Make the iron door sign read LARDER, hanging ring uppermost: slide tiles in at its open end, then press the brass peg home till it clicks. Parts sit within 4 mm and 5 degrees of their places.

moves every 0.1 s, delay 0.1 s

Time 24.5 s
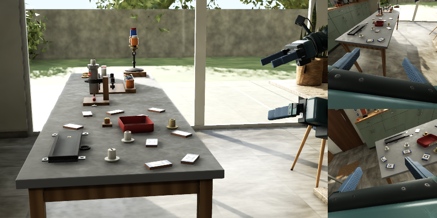C513 R578538579407537494496507600110e679566611 L570557478460531586591526532110e626594391

hold
R500497500 L500497500
R500491500e500491500 L500491500e500491500
R500484500e501484499 L500484500e502483500
R500482500e501482499 L500482500e503481500
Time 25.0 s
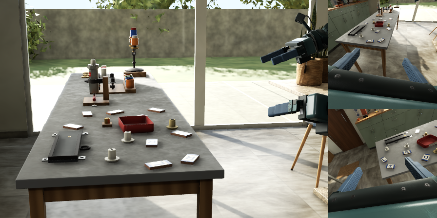C513 R578536579407537494496507600110e679564612 L570554478461531586591526532110e626593391

R500488500e501487499 L500487500e501486500
R500495500
hold
hold
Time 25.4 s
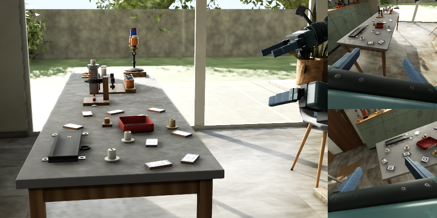C513 R578531579407537494496507600110e680559611 L570550478460531586591526532110e626587391

hold
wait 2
B503497499
B508493498
B513488497
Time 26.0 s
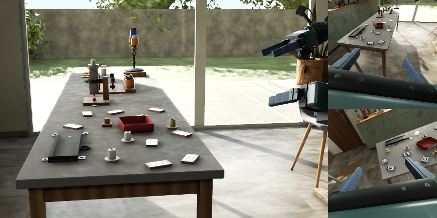C513 R578531579407537494496507600110e679559612 L570550478461531586591526532110e626587391

B518483497
B523478496
B527475494
B530471493
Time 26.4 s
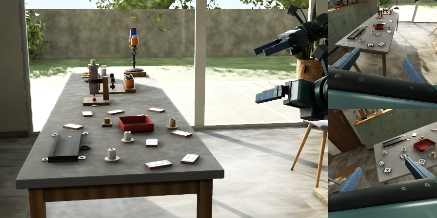C513 R573531588407537495497507600110e674559620 L564550487461531587591527531110e619587400

B533468493
B536466493
B538465492
B539463492
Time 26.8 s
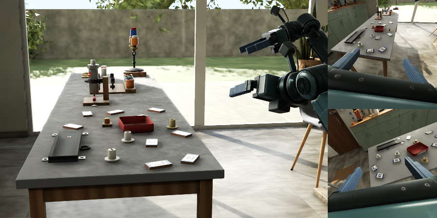C513 R563531606407537497499507600110e665559635 L552550506463531588592527529110e605587417

B539463492
B538463492
B538464491
B537465492
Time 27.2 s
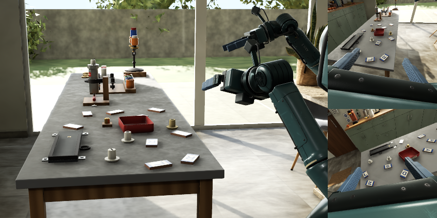C513 R552531628407537499502507600110e655559654 L538550527465531589593526527110e589587437

B535467493
B532469493
B528473494
B524477495
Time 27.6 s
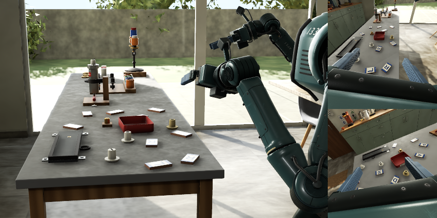C513 R542531648407537501504507600110e646559672 L526550547468531589593526525110e575587456

B520481496
B516485496
B511490498
B506495499
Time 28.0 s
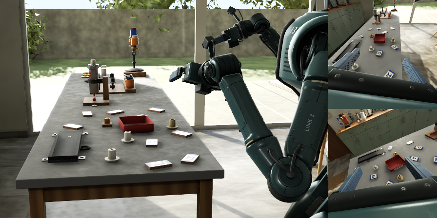C513 R537531660407537502505507600110e640559682 L519550559469531590594526523110e567587467

hold
hold
hold
hold
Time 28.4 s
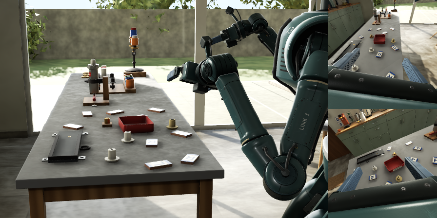C513 R536531661407537503506507600110e640559683 L518550561469531590594526523110e566587469

hold
L497507503498501499460
L494515506494503498460
L490527510490506497460
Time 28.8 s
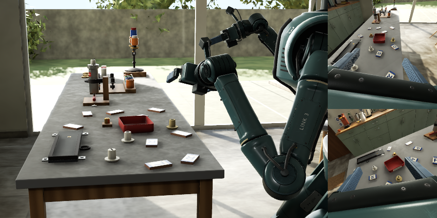C513 R536531661407537503506507600110e640559683 L518552562470534589594526521105e565587469

L488539514486509496466
L490548517483512495500
L494553518481514493500
L501555516482515492500e481497520
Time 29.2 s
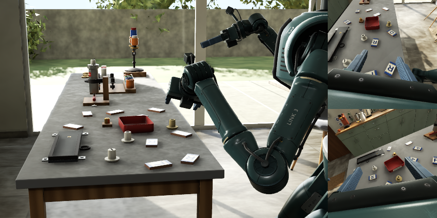C513 R536531661407537503506507600110e640559683 L513570568487554583598522501069e557584472

L508555515483516492500e485500522
L515551513484516492500e488500520
L517544510487514493500e491500518
L514531507491510494500e496501514
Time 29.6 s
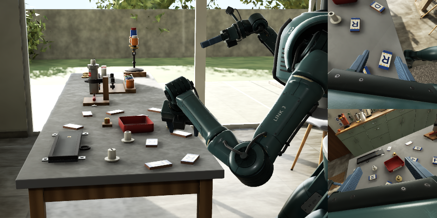C513 R536531661407537503506507600110e640559684 L517592575513573567596507475066e550583481

L510519504494506496500
L505509502497503498500
hold
hold
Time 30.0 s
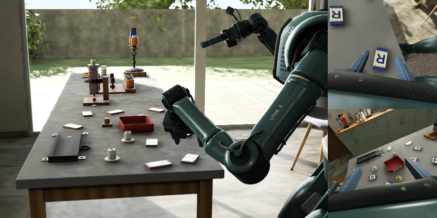C513 R536531661407537503506507600110e640559683 L521600577522577560594499466066e549583485

hold
L501504500500500501494
L501510501
L502517503
L502522504501499499500
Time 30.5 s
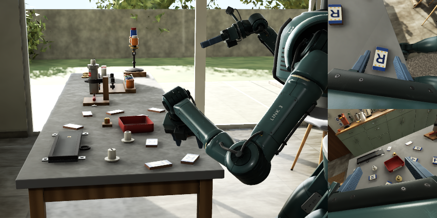C513 R536531661407537503506507600110e640559683 L521602577521577560594500466060e549584485

L502522504
L502518503
L501511502
L500506500
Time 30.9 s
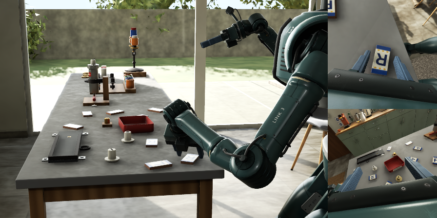C513 R536531661407537503506507600110e640559683 L522611578522576561594500467060e552586485

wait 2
L500500500
hold
L500500500500500500460
L500500500500500500460
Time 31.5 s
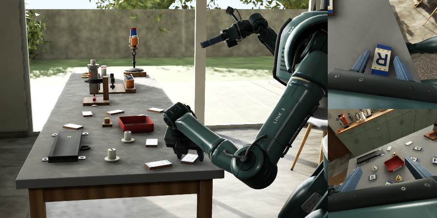C513 R536531661407537503506507600110e640559683 L522612578521576561594500467060e553586485

L500500500500500500460
L500500500500500500460
L500500500500500500460
hold
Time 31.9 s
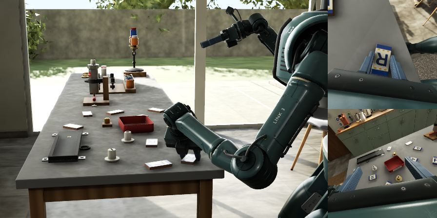C513 R536531661407537503506507600110e640559683 L522612578522576561594500467039e553586485

hold
L499496500
L498491500499499500500
L494481502499495501500
L488472505500490501500
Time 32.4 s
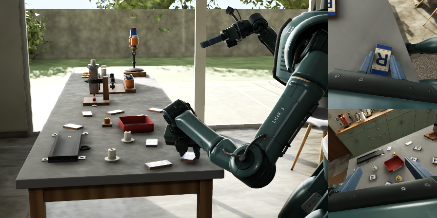C513 R536531661407537503506507600110e640559683 L521610579520577561595500469039e552586485

L477468509500483500500e491497511
L468469513500476500500
L461474515500471500500
L457481516500468500500
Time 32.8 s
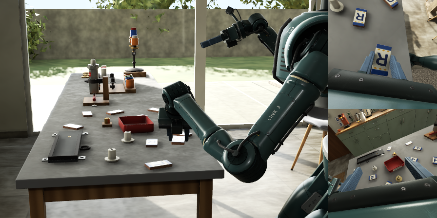C513 R536531661407537503506507600110e640559683 L510596583502577564600500497039e548584489

L459484515500469500500
L463484513500472501500e493498525
L473487509501479501500
L484491505501487501500
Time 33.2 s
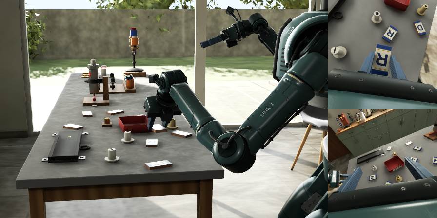C513 R536531661407537503506507600110e640559683 L493589589475577559592500539039e544582499

L492495502500494501500
L498499501500498500500
hold
hold
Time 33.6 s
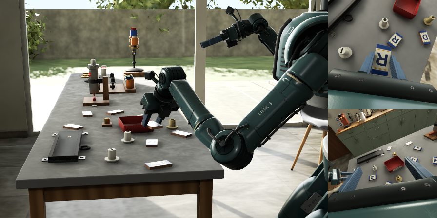C513 R536531661407537503506507600110e640559684 L490588589470576557588500547039e543582503

hold
B500498501
B501495503
L500500500 B503492506
B505488508
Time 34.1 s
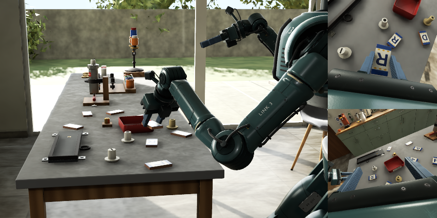C513 R535531662407537502505507600110e639559685 L490588590469576557588500548039e543582503

B506484510
B507481512
B508478513
B509475515
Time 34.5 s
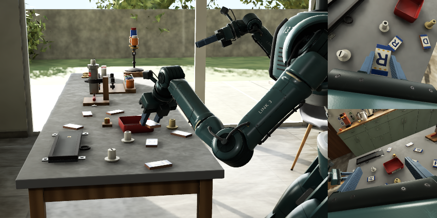C513 R531531667407537499502507600110e635559692 L488588593468576556586500550039e544582508

B509473517
B510470519
B512468520
B513466521
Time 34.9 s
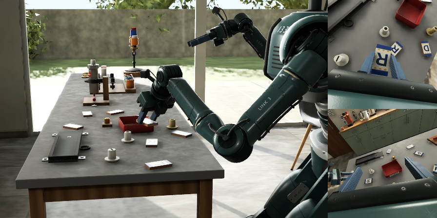C513 R524531675407537494497507600110e626559705 L485588599465576554584500555039e545582517

B513465523
B513463524
B514462524
B514462523
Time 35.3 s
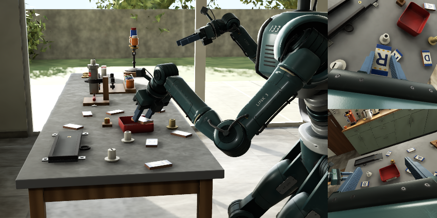C513 R514531684408537488490507599110e614559721 L481588606461576551580500561039e546582528

B514462524
B514462525
B514462524
B514462523
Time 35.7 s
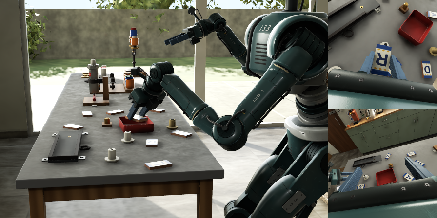C513 R503531694409537481482507598110e600559738 L475588613457576548575500566039e547582540

B513464522
B513466522
B512467521
B511469520
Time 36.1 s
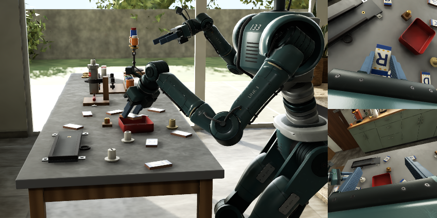C513 R492531702411537475476507597110e586559753 L470588620454576545570500571039e546582552

B510471518
B509474516
B509476515
B508479513
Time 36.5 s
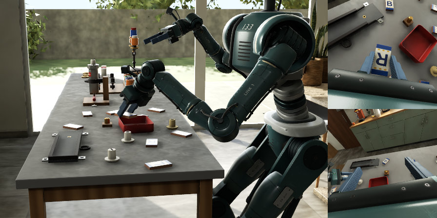C513 R483531708412537470471507595110e574559764 L465588625452576543566500575039e545582561

B506483511
B505486509
B504489507
B502493505
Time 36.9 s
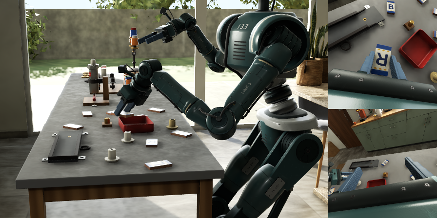C513 R477531711413537467467507594110e565559771 L462588627450576541564500577039e544582567

B501497502
B501497500
B503493500
B507486500
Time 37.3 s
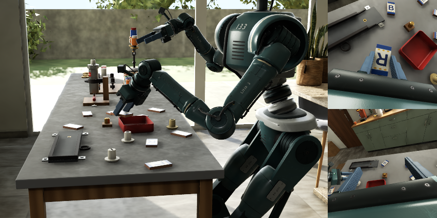C513 R476531712413537467467507594110e563559772 L462588628450576541563500577039e543582568

B510478500
B512472500
B514469500
B515468500
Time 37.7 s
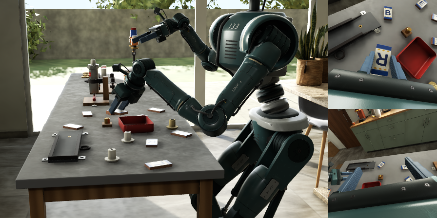C513 R470531721413537467467507594110e558559780 L456588638450576541563500577039e538582576

B515467500
B514468500
B513471500
B511477500
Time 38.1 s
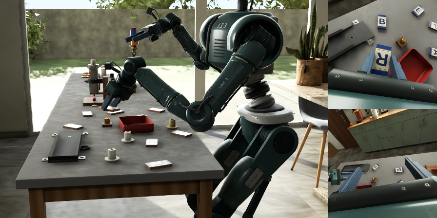C513 R462531734413537467467507594110e550559793 L447588651450576541563500577039e530582589

B508483500
B504490500
hold
hold
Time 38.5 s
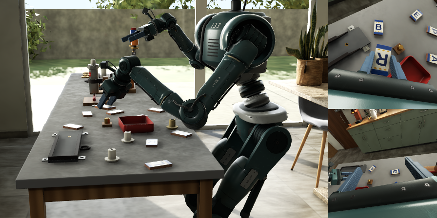C513 R458531741413537467467507594110e545559801 L443588657450577541563500577039e525582597

hold
hold
hold
L496502500500497500500
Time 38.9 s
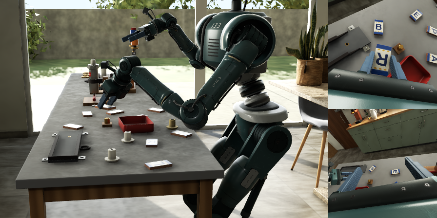C513 R458531740413537467467507594110e545559801 L444588656450576541563500577039e525582597

L490505499500492500500
L481509499500486500500
L474512499500481500500e491496513
L469512498499477500500e485490511
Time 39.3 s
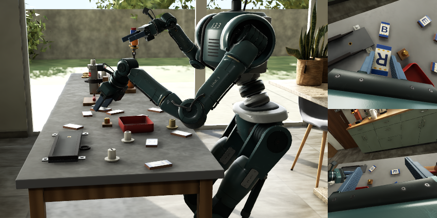C513 R458531740413537467467507594110e545559801 L438591656445577533551499586039e524582600

L467511498499474500500e480484511
L466511498500473500500e477481513
L466512497500474501500e477478516
L470515497500477501500e478476514
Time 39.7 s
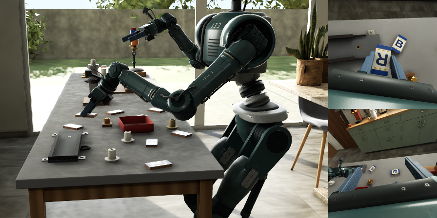C513 R458531740413537467467507594110e545559801 L423596655437577510515500599039e516576605

L475518498500480501500e479475513
L483516497500486500500e485482512
L490511498500491500500e492489509
L496506499
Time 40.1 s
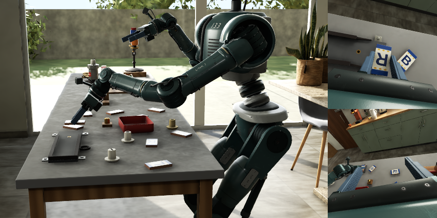C513 R458531740413537467467507594110e545559801 L414603654436577493489500599039e508566611

L499502500
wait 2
L498501496
L496504492500499500500e498496495
L494508488e497493492
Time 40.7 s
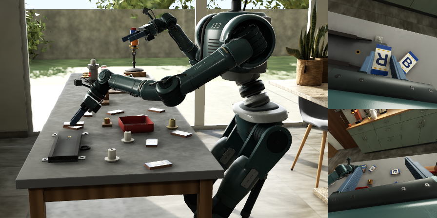C513 R458531740413537467467507594110e545559801 L413604654436577492487500599039e507565612

L494511486e497493492
L496511489e498495493
L498510492e499497495
L500507496e499498497
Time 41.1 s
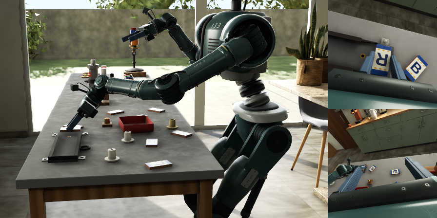C513 R458531740413537467467507594110e545559801 L410609648437577491486500599039e506563609

L500504499500499500510e498497499
L500501500500499500507
L500500500500500500500
hold
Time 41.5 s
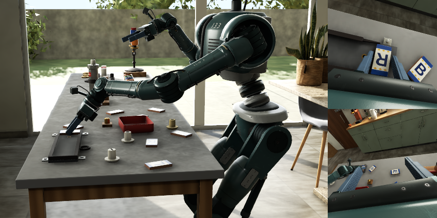C513 R458531740413537467467507594110e545559801 L410610647436577490485500599046e505562608

hold
L501500497
L501500492e500496490
L502500484e500493483
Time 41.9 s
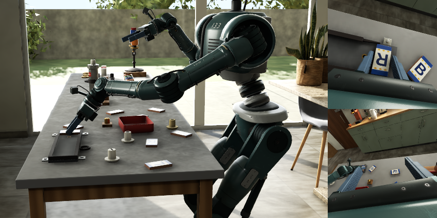C513 R458531740413537467467507594110e545559801 L410610647436577491485500599046e505562607

L503500479e501491477
L504500476e502492476
L503500475e504495477
L503500475
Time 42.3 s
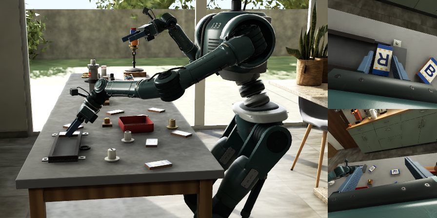C513 R458531740413537467467507594110e545559801 L412610639436576491485500599046e506558598

L504501476
L503500482
L501500488
L500500494
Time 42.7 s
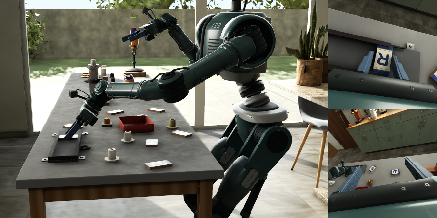C513 R458531740413537467467507594110e545559801 L413610629436576491485500599046e509558590

hold
hold
hold
L500497501
L501492502
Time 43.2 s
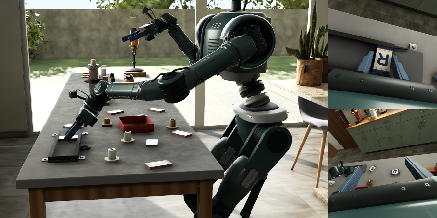C513 R458531740413537467467507594110e545559801 L413610627436577491485500599046e509558589

L505484501500502499500
L510478500500504499514
L520472498500509499500
L530469497500513499500
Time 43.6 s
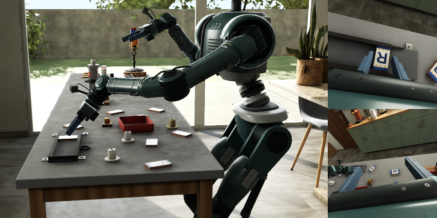C513 R458531740413537467467507594110e545559801 L415604628437577493488500599047e509556586

L538467494500516499500
L543467494500517499500
L541469494500517500500
L537472495501515500500
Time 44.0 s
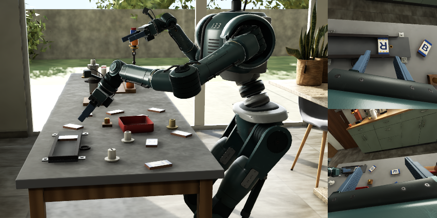C513 R458531740413537467467507594110e545559801 L431590626437577506510500599060e519550569

L527480497501511500500
L517487498500508501500
L507495499500504500500e506493493
hold
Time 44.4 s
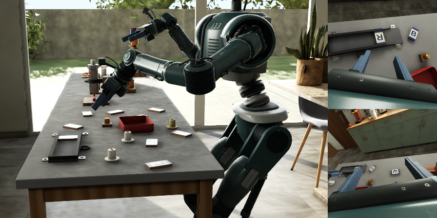C513 R458531740413537467467507594110e545559801 L443580624438576518528500596060e527546559

L500500500
hold
hold
B499500505
B498500515
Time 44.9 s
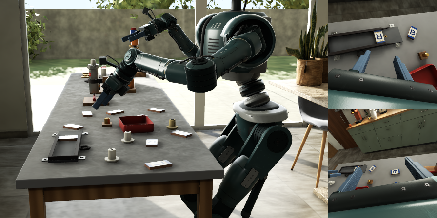C513 R458531740413537467467507594110e545559801 L444580624439577518529500596060e528544559

B496499526
B494498535
B493497544
B492496553
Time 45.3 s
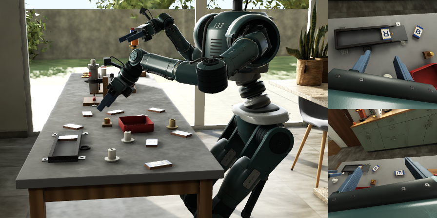C513 R455531732416537461460507592110e538559799 L449580616437577514522500598060e537544556

B491496560
B490496567
B489495571
B488495576
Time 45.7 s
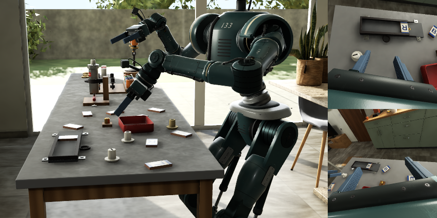C513 R451531712424537446445507583110e520559792 L466580596436577503504500600060e563544553

B488495578
B488495579
B488495580
L500500500 B488495578
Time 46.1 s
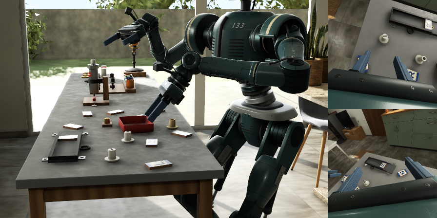C513 R451531685439537430427507568110e500558779 L492580576437577488481500598060e597544557

B488495574
B489495570
B490495565
B491496558
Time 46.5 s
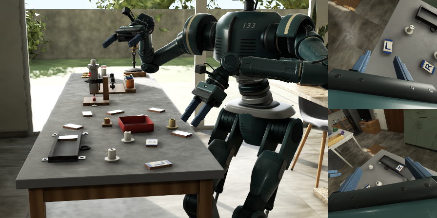C513 R457531659456537418413507549110e483558762 L522580562441577474459500591060e628544568

B493497550
B494498542
B495498533
B496499522
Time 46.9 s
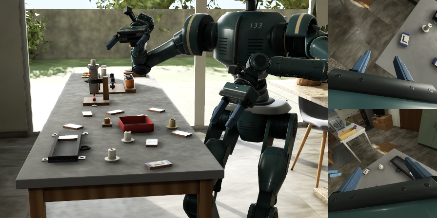C513 R464531642470537412407507535110e474558748 L544580557446577465445500584060e648544579

B498499511
hold
hold
hold
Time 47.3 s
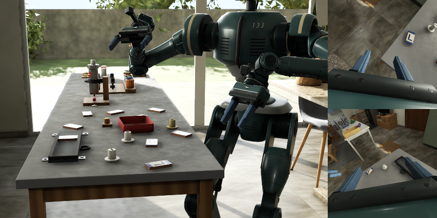C513 R467531638474537411405507531110e472559744 L550580556448577463441500581060e653544583

hold
R496504505501499500460
R491509511503499501460
R483516520505498501460
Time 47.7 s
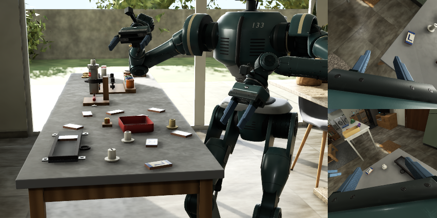C513 R466532639474538411405507531107e473560745 L550580556448577463442500581060e653544583

R476522527508497501467
R471528533509496501500
R469531537510495502500
R469532539511494502500
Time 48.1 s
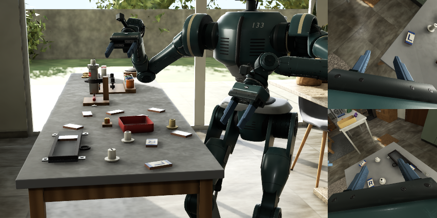C513 R457541650478547414404503527071e482569749 L550580556448577463442500581060e653544583

R469532541511494501500
R470532541510494501500
R471532541510494502500
R473532541511494501500
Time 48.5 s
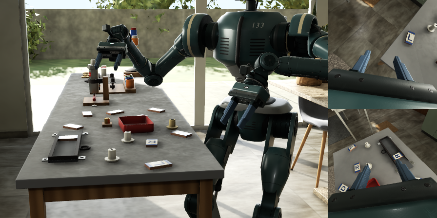C513 R443555668485559420402498517065e489572754 L550580556448577463442500581060e653544583

R474533543511493501500
R476532543510493501500
R477532545510493501500
R478532545510492500500
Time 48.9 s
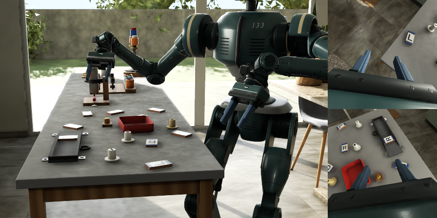C513 R432569686492570429400495506065e492571758 L550580556448577463442500581060e653544583

R480532546510492500500
R481532547510492500500
R482532547509492500500
R484532547509492499500
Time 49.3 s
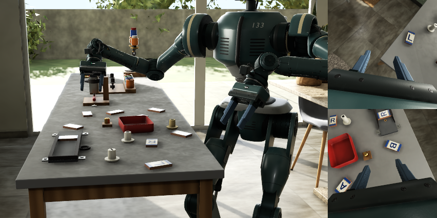C513 R423583707500579439400495493065e490566761 L550580556448577463442500581060e653544583

R485532548509492499500
R486530545508492499500
R488526539507493499500
R491519529506495500500
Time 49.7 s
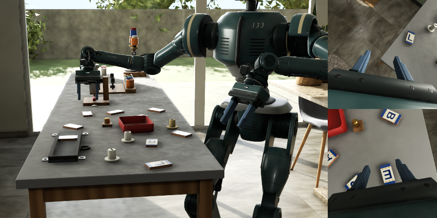C513 R417597727509585449402498481065e486559762 L550580557448577463442500581060e653544583

R495512518504497500500
R498506508502498500500
hold
hold
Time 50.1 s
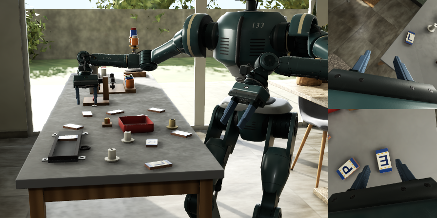C513 R414603736512588454403500475065e482556761 L550580556448577463442500581060e653544583

hold
R500504497500500500494
R501508494
R501514490
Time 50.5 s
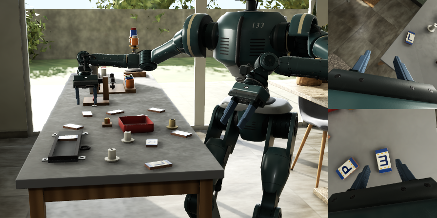C513 R414603735512588454403500475064e482556761 L550580556448577463442500581060e653544583

R501518488
R501519491
R501516495
R501511498
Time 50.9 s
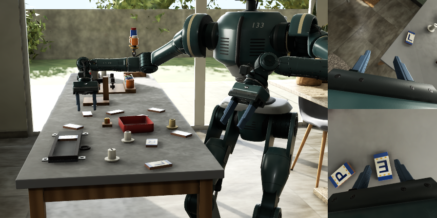C513 R414610731512588455403500474059e483559759 L550580556448577463442500581060e653544583

R500505499
R500502500
hold
hold
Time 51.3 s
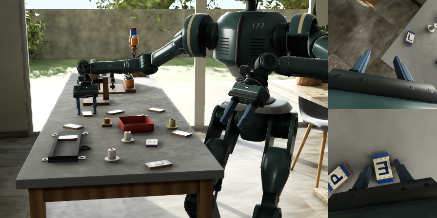C513 R415613731512588454403500474059e483560759 L550580556448577463442500581060e653544583

R500500500500500500460
R500500500500500500460
R500500500500500500460
R500500500500500500460
R500500500500500500460
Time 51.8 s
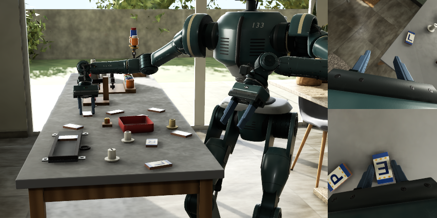C513 R415613731512588454403500474040e483560759 L550580556448577463442500581060e653544583

hold
R500498500
R500495500
R500488496500503500500
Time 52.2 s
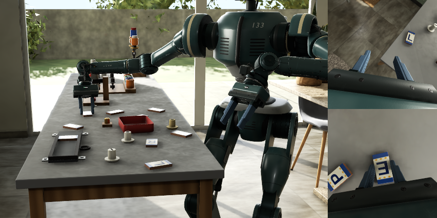C513 R415613731512588454403500475039e483560759 L550580556448577463442500581060e653544583

R499480488500507500500
R499473479500513500500e508506504
R499470469500519500500
R499469462500524500500
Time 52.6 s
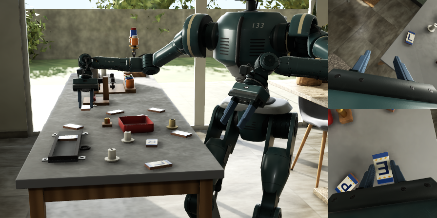C513 R414604724505588454401500489039e485560761 L550580556448577463442500581060e653545583

R498471457500528500500
R498476454499530499500
R498482452499531499500
R498489452499531500500e493505489
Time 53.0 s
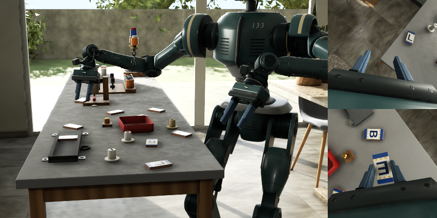C513 R414592705486589456405500531039e487563760 L550580556448577463442500581060e653545583

R498495451499532500500
R498502451499533500500
R499508453499532499500
R500514454499532499500e478497473
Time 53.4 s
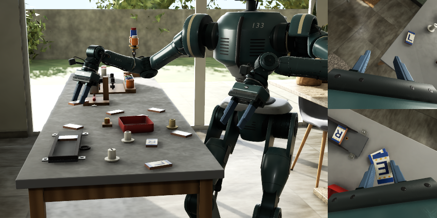C513 R413591684466589468430499571039e482563755 L550580556448577462442500581060e653544583

R499519455499532499500e478502464
R499522458499530500500e482509458
R499524462499527500500e489517453
R500520469499522500500
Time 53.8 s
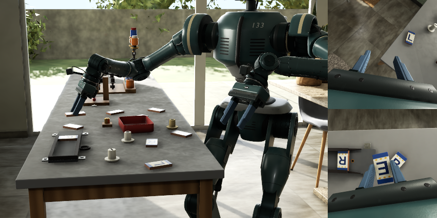C513 R413599665455588485469500595039e473564740 L550580557448577463441500581060e653544583

R501513479500515500500
R501507488500508500500e497502484
hold
hold
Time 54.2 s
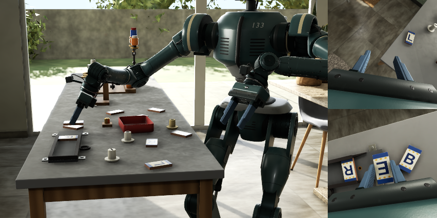C513 R413604656453588494488500599039e471569726 L550580556448577463442500581060e653544583

hold
hold
R498503496
R497506491e496498492
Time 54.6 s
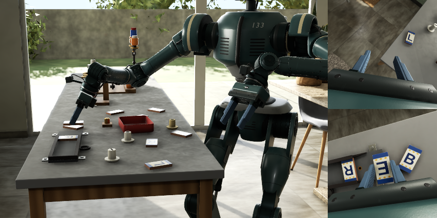C513 R413604656453588494487500599039e471569726 L550580556448577463442500581060e653544583

R496509485e494496488
R495511483e497499484
R497512485e499501486
R499511491e499500492
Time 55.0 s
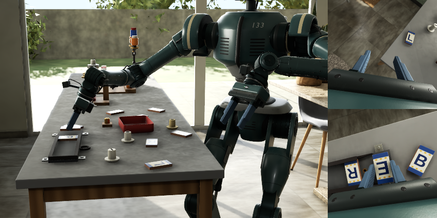C513 R411609650454588494487500599039e470568721 L550580556448577462442500581060e653544583

R500508496e498498498
R500504498500500500510e497497500
R500502499500500500507e498498501
R500502500
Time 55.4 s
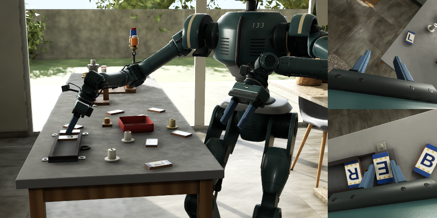C513 R411611648453588494487500599044e469568719 L550580557448577463442500581060e653544583

hold
R500501500
R500501497
R501501492
R502500484
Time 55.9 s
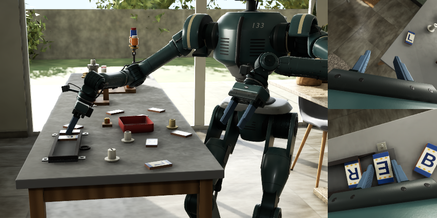C513 R411611648453588494488500599046e469568719 L550580557448577463442500581060e653545583

R503500477e499499481
R503500474e497495479
R503501475e496493479
R503501475e496494479
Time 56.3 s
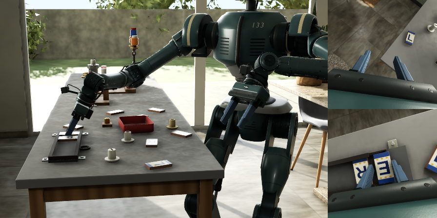C513 R412611639453588494487500599046e468567711 L550580556448577463442500581060e653544583

R503501476
R503501480
R502501487e500497490
R501501493
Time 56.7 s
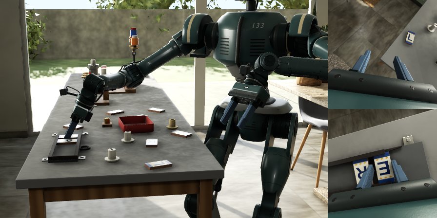C513 R413611630453588495488499599046e468566702 L550580557448577463442500581060e653545583

hold
hold
hold
R500497501 L498502506500502499506
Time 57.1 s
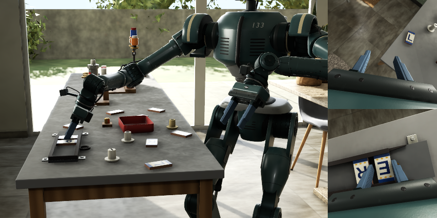C513 R413611628453588494487500599046e468565701 L550580557448577463442500581060e653544583

R500493501500499499500 L495504514500506497500
R502485501499496499500 L491507527500510494500
R506479499499492500514 L487509537500514492500
R513476497499484499500 L484512545500518492500
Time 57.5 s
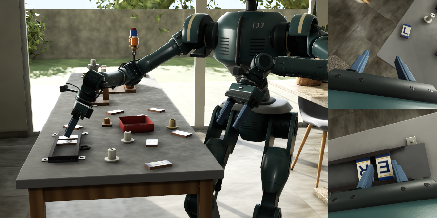C513 R414607628454588491483501599046e467564702 L547582565449580468451503587066e651545582

R519474493498477499500 L483513550501520492500
R524473490496472501500 L483513551501521492500
R527473488495469503500 L483513550501521492500
R528472488495467504500 L483514552501522493500
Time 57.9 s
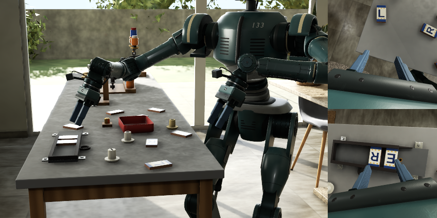C513 R423595625460587472449504586060e464560711 L539588586452586484480507598066e641546581

R527473488495468506500 L483512551501522495500e470502501
R525475489494471508500 L483511551502522496500
R523477490493475508500 L483510551503522497500
R517483493495482506500 L482509551503522498500
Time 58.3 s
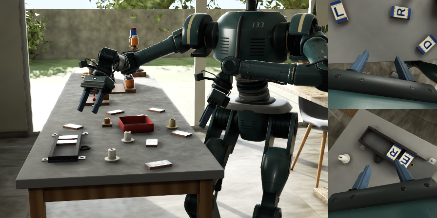C513 R435584620470581449416503554060e462555720 L531593609456590501514505599066e627548582

R510490496497489504500 L482508551502522499500
R504495498498495502500 L483509551502522500500
L483511551503522500500
L485513546503520501500
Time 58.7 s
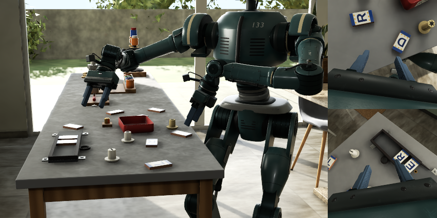C513 R439580618474577441409500541060e462552724 L523597631461590518546502589066e613551585

R500500500500500500500 L487513540503517502500
L490510529503512502500
L494507518502508501500
L497503508
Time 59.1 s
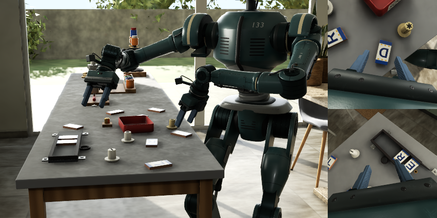C513 R439580618474576441409500541060e462552724 L518602646465589530564500576066e602555591

hold
hold
hold
L499504501500500501494
L498508502
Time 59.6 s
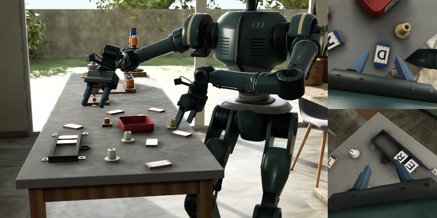C513 R439580618474576441409500541060e462552724 L517603648465588531566500575066e601556592

L497514503500499500500
L497518504
L497517504500499500500
L498514502
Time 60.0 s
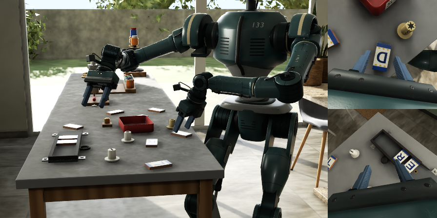C513 R439580618474577441409500541060e462552724 L516609649464588531565500576060e601559594

L500509501
L500504500
hold
hold
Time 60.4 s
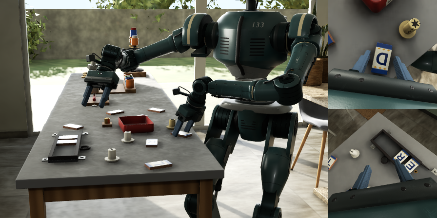C513 R439580618474576441409500541060e462552724 L516613650464588530565500576060e600561595

L500500500500500500460
L500500500500500500460
L500500500500500500460
L500500500500500500460
L500500500500500500460
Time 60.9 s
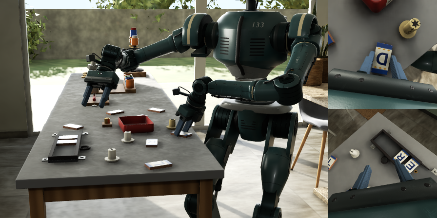C513 R439580618474576441409500541060e462552724 L516613650464588530565500576040e600561595

hold
hold
L500497500
L500492499500499500500
L499483494500497500500
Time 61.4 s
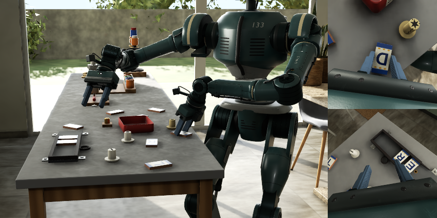C513 R439580618474577441409500541060e462552724 L516612650464588530565500576039e600561595

L498476488500493500500
L497470480500488500500
L495468471500483500500
L494473462500478499500
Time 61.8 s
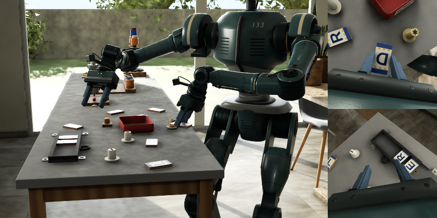C513 R439580618474576441409500541060e462552724 L515600643460588525554500584039e601556592

L493480456500474499500
L493487452500472500500
L493492451499471501500
L494492453499472500500
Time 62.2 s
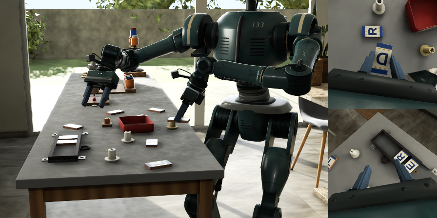C513 R439580618474576441409500541060e462552724 L512593623454588508517499599039e605552588

L495491459499476500500
L496491469500482500500
L497493482500489500500
L499496492
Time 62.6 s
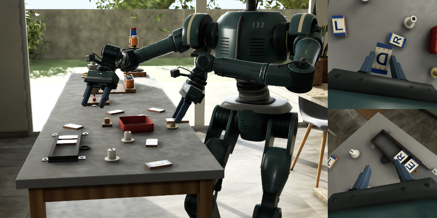C513 R439580618474577441409500541060e462552724 L511589607454589494485499599039e606550587

L499498498499499501500
L500500500
L500501501500500500500
hold
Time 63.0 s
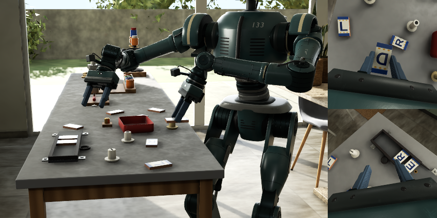C513 R439580618474577441409500541060e462552724 L510588606454588491482500598039e606549587

B501501495
B503502486
B506502475
L500500500 B509503465
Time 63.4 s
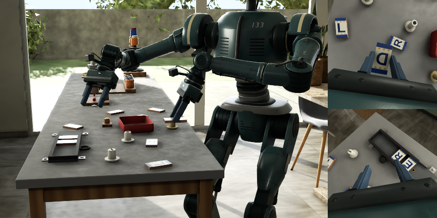C513 R437580622472576442410500544060e462552726 L508589608454588493485500599039e604549586

B511505456
B513506448
B515506440
B516506434
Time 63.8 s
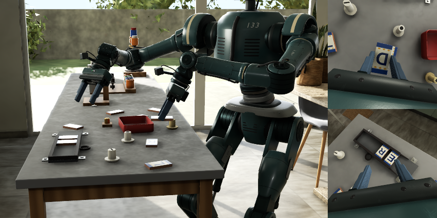C513 R427580639464576447417500556060e467552737 L496589614453588500499500600039e590549580

B517507429
B518508425
B519508422
B519507420
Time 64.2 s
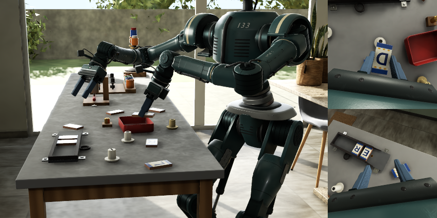C513 R418580667453576456431500573060e477552754 L479589629454588510521500598039e564549575

B519507421
B519508422
B519508425
B517507429
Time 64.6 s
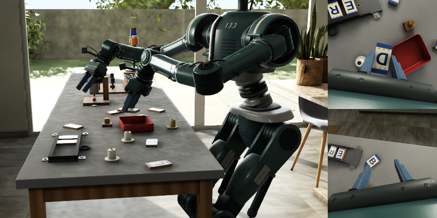C513 R414580700444576468451500587060e494552770 L465589648458588520544500590039e534549575

B516506434
B514506441
B513505448
B511505456
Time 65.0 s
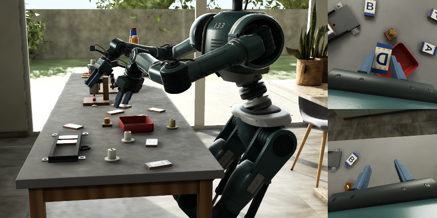C513 R418580727439576479468500595060e510552780 L457589666463588528560500580039e510549581

B508504466
B505503475
R500500500 B503501485
hold
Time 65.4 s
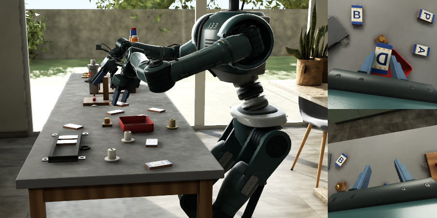C513 R421580739437576486478500597060e519552784 L455589675465588532568500573039e498549586

hold
hold
hold
hold
L494502496500496500500
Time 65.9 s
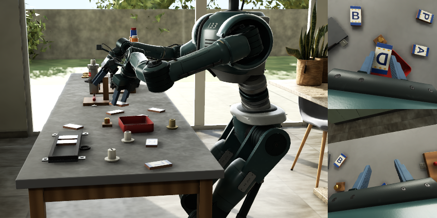C513 R421580740437577486478500598060e520552785 L455589675466588532568500573039e497549587

L486504492500492500500
L475506485500485500500
L465507479500478500500
L457506473500473500500
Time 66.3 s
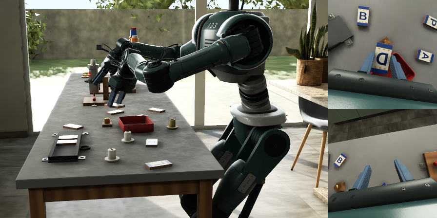C513 R421580740437576486478500598060e520552785 L449590672462588527558500581039e497550587

L453505470500470500500
L452509470499470501500
L455514472499472501500
L461520475500475501500
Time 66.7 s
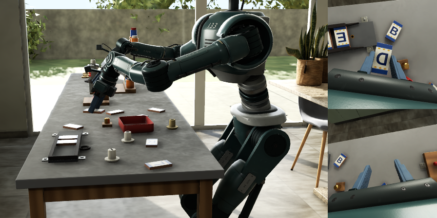C513 R421580740437577486478500598060e520552785 L430594659455589509520500598039e496549592

L469523480500480501500
L478520486500486501500
L487513492500492501500
L495507497
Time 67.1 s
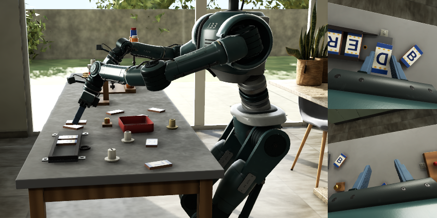C513 R421580740437577486478500598060e520552785 L416603650454589495489500599039e495550600

hold
L500500500
L500500500
hold
L497502500500499500500
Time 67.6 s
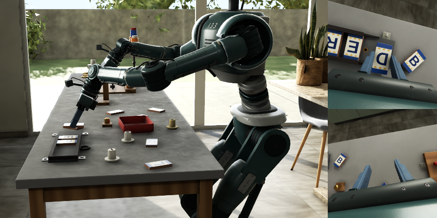C513 R421580740437576486478500598060e520552785 L414604649454588494486500599039e495551602

L494505499
L491508498
L491511497
L495511497
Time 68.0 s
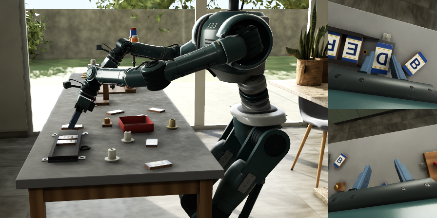C513 R421580740437577486478500598060e520552785 L412607649454588493485500599039e495551604

L499509497
L500506498
L500503499500500500510
L500501500500500500507
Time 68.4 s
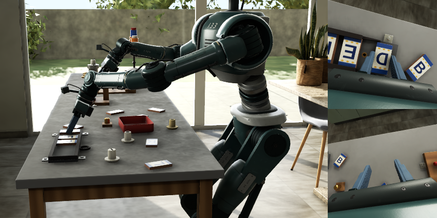C513 R421580740437577486478500598060e520552785 L411611648454588493485500599039e495552606

hold
hold
hold
L500500496
L501500492
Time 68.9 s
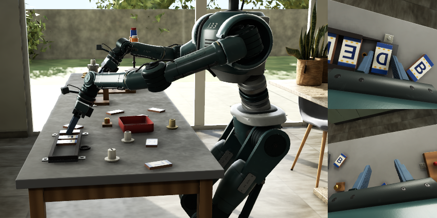C513 R421580740437576486478500598060e520552785 L411611648454588493485500599046e495552606

L502500485
L503500479
L503500475
L503500475
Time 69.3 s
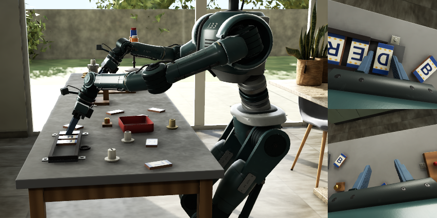C513 R421580740437576486478500598060e520552785 L412611641454588493485500599046e496553599

L504500475
L504501477
L502501482
L501500488
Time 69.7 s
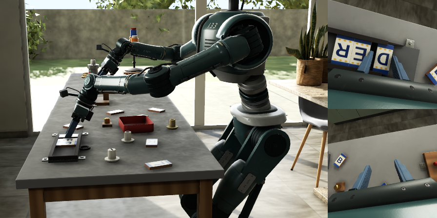C513 R421580740437576486478500598060e520552785 L413611631453588493485500599046e498554589

L501500494
hold
L500500500
hold
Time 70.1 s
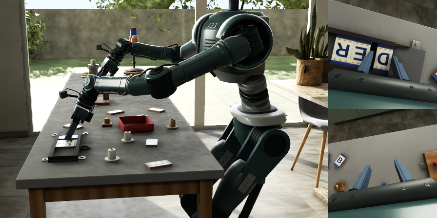C513 R421580740437577486478500598060e520552785 L414611628454588493485500599046e499554586

hold
L499496500
L500492501500501500500
L505486501500504499500
L512483500500507497520
L523480498500514495500
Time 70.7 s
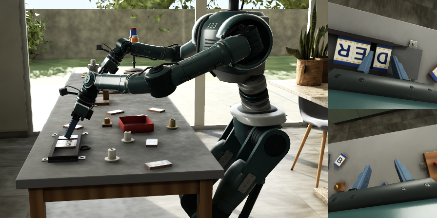C513 R421580740437577486478500598060e520552785 L414607628454589494488500599046e499553585

L534480496500522494500
L543482495501528493500
L547486494502531493500
L549490493503533495500
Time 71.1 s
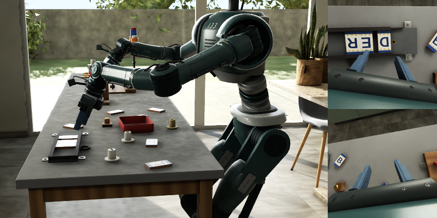C513 R421580740437576486478500598060e520552785 L428599627461592507518499598066e504550571

L551493493504534496500
L550496494505533498500
L550499494506533500500
L550502493508533501500
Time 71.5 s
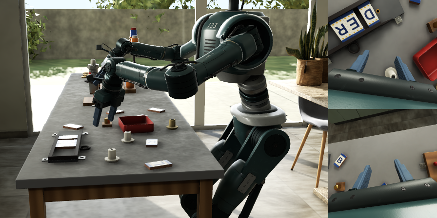C513 R421580740437576486478500598060e520552785 L449595624474592528562494578066e515548555

L550505493509533503500
L550508494510532505500
L549510494511530506500
L545511494511527507500
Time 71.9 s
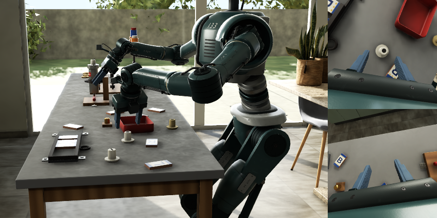C513 R421580740437576486478500598060e520552785 L471597621488587548592491539066e532549542

L540512494511524507500
L529509495508518506500
L518505497505511504500
L509503499503505502500
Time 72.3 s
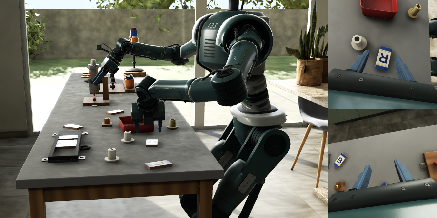C513 R421580740437576486478500598060e520552785 L488602619498578562600499504066e546549536

hold
hold
hold
L499504502500500499494
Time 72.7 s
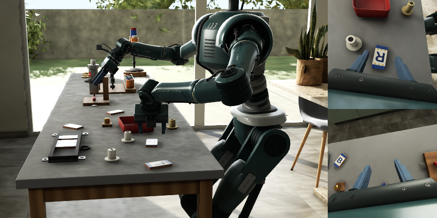C513 R421580740437577486478500598060e520552785 L490602619500576565600501500066e548549536

L499508504
L499514506
L499518507
L499517505
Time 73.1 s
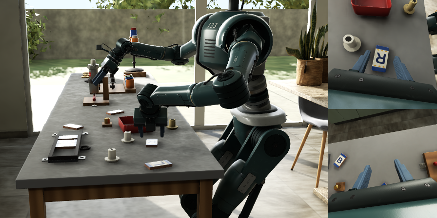C513 R421580740437576486478500598060e520552785 L490607621501576565600499500060e546551537

L499514503
L500509501
L500505500
hold
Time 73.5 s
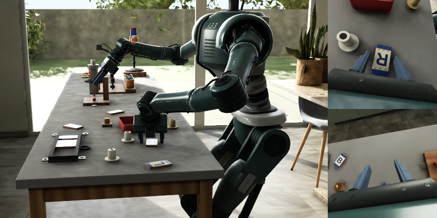C513 R421580740437576486478500598060e520552785 L489612622500576565600500500060e545554539

hold
L500500500500500500460
L500500501500500500460
L500500500500500500460
L500500500500500500460
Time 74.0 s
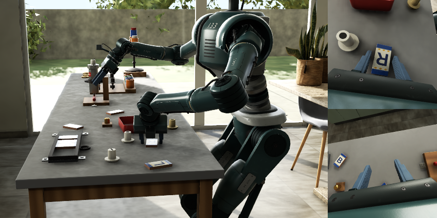C513 R421580740437576486478500598060e520552785 L489612622500576565600500500049e545554539

L500500500500500500460
hold
hold
L499497500
L498492501500499500500
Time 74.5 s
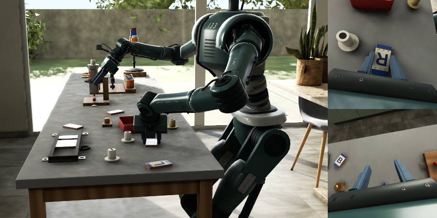C513 R421580740437577486478500598060e520552785 L489612622500576565600500500039e545554539

L494482503499496500500
L488474505499492500500
L480468509500488500500
L472463513500483500500
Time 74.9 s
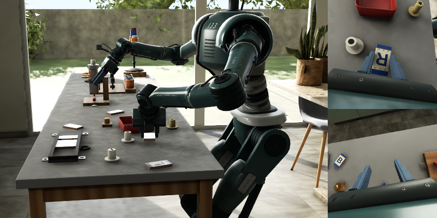C513 R421580740437576486478500598060e520552785 L487605623496577564600500506039e544552538

L466463516500479500500e479492506
L462466517500476501500
L457473519500473501500
L454480520500470500500
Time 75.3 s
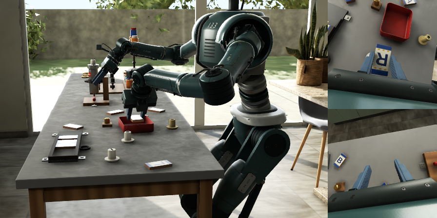C513 R421580740437576486478500598060e520552785 L473590629478577560594500535039e536549541

L452489520500469500500
L451495520500468500500
L451500520500468500500
L451503519500468501500
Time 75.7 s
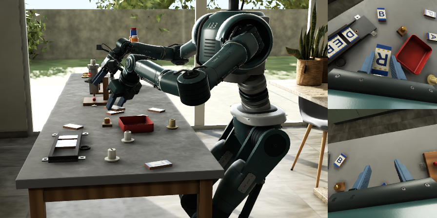C513 R421580740437577486478500598060e520552785 L452584638454577544569500572039e520552552

L453509518500468501500
L455515518500469500500
L458523517499471500500
L462530516499473500500e481506554
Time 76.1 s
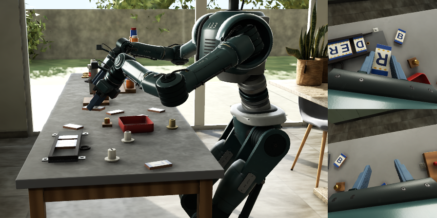C513 R421580740437577486478500598060e520552785 L431587646439577519529499596039e506557573

L468533513500477501500e483496547
L473531510500481501500e485488540
L481524506500486500500e488487532
L489516504500491500500e493490521
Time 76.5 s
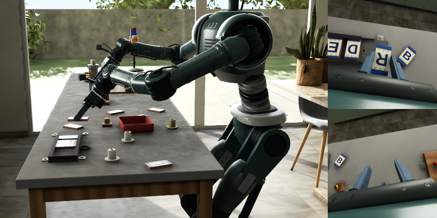C513 R421580740437576486478500598060e520552785 L417600652436576496494500600039e498556595

L495508501e496494510
hold
L500501499
hold
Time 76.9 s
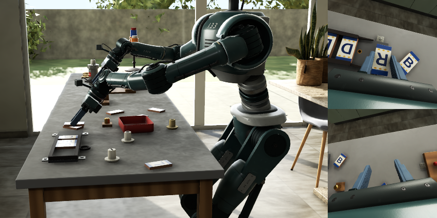C513 R421580740437577486478500598060e520552785 L413604653436576491486500599039e496553600

L500501499
L498503496500499500500
L495505493e499497499
L493508490e497495499
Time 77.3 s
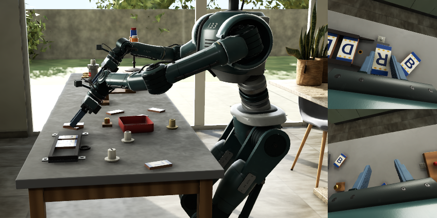C513 R421580740437576486478500598060e520552785 L413605652436577491486500599039e496553600

L492510488e498498499
L495511490e500501498
L499510494
L500507497500499500500
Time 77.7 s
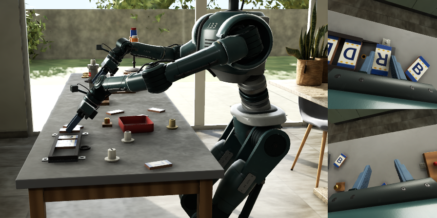C513 R421580740437577486478500598060e520552785 L410609648436576491486500599039e496552599

L500504499500499500510
L500502500500500500507
hold
hold
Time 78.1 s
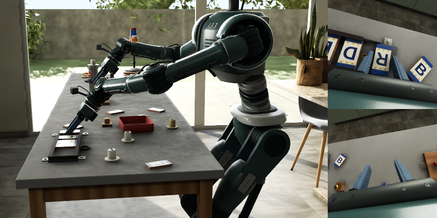C513 R421580740437576486478500598060e520552785 L410610647436576491485499599046e496553599

hold
L500501497
L501501492
L502500484
L503500477
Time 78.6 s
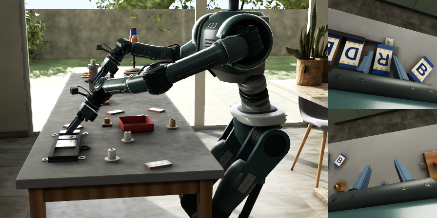C513 R421580740437576486478500598060e520552785 L411610645436576491485499599046e496553598

L503500475
L503500475
L503501475
L503501476
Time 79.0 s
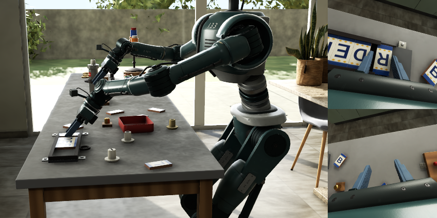C513 R421580740437576486478500598060e520552785 L412610635436576491485499599046e498553588

L503501481
L502501487
L501501493
hold
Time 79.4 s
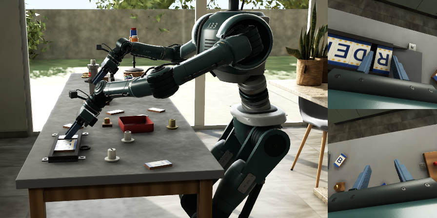C513 R421580740437576486478500598060e520552785 L413610628436576491485499599046e500553581

hold
hold
R506503497500498500506 L500497500
R513506494500496499500 L500492500499500499500
R524511489501492499500 L504485498500500498500
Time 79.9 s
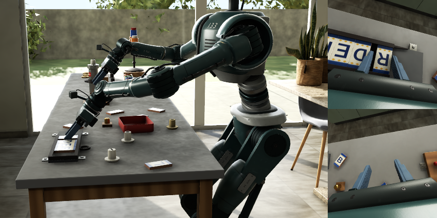C513 R422580739437577485477500597061e521552785 L413610627436576491485500599046e500553580

R534515484501489499500 L511480494501499497514
R541518481500486498500 L522478484503498494500
R545520479500485498500 L531479475504498491500
R548520478500484499500 L539483468505497488500
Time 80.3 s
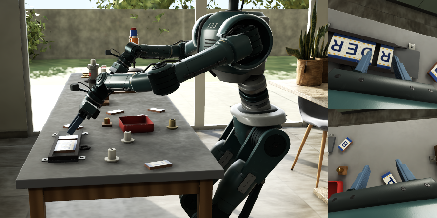C513 R436586734442578477462500593066e529547790 L418602624440580491483499599057e502549574

R548518478500484499500 L544487465505496487500
R548517479499484500500 L546491463505496486500
R546517479499485501500 L547495462505496485500e528487463
R543518480499486501500 L548497461504496485500e531488465
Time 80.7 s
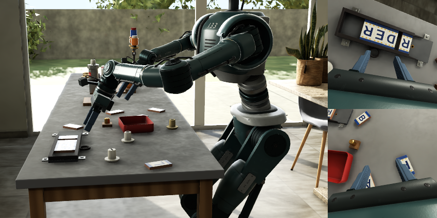C513 R456595724449578464442500581066e536533796 L436596610456590495478495597060e512545557

R537518483499487501500 L549497461504496485500
R526515488499491500500 L549497461504495485500
R515510493499495500500 L548495461504495485500
R507505497 L548493462504495485500
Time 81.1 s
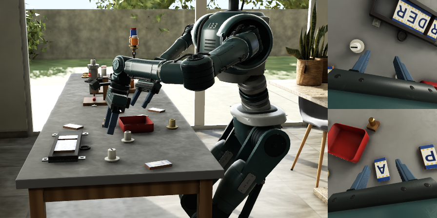C513 R472602717456577454428500569066e538527796 L457594593476597499471494595060e526540543

L547490462504496486500
R501500500 L548490461503496485500
L548490462503495485500
L544490466503496486500
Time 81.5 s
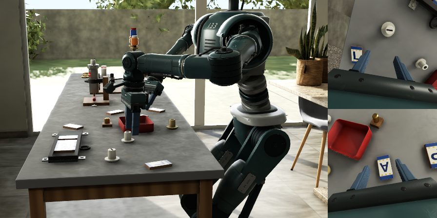C513 R474603716456577453427500568066e538527796 L478590576496600503463496593060e543535534

L539491469502496488500
L528494477501497491500
L517496486501498494500
L508498493
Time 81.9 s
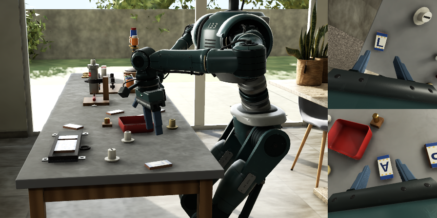C513 R474603716456577453427500568066e538527796 L495587564513599507458499591060e556530530

L502500498500500499500
hold
L500500500
R500501500500500500494
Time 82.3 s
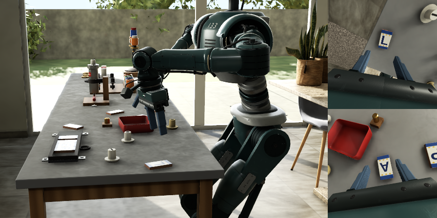C513 R474603717456577453427500568066e538527796 L497586562515598508457500590060e558530530

R499504499
R497509499
R496514498
R496518498
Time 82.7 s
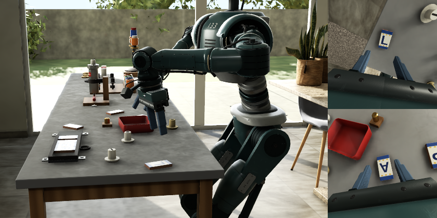C513 R474605716456577453427500568060e538530796 L497586562516598508457500590060e558530530

R497517498
R498514499500501500500
R499508499
R499504500
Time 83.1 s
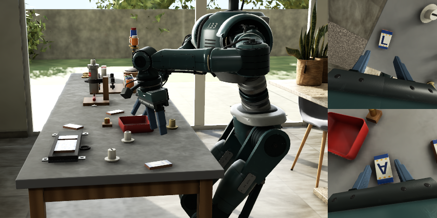C513 R472612715456577453427500568060e539539795 L497586562516598508457500590060e558530530

R499502500
hold
hold
R500500500500500500460
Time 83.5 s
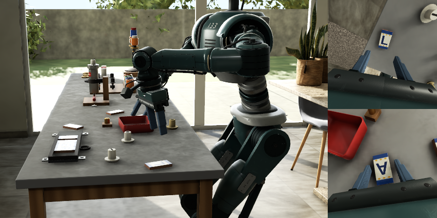C513 R472613715456577453427500569060e539540795 L497586562515598508457500590060e558530530

R500500500500500500460
R500500500500500500460
R500500500500500500460
R500500500500500500460
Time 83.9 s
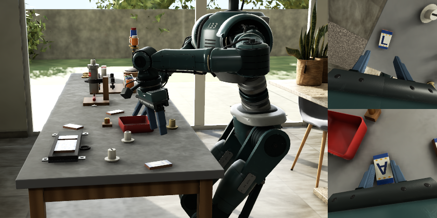C513 R472613715456577453427500569039e539540795 L497586562516598508457500590060e558530530

hold
R500498500
R500495499
R497487497
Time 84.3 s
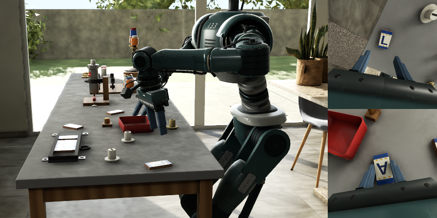C513 R472613715456577453427500569039e539540795 L497586562516598508457500590060e558530530

R493478493500502500500
R489470487500504500500
R483464480500506500500
R478462474500508500500e481537485
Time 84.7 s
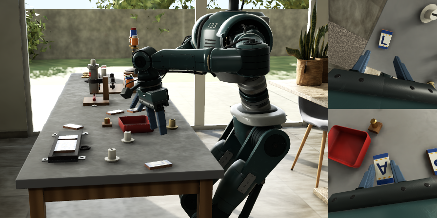C513 R468602711454577455430500572039e537540795 L497586562516598508457500590060e558530530

R474463470500509500500
R471470468500510501500
R468478465500511500500
R467486463500512500500
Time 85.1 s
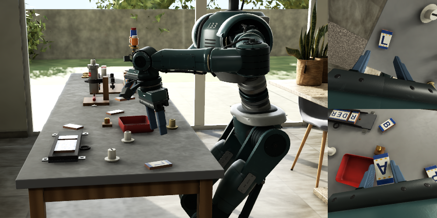C513 R457588697448577462441500581039e526559784 L497586562516598508457500590060e558530530

R465493461500512500500
R465498459500512500500
R465501459500512500500
R466505459500513500500
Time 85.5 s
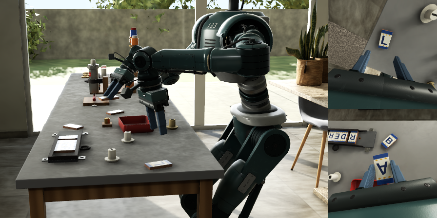C513 R442585680443577472457500590039e506572760 L497586562516599508457500590060e558530530

R467512461500512500500
R469520462500511501500e477494460
R470528465500510501500e477484469
R473532469499510500500e479481473
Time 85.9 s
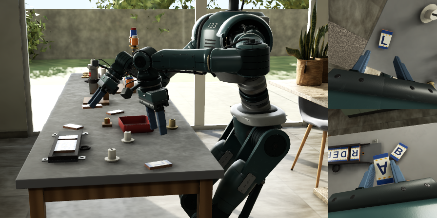C513 R428591663438577483473499596039e495573738 L497586562516598508457500590060e558530530

R477533473499508500500e482481474
R482528480500506500500e486484478
R488521487499504500500e490487484
R494513494499502499500e495493492
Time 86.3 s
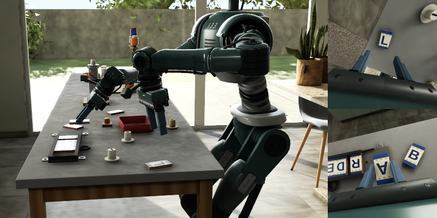C513 R418603652436576491484499599039e486565726 L497586562516598508457500590060e558530530

R498506499e498497498
R500502500500500500500
hold
hold
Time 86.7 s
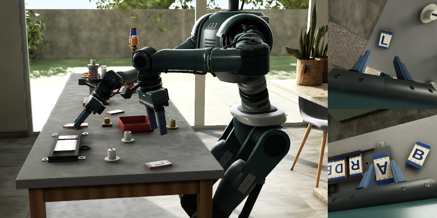C513 R417605651436577491485500599039e485563724 L497586562516598508457500590060e558530530

R495502500
R490504499500501500500e496494494
R486507496e494490490
R484509495500501500500e494489487
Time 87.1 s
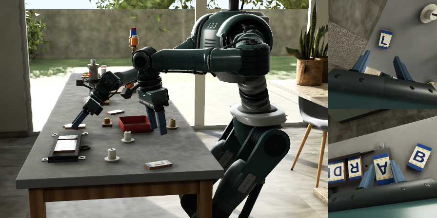C513 R414606650436576491486500599039e484562723 L497586562516598508457500590060e558530530

R488511495e495490489
R495510495e498495492
R499507497e500500496
R500504499500500500510
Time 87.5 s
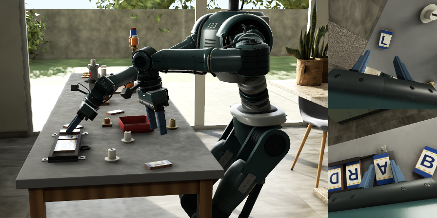C513 R410610648436577492487500599039e483558718 L497586562516598508457500590060e558530530

R500502500500500500507
hold
hold
R500502500
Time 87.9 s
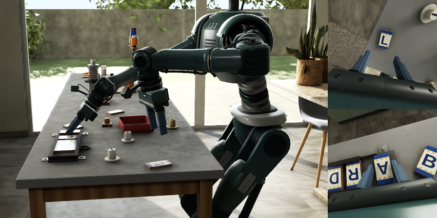C513 R410611648436576492487500599046e483558717 L497586562515599508457500590060e558530530

R500502497
R501502492e498495493
R502501484e497491486
R503501477e499493480
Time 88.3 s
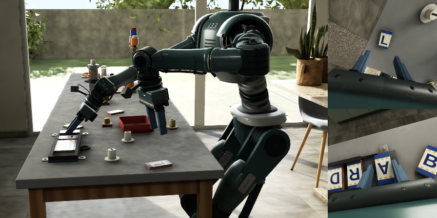C513 R410611647436576493488499599046e482557716 L497586562515599508457500590060e558530530

R504501474499500499500e500493476
R505501472e500491474
R504501472
R504501473
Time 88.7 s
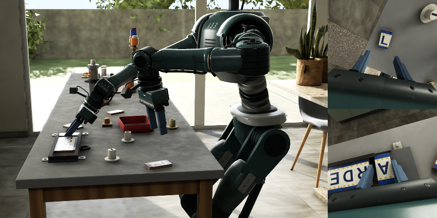C513 R412611636436577492488500599046e482553706 L497586562515599508457500590060e558530530

R503501479
R503501485
R501501492
hold
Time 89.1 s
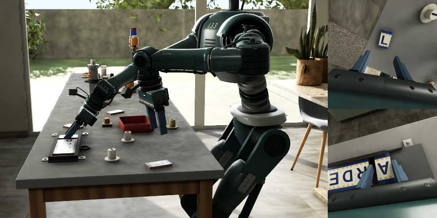C513 R412611630436577493488499599047e484553698 L497586562515599507457500590060e558530530

hold
R500500497 L499505499500500500506
R500499500 L499511500
R500496500 L500520501
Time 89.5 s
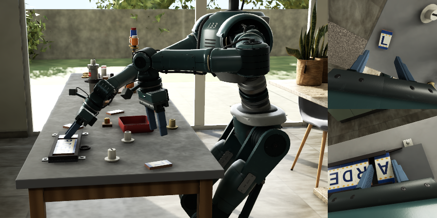C513 R412611630436577493488499599046e484553698 L497587562515599507457500590066e558530530

R500491501 L500526502
R501484506500499500500 L499529502
R502479512500497500514 L499528502
R506476521500495500500 L500521501
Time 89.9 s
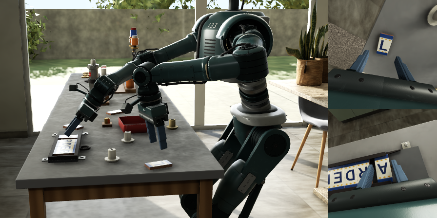C513 R413606632437577491486500599046e482551701 L496599563516598508457500590066e557532530

R510475529500493499500 L500513501
R513478537500490499500 L500506501
R515481543501489499500
R516482545500489499500 L500500500
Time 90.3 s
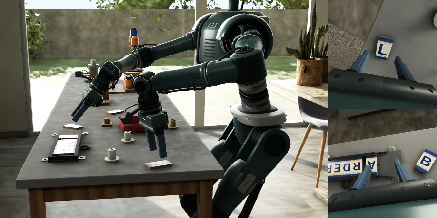C513 R418596645439577484474500597060e478548721 L496604563516598507457500590066e556534531

R517481545500488500500
R517481545500488500500e513484557
R516480543500488500500
R515480541500489500500
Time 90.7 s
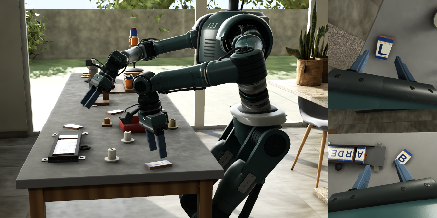C513 R425587665442577473458500591060e482543747 L496604563515599508457500590066e556534531

R513483535500491501500
R509487526500493501500
R505492516500496500500
R502497508
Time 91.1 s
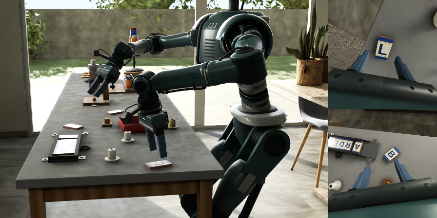C513 R430580678445576466447500585060e490538765 L496604563515599507457500590066e556534531

R501499502500499500500
hold
hold
L500504501500500500494
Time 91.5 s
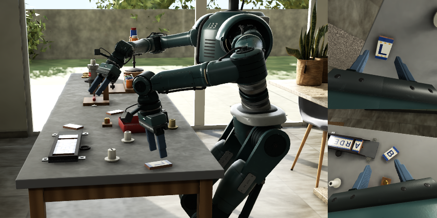C513 R430580680446577465446500584060e492537767 L496604563515599507457500590066e556534531

L500509501
L501514501
L501518502
L501517502
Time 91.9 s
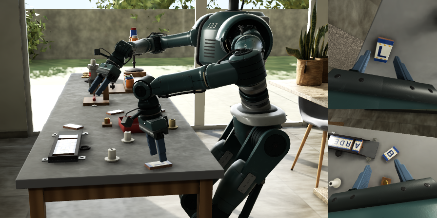C513 R430580679446577465446500584060e492537767 L497608564516599507457500590060e555535531

L501514501e496501501
L501509500
L499504500
L500502500
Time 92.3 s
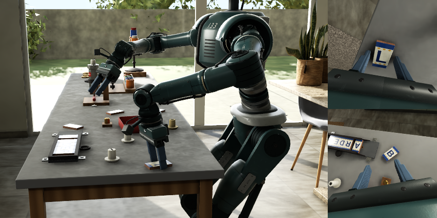C513 R430580679446577465446500584060e492537767 L497613564515599507457500590060e554536531

hold
hold
L500501500500500500460
L500501500500500500460
L500501499500500499460
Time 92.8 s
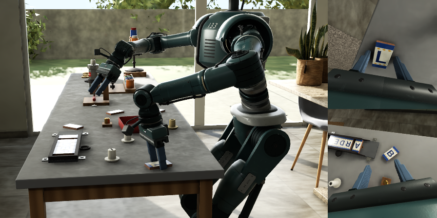C513 R430580679446577465446500584060e492537767 L497614564515599508457500590055e554536531

L500501499500500499460
L501501499500500500460
hold
L501499500
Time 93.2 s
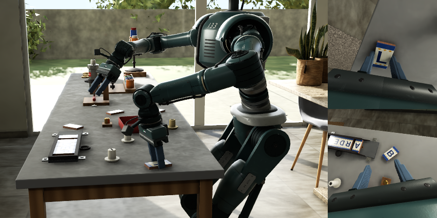C513 R430580679446577465446500584060e492537767 L497614564515598508457499590039e554536531

L500496500
L497488500499503500500
L494479500500508500500
L489473500500515500500
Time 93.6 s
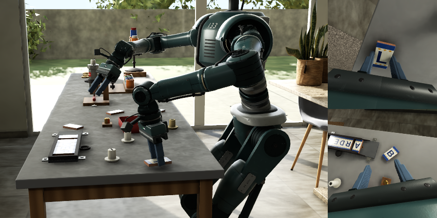C513 R430580679446577465446500584060e492537767 L496610564516598507460500592039e554536531

L483470500500522500500
L479473500500528500500
L477480500500530500500
L476487500500531500500
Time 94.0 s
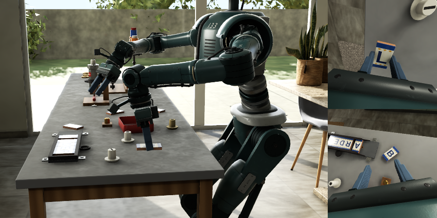C513 R430580679446577465446500584060e492537767 L489598564517599501495500600039e548535532

L476493500500531500500
L476496500500532500500
L476497500500532500500
L476496500500532500500
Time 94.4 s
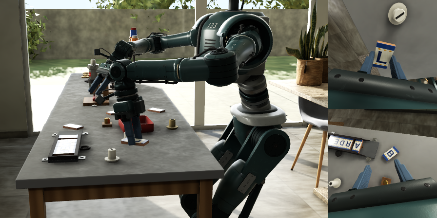C513 R430580679446577465446500584060e492537767 L478595564516598493541500591039e539536536

L476493500500531500500e482495508
L477491500500530500500
L478489500500527500500
L483491500500522500500
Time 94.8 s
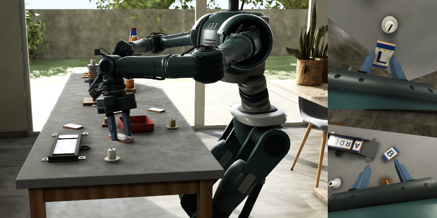C513 R430580679446577465446500584060e492537767 L468592564511598487577500564039e531535539

L488493500500516500500
L494496500500509500500
hold
hold
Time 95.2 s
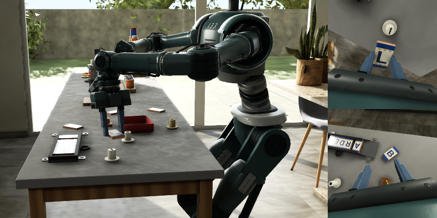C513 R430580679446577465446500584060e492537767 L464589564508598484588500547039e527534541

hold
B499498496
B497493485
L500499501 B494486468
B492480452
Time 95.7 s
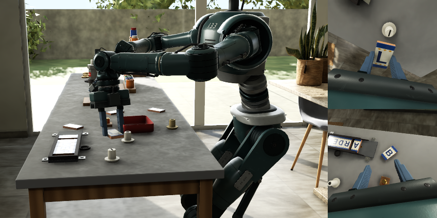C513 R431580683445577466447500585060e494537769 L462590566508598485589500545039e526534543

B489476441
B488472434
B487471433
B488473436
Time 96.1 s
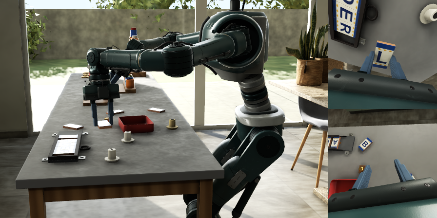C513 R439580717440577476463500593060e516537792 L450590597505598483596500530039e509534563

B489477443
R500500499 B492481454
B494487468
B497494486
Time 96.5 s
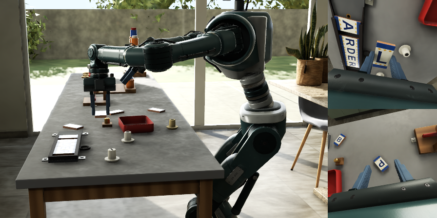C513 R454580751437576487479500598060e543537811 L444589631502598482599500513039e496533587

L499501499501500500500
hold
L500500500
hold
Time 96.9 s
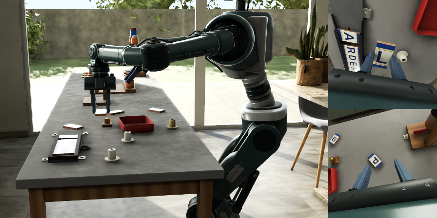C513 R457580755437577488481500598060e547537813 L444590635502599483599500510039e494534590

hold
hold
L497501501500504500500
L493503503500509500500
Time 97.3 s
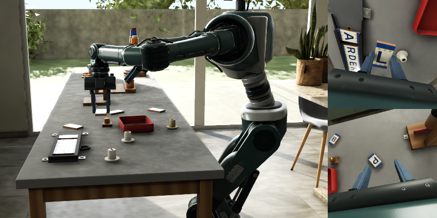C513 R457580755437577488482500598060e547537813 L444589635502599483600500509039e494534590

L488506505500517500500
L482509507500523500500
L478510509500528500500
L477509510500531500500
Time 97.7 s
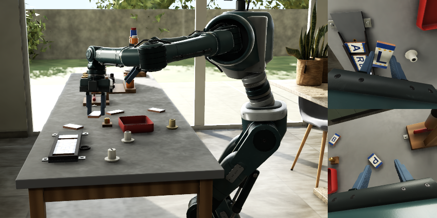C513 R457580755437577488482500598060e547537813 L437592638497599483598500481039e492534593

L477507510500532500500
L476505511501533500500
L476503511501533500500
L476503511500533500500
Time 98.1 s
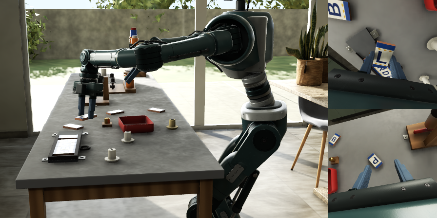C513 R457580755437577488482500598060e547537813 L427595643490599487578500438039e489535599

L476507511500533501500
L477512511500532501500
L479516510500530500500
L481518509500527500500
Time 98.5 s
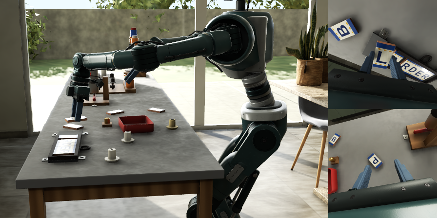C513 R457580755437577488482500598060e547537813 L417599647484599493540500408039e486536606

L486515507500520500500
L492510504500512500500
L496505502500506501500
hold
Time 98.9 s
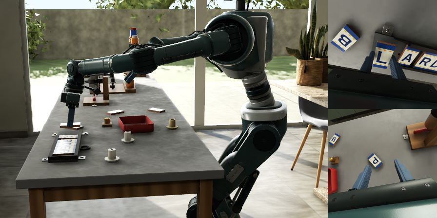C513 R457580755437577488482500598060e547537813 L412605650483599497515500401039e484539612

L500500500500500500500
hold
hold
L500502499
L500506498
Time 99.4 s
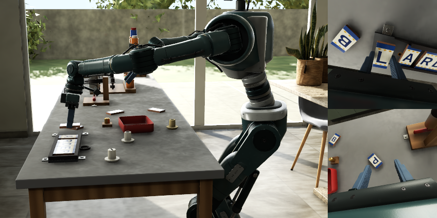C513 R457580755437577488482500598060e547537813 L411605650483598498515500401039e484539612

L501510497500499500500
L501512496
L500510496
L500507498
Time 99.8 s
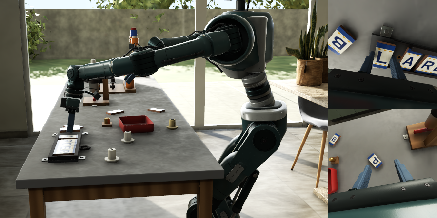C513 R457580755437577488482500598060e547537813 L412610648483598497516500401039e485541612

L500505499
L500503499500500500510
L500501499500500500507
hold
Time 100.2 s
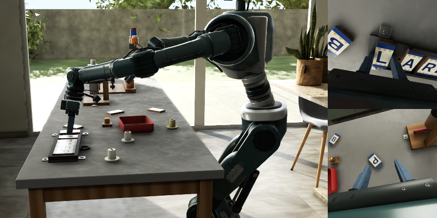C513 R457580755437577488482500598060e547537813 L412611648483598497516500401047e485542612

hold
L500500500499500500500
L501500498497500499500
L501499496494500499500
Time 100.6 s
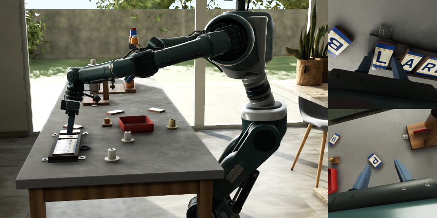C513 R457580755437577488482500598060e547537813 L412611648483598497515499401046e485542612

L501497492489500498500
L501496489485500498500
L501496485487500499500
L503497481491500499500
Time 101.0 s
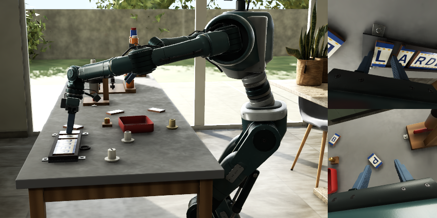C513 R457580755437577488482500598060e547537813 L412610644485597480515482403046e483540617

L503498477495500499500
L503499476
L503500477499500500500
L503501480
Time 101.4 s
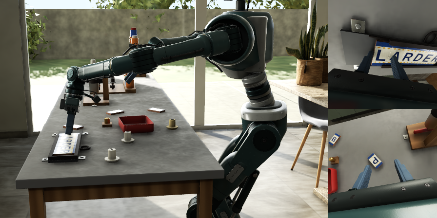C513 R457580755437577488482500598060e547537813 L414609634486596474515476404046e484539613

L503500485
L502500488
L501500492
L501500495
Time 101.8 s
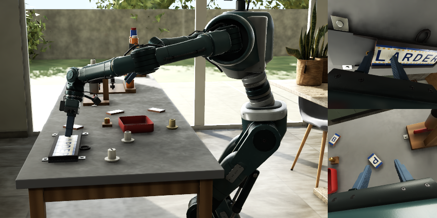C513 R457580755437577488482500598060e547537813 L415609628486595474515476404046e486539607

hold
hold
L500497498
L500494500
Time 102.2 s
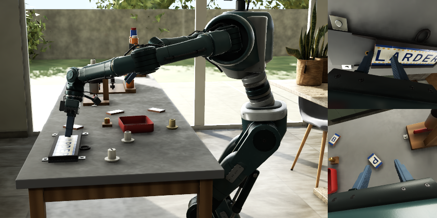C513 R457580756437577488482500598060e547537813 L415609628486596474515476404047e486539607

L501488504500497501500
L502483508502494502500
L504482515505489505500
L507485518507482507503
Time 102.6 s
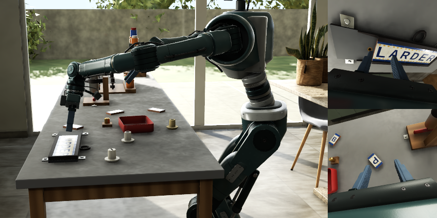C513 R457580755437577488482500598060e547537813 L415604630485596475522479405046e486537606

L510487520509477509500
L511489522511474510500
L512491522513472510500
L512493522513471509500
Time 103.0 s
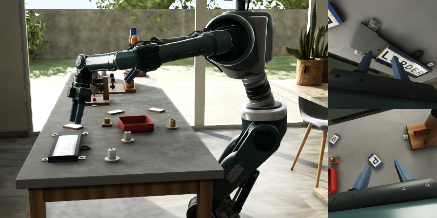C513 R457580755437577488482500598060e547537813 L420598640479596483555497417049e488536602

L512494522514471508500
L512495522514472508500
L512497521514472507500
L512498522515472506500
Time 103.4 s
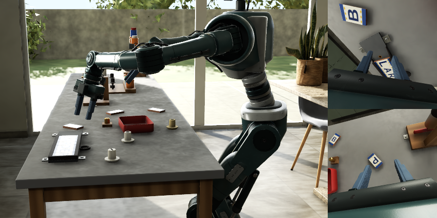C513 R457580755437577488482500598060e547537813 L425596649472596493583520449049e490537598

L512499522516472505500
L512499521517472505500
L513500522517472504500
L512501522517473503500
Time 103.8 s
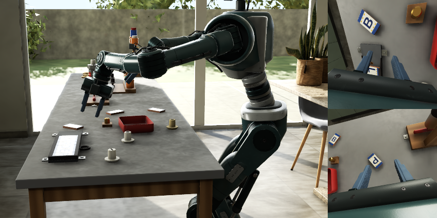C513 R457580755437577488482500598060e547537813 L430595658466594503594535494049e492540596

L512502523518473502500
L512503522518473501500
L512503522518473501500e503509500
L512503522519473501500
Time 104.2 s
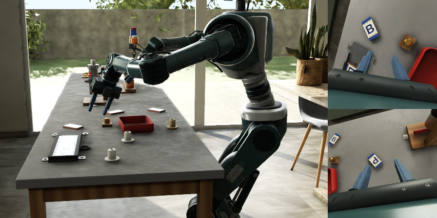C513 R457580755437577488482500598060e547537813 L435596668460591512586533540049e493545596

L512503521520474500500
L512504521520475499500
L512504520519477498500
L510503518517480498500
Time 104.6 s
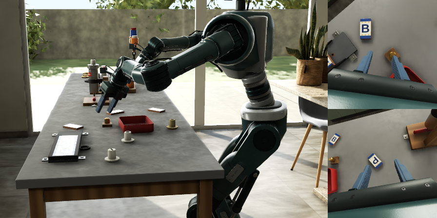C513 R457580755437577488482500598060e547537813 L440597677453586522563515576049e495550596

L507502513512485498500
L505502508508490499500
hold
L501500501501499500500
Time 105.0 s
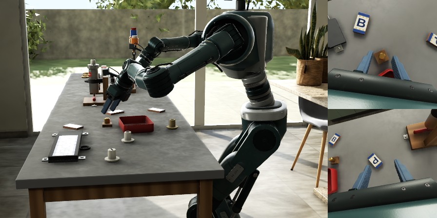C513 R457580755437577488482500598060e547537813 L443598682450583526547500588049e497555598

hold
hold
L498504501500500500493
L497509502
L496515503
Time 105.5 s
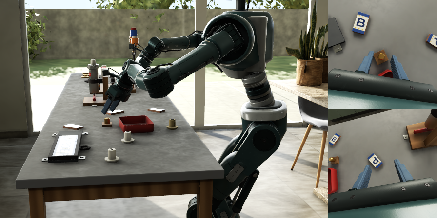C513 R457580755437577488482500598060e547537813 L443599683450583526546500589042e497556598

L495518503
L496517502
L498514501
L500510501
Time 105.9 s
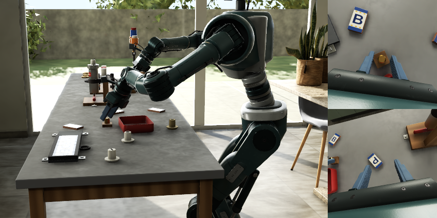C513 R457580755437577488482500598060e547537813 L441606684450583526547500588042e497559600

L500505501
L500502500
hold
hold
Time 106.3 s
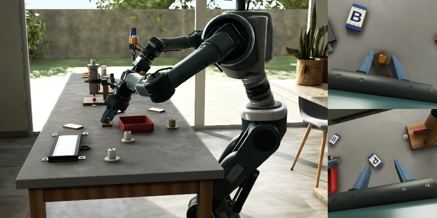C513 R457580755437577488482500598060e547537813 L441609684450583526547500588042e497560600

hold
L500499500500500500460
L500499500500500500460
L499500500500500500463
hold
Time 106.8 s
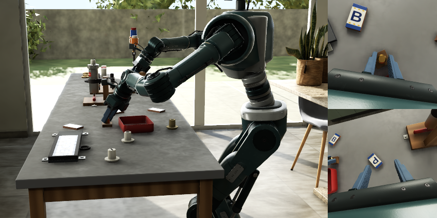C513 R457580755437577488482500598060e547537813 L441608684450583526547500588023e498560600

L500500500
hold
L500499500
L500497500
L500493499
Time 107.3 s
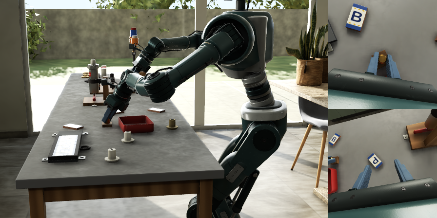C513 R457580755437577488482500598060e547537813 L441608684450583526547500588020e497560600

L499488498500501500500
L496483494500503500500
L493478486500505500500
L489475476500508499500
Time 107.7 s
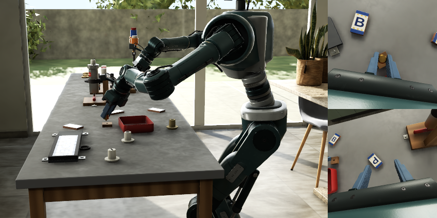C513 R457580755437577488482500598060e547537813 L440602682451583528549500587020e497558599

L484474468500511499500
L480476461500513500500
L479482457500515500500
L478489455500516500500
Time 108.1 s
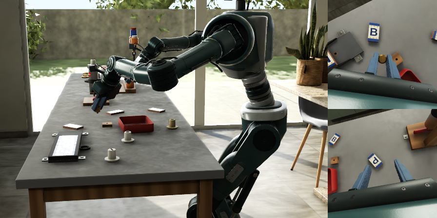C513 R457580755437577488482500598060e547537813 L433592667457583535563500577020e500549588

L478498455500516500500
L479507455500516500500
L480516457500515500500
L481520460500514501500
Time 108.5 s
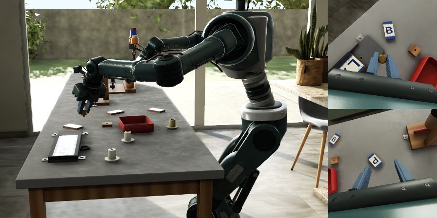C513 R457580755437577488482500598060e547537813 L423592647467583545580499561020e505544582

L483523464500513501500
L487520472500510500500
L492515482499507500500
L495508490499504501500
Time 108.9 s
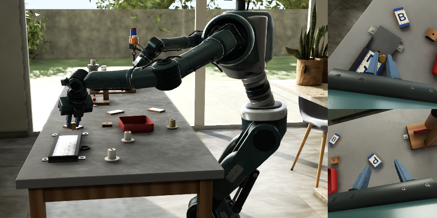C513 R457580755437577488482500598060e547537813 L417601633474583550589499547020e503547584

L498503496
hold
hold
hold
L499500503
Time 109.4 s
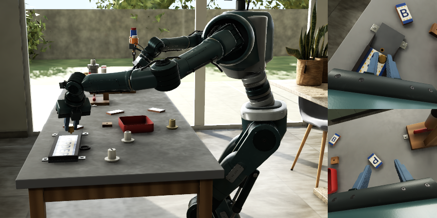C513 R457580755437577488482500598060e547537813 L416603631475583550590500544020e502548586

L497501506
L494503512
L492504515
L493505513
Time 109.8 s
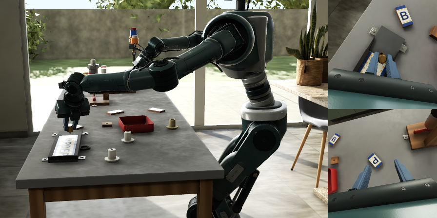C513 R457580755437577488482500598060e547537813 L414604635475583550590500544020e501549588

L496506509
L498506504
L499505501
hold
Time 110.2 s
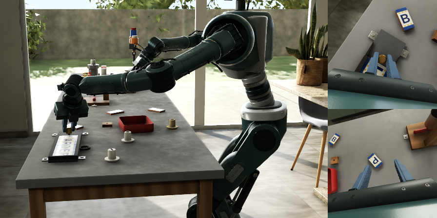C513 R457580755437577488482500598060e547537813 L412606638475583550590500544020e498550592

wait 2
L500501500
L500503500
L500504500
L500505500
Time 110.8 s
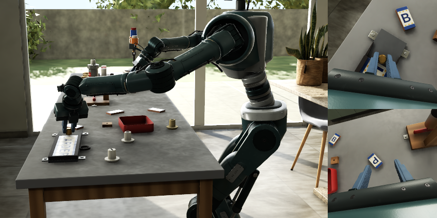C513 R457580755437577488482500598060e547537813 L412607638475583550590500544020e498551592

L500505500
L501507500
L501509500
L501511500
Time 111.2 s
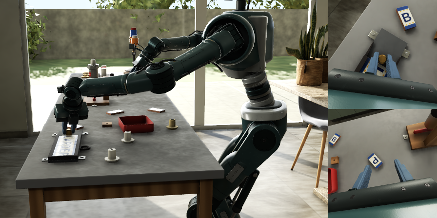C513 R457580755437576488482500598060e547537813 L412608638474582550589500545020e498551592

L499501500500500500500
hold
hold
hold
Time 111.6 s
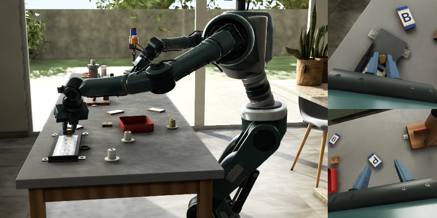C513 R457580755437577488482500598060e547537813 L412608638475582551590500544020e498551592

hold
L500500500500500500500
hold
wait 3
L500500500500500500510
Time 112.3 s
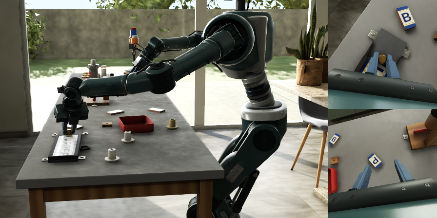C513 R457580755437577488482500598060e547537813 L412608638475582551590500545020e498551592

L500500500500500500508
hold
hold
L500498500
L499493500
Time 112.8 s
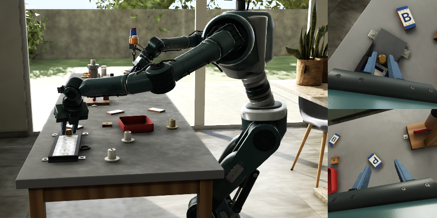C513 R457580755437577488482500598060e547537813 L412608638475582551590500545028e498551592

L499489500
L500487500499500500500
L500489499
hold
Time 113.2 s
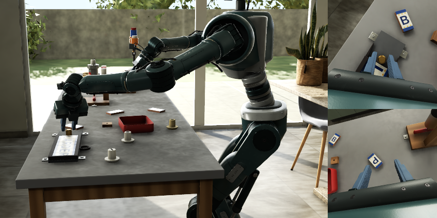C513 R457580755437577488482500598060e547537813 L412604638475583550590500545028e498550591

hold
L500500500500500500472
hold
hold
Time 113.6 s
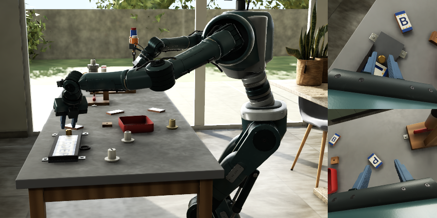C513 R457580755437577488482500598060e547537813 L412602638475583550590501544028e498549591

hold
hold
hold
hold
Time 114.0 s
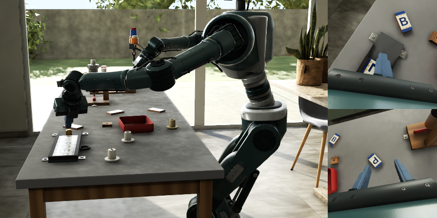C513 R457580755437577488482500598060e547537813 L412602638475583550590501544000e498549591

hold
L500503500
L500506500
L501508500
L502509500
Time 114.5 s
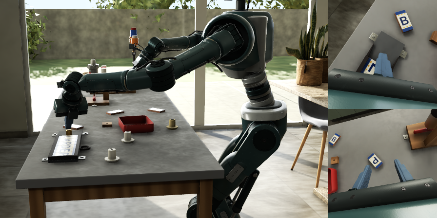C513 R457580755437577488482500598060e547537813 L412603638474583550590501545000e498549591

L503513499
L503517499
L504520499
L504521500
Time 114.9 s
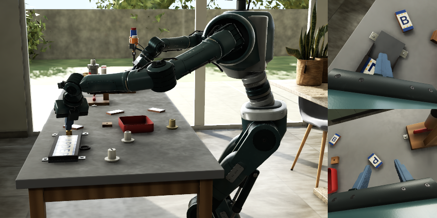C513 R457580755437576488482500598060e547537813 L412604638473582551589502545000e499550591

hold
hold
L503518499
hold
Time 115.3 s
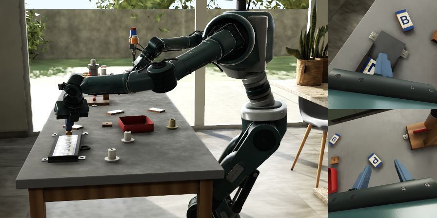C513 R457580756437576488482500598060e547537813 L412605638472581551589502545000e499551591

hold
L503514499
L502508499
L502497499497500498500
L504483499496499499540
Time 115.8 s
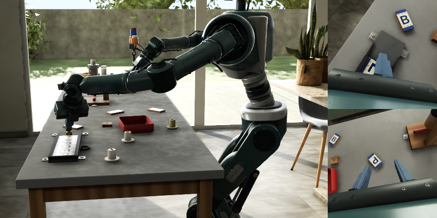C513 R457580756437577488482500598060e547537813 L413605638474582551589501545000e499550591

L508467499495498503540
L515459499492498506540
L523457497489497509540
L528456496487495511540
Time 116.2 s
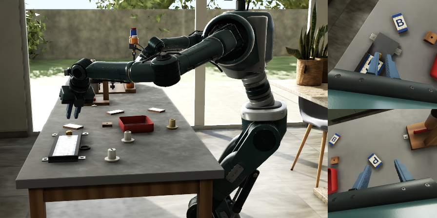C513 R457580755437577488482500598060e547537813 L418591637467585541588511547022e502544584

L529458497487495510540
L526462498489496509540
L518473498492498506536
L512483499495499504500
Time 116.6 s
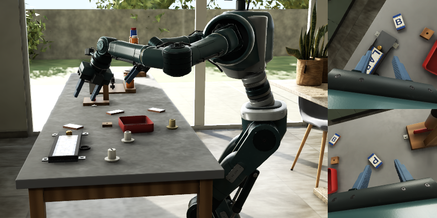C513 R457580755437577488482500598060e547537813 L429573636452585523581533549058e511535574

L506492500497499502500
hold
hold
hold
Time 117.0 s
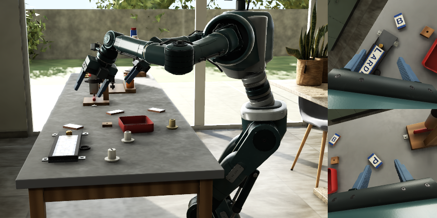C513 R457580755437577488482500598060e547537813 L432570635450584519580537548080e512534573

hold
hold
hold
hold
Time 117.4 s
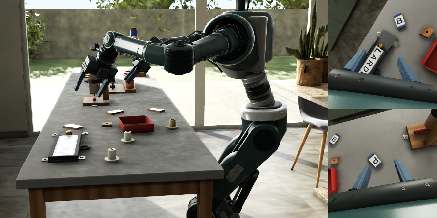C513 R457580755437577488482500598060e547537813 L432570636450584519580536548080e512534573

hold
hold
hold
hold
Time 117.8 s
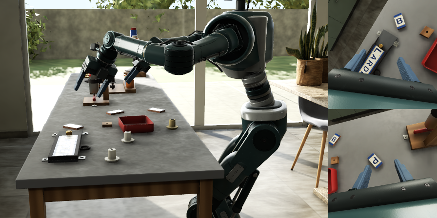C513 R457580755437577488482500598060e547537813 L432570636450584519580536548080e512534573

done
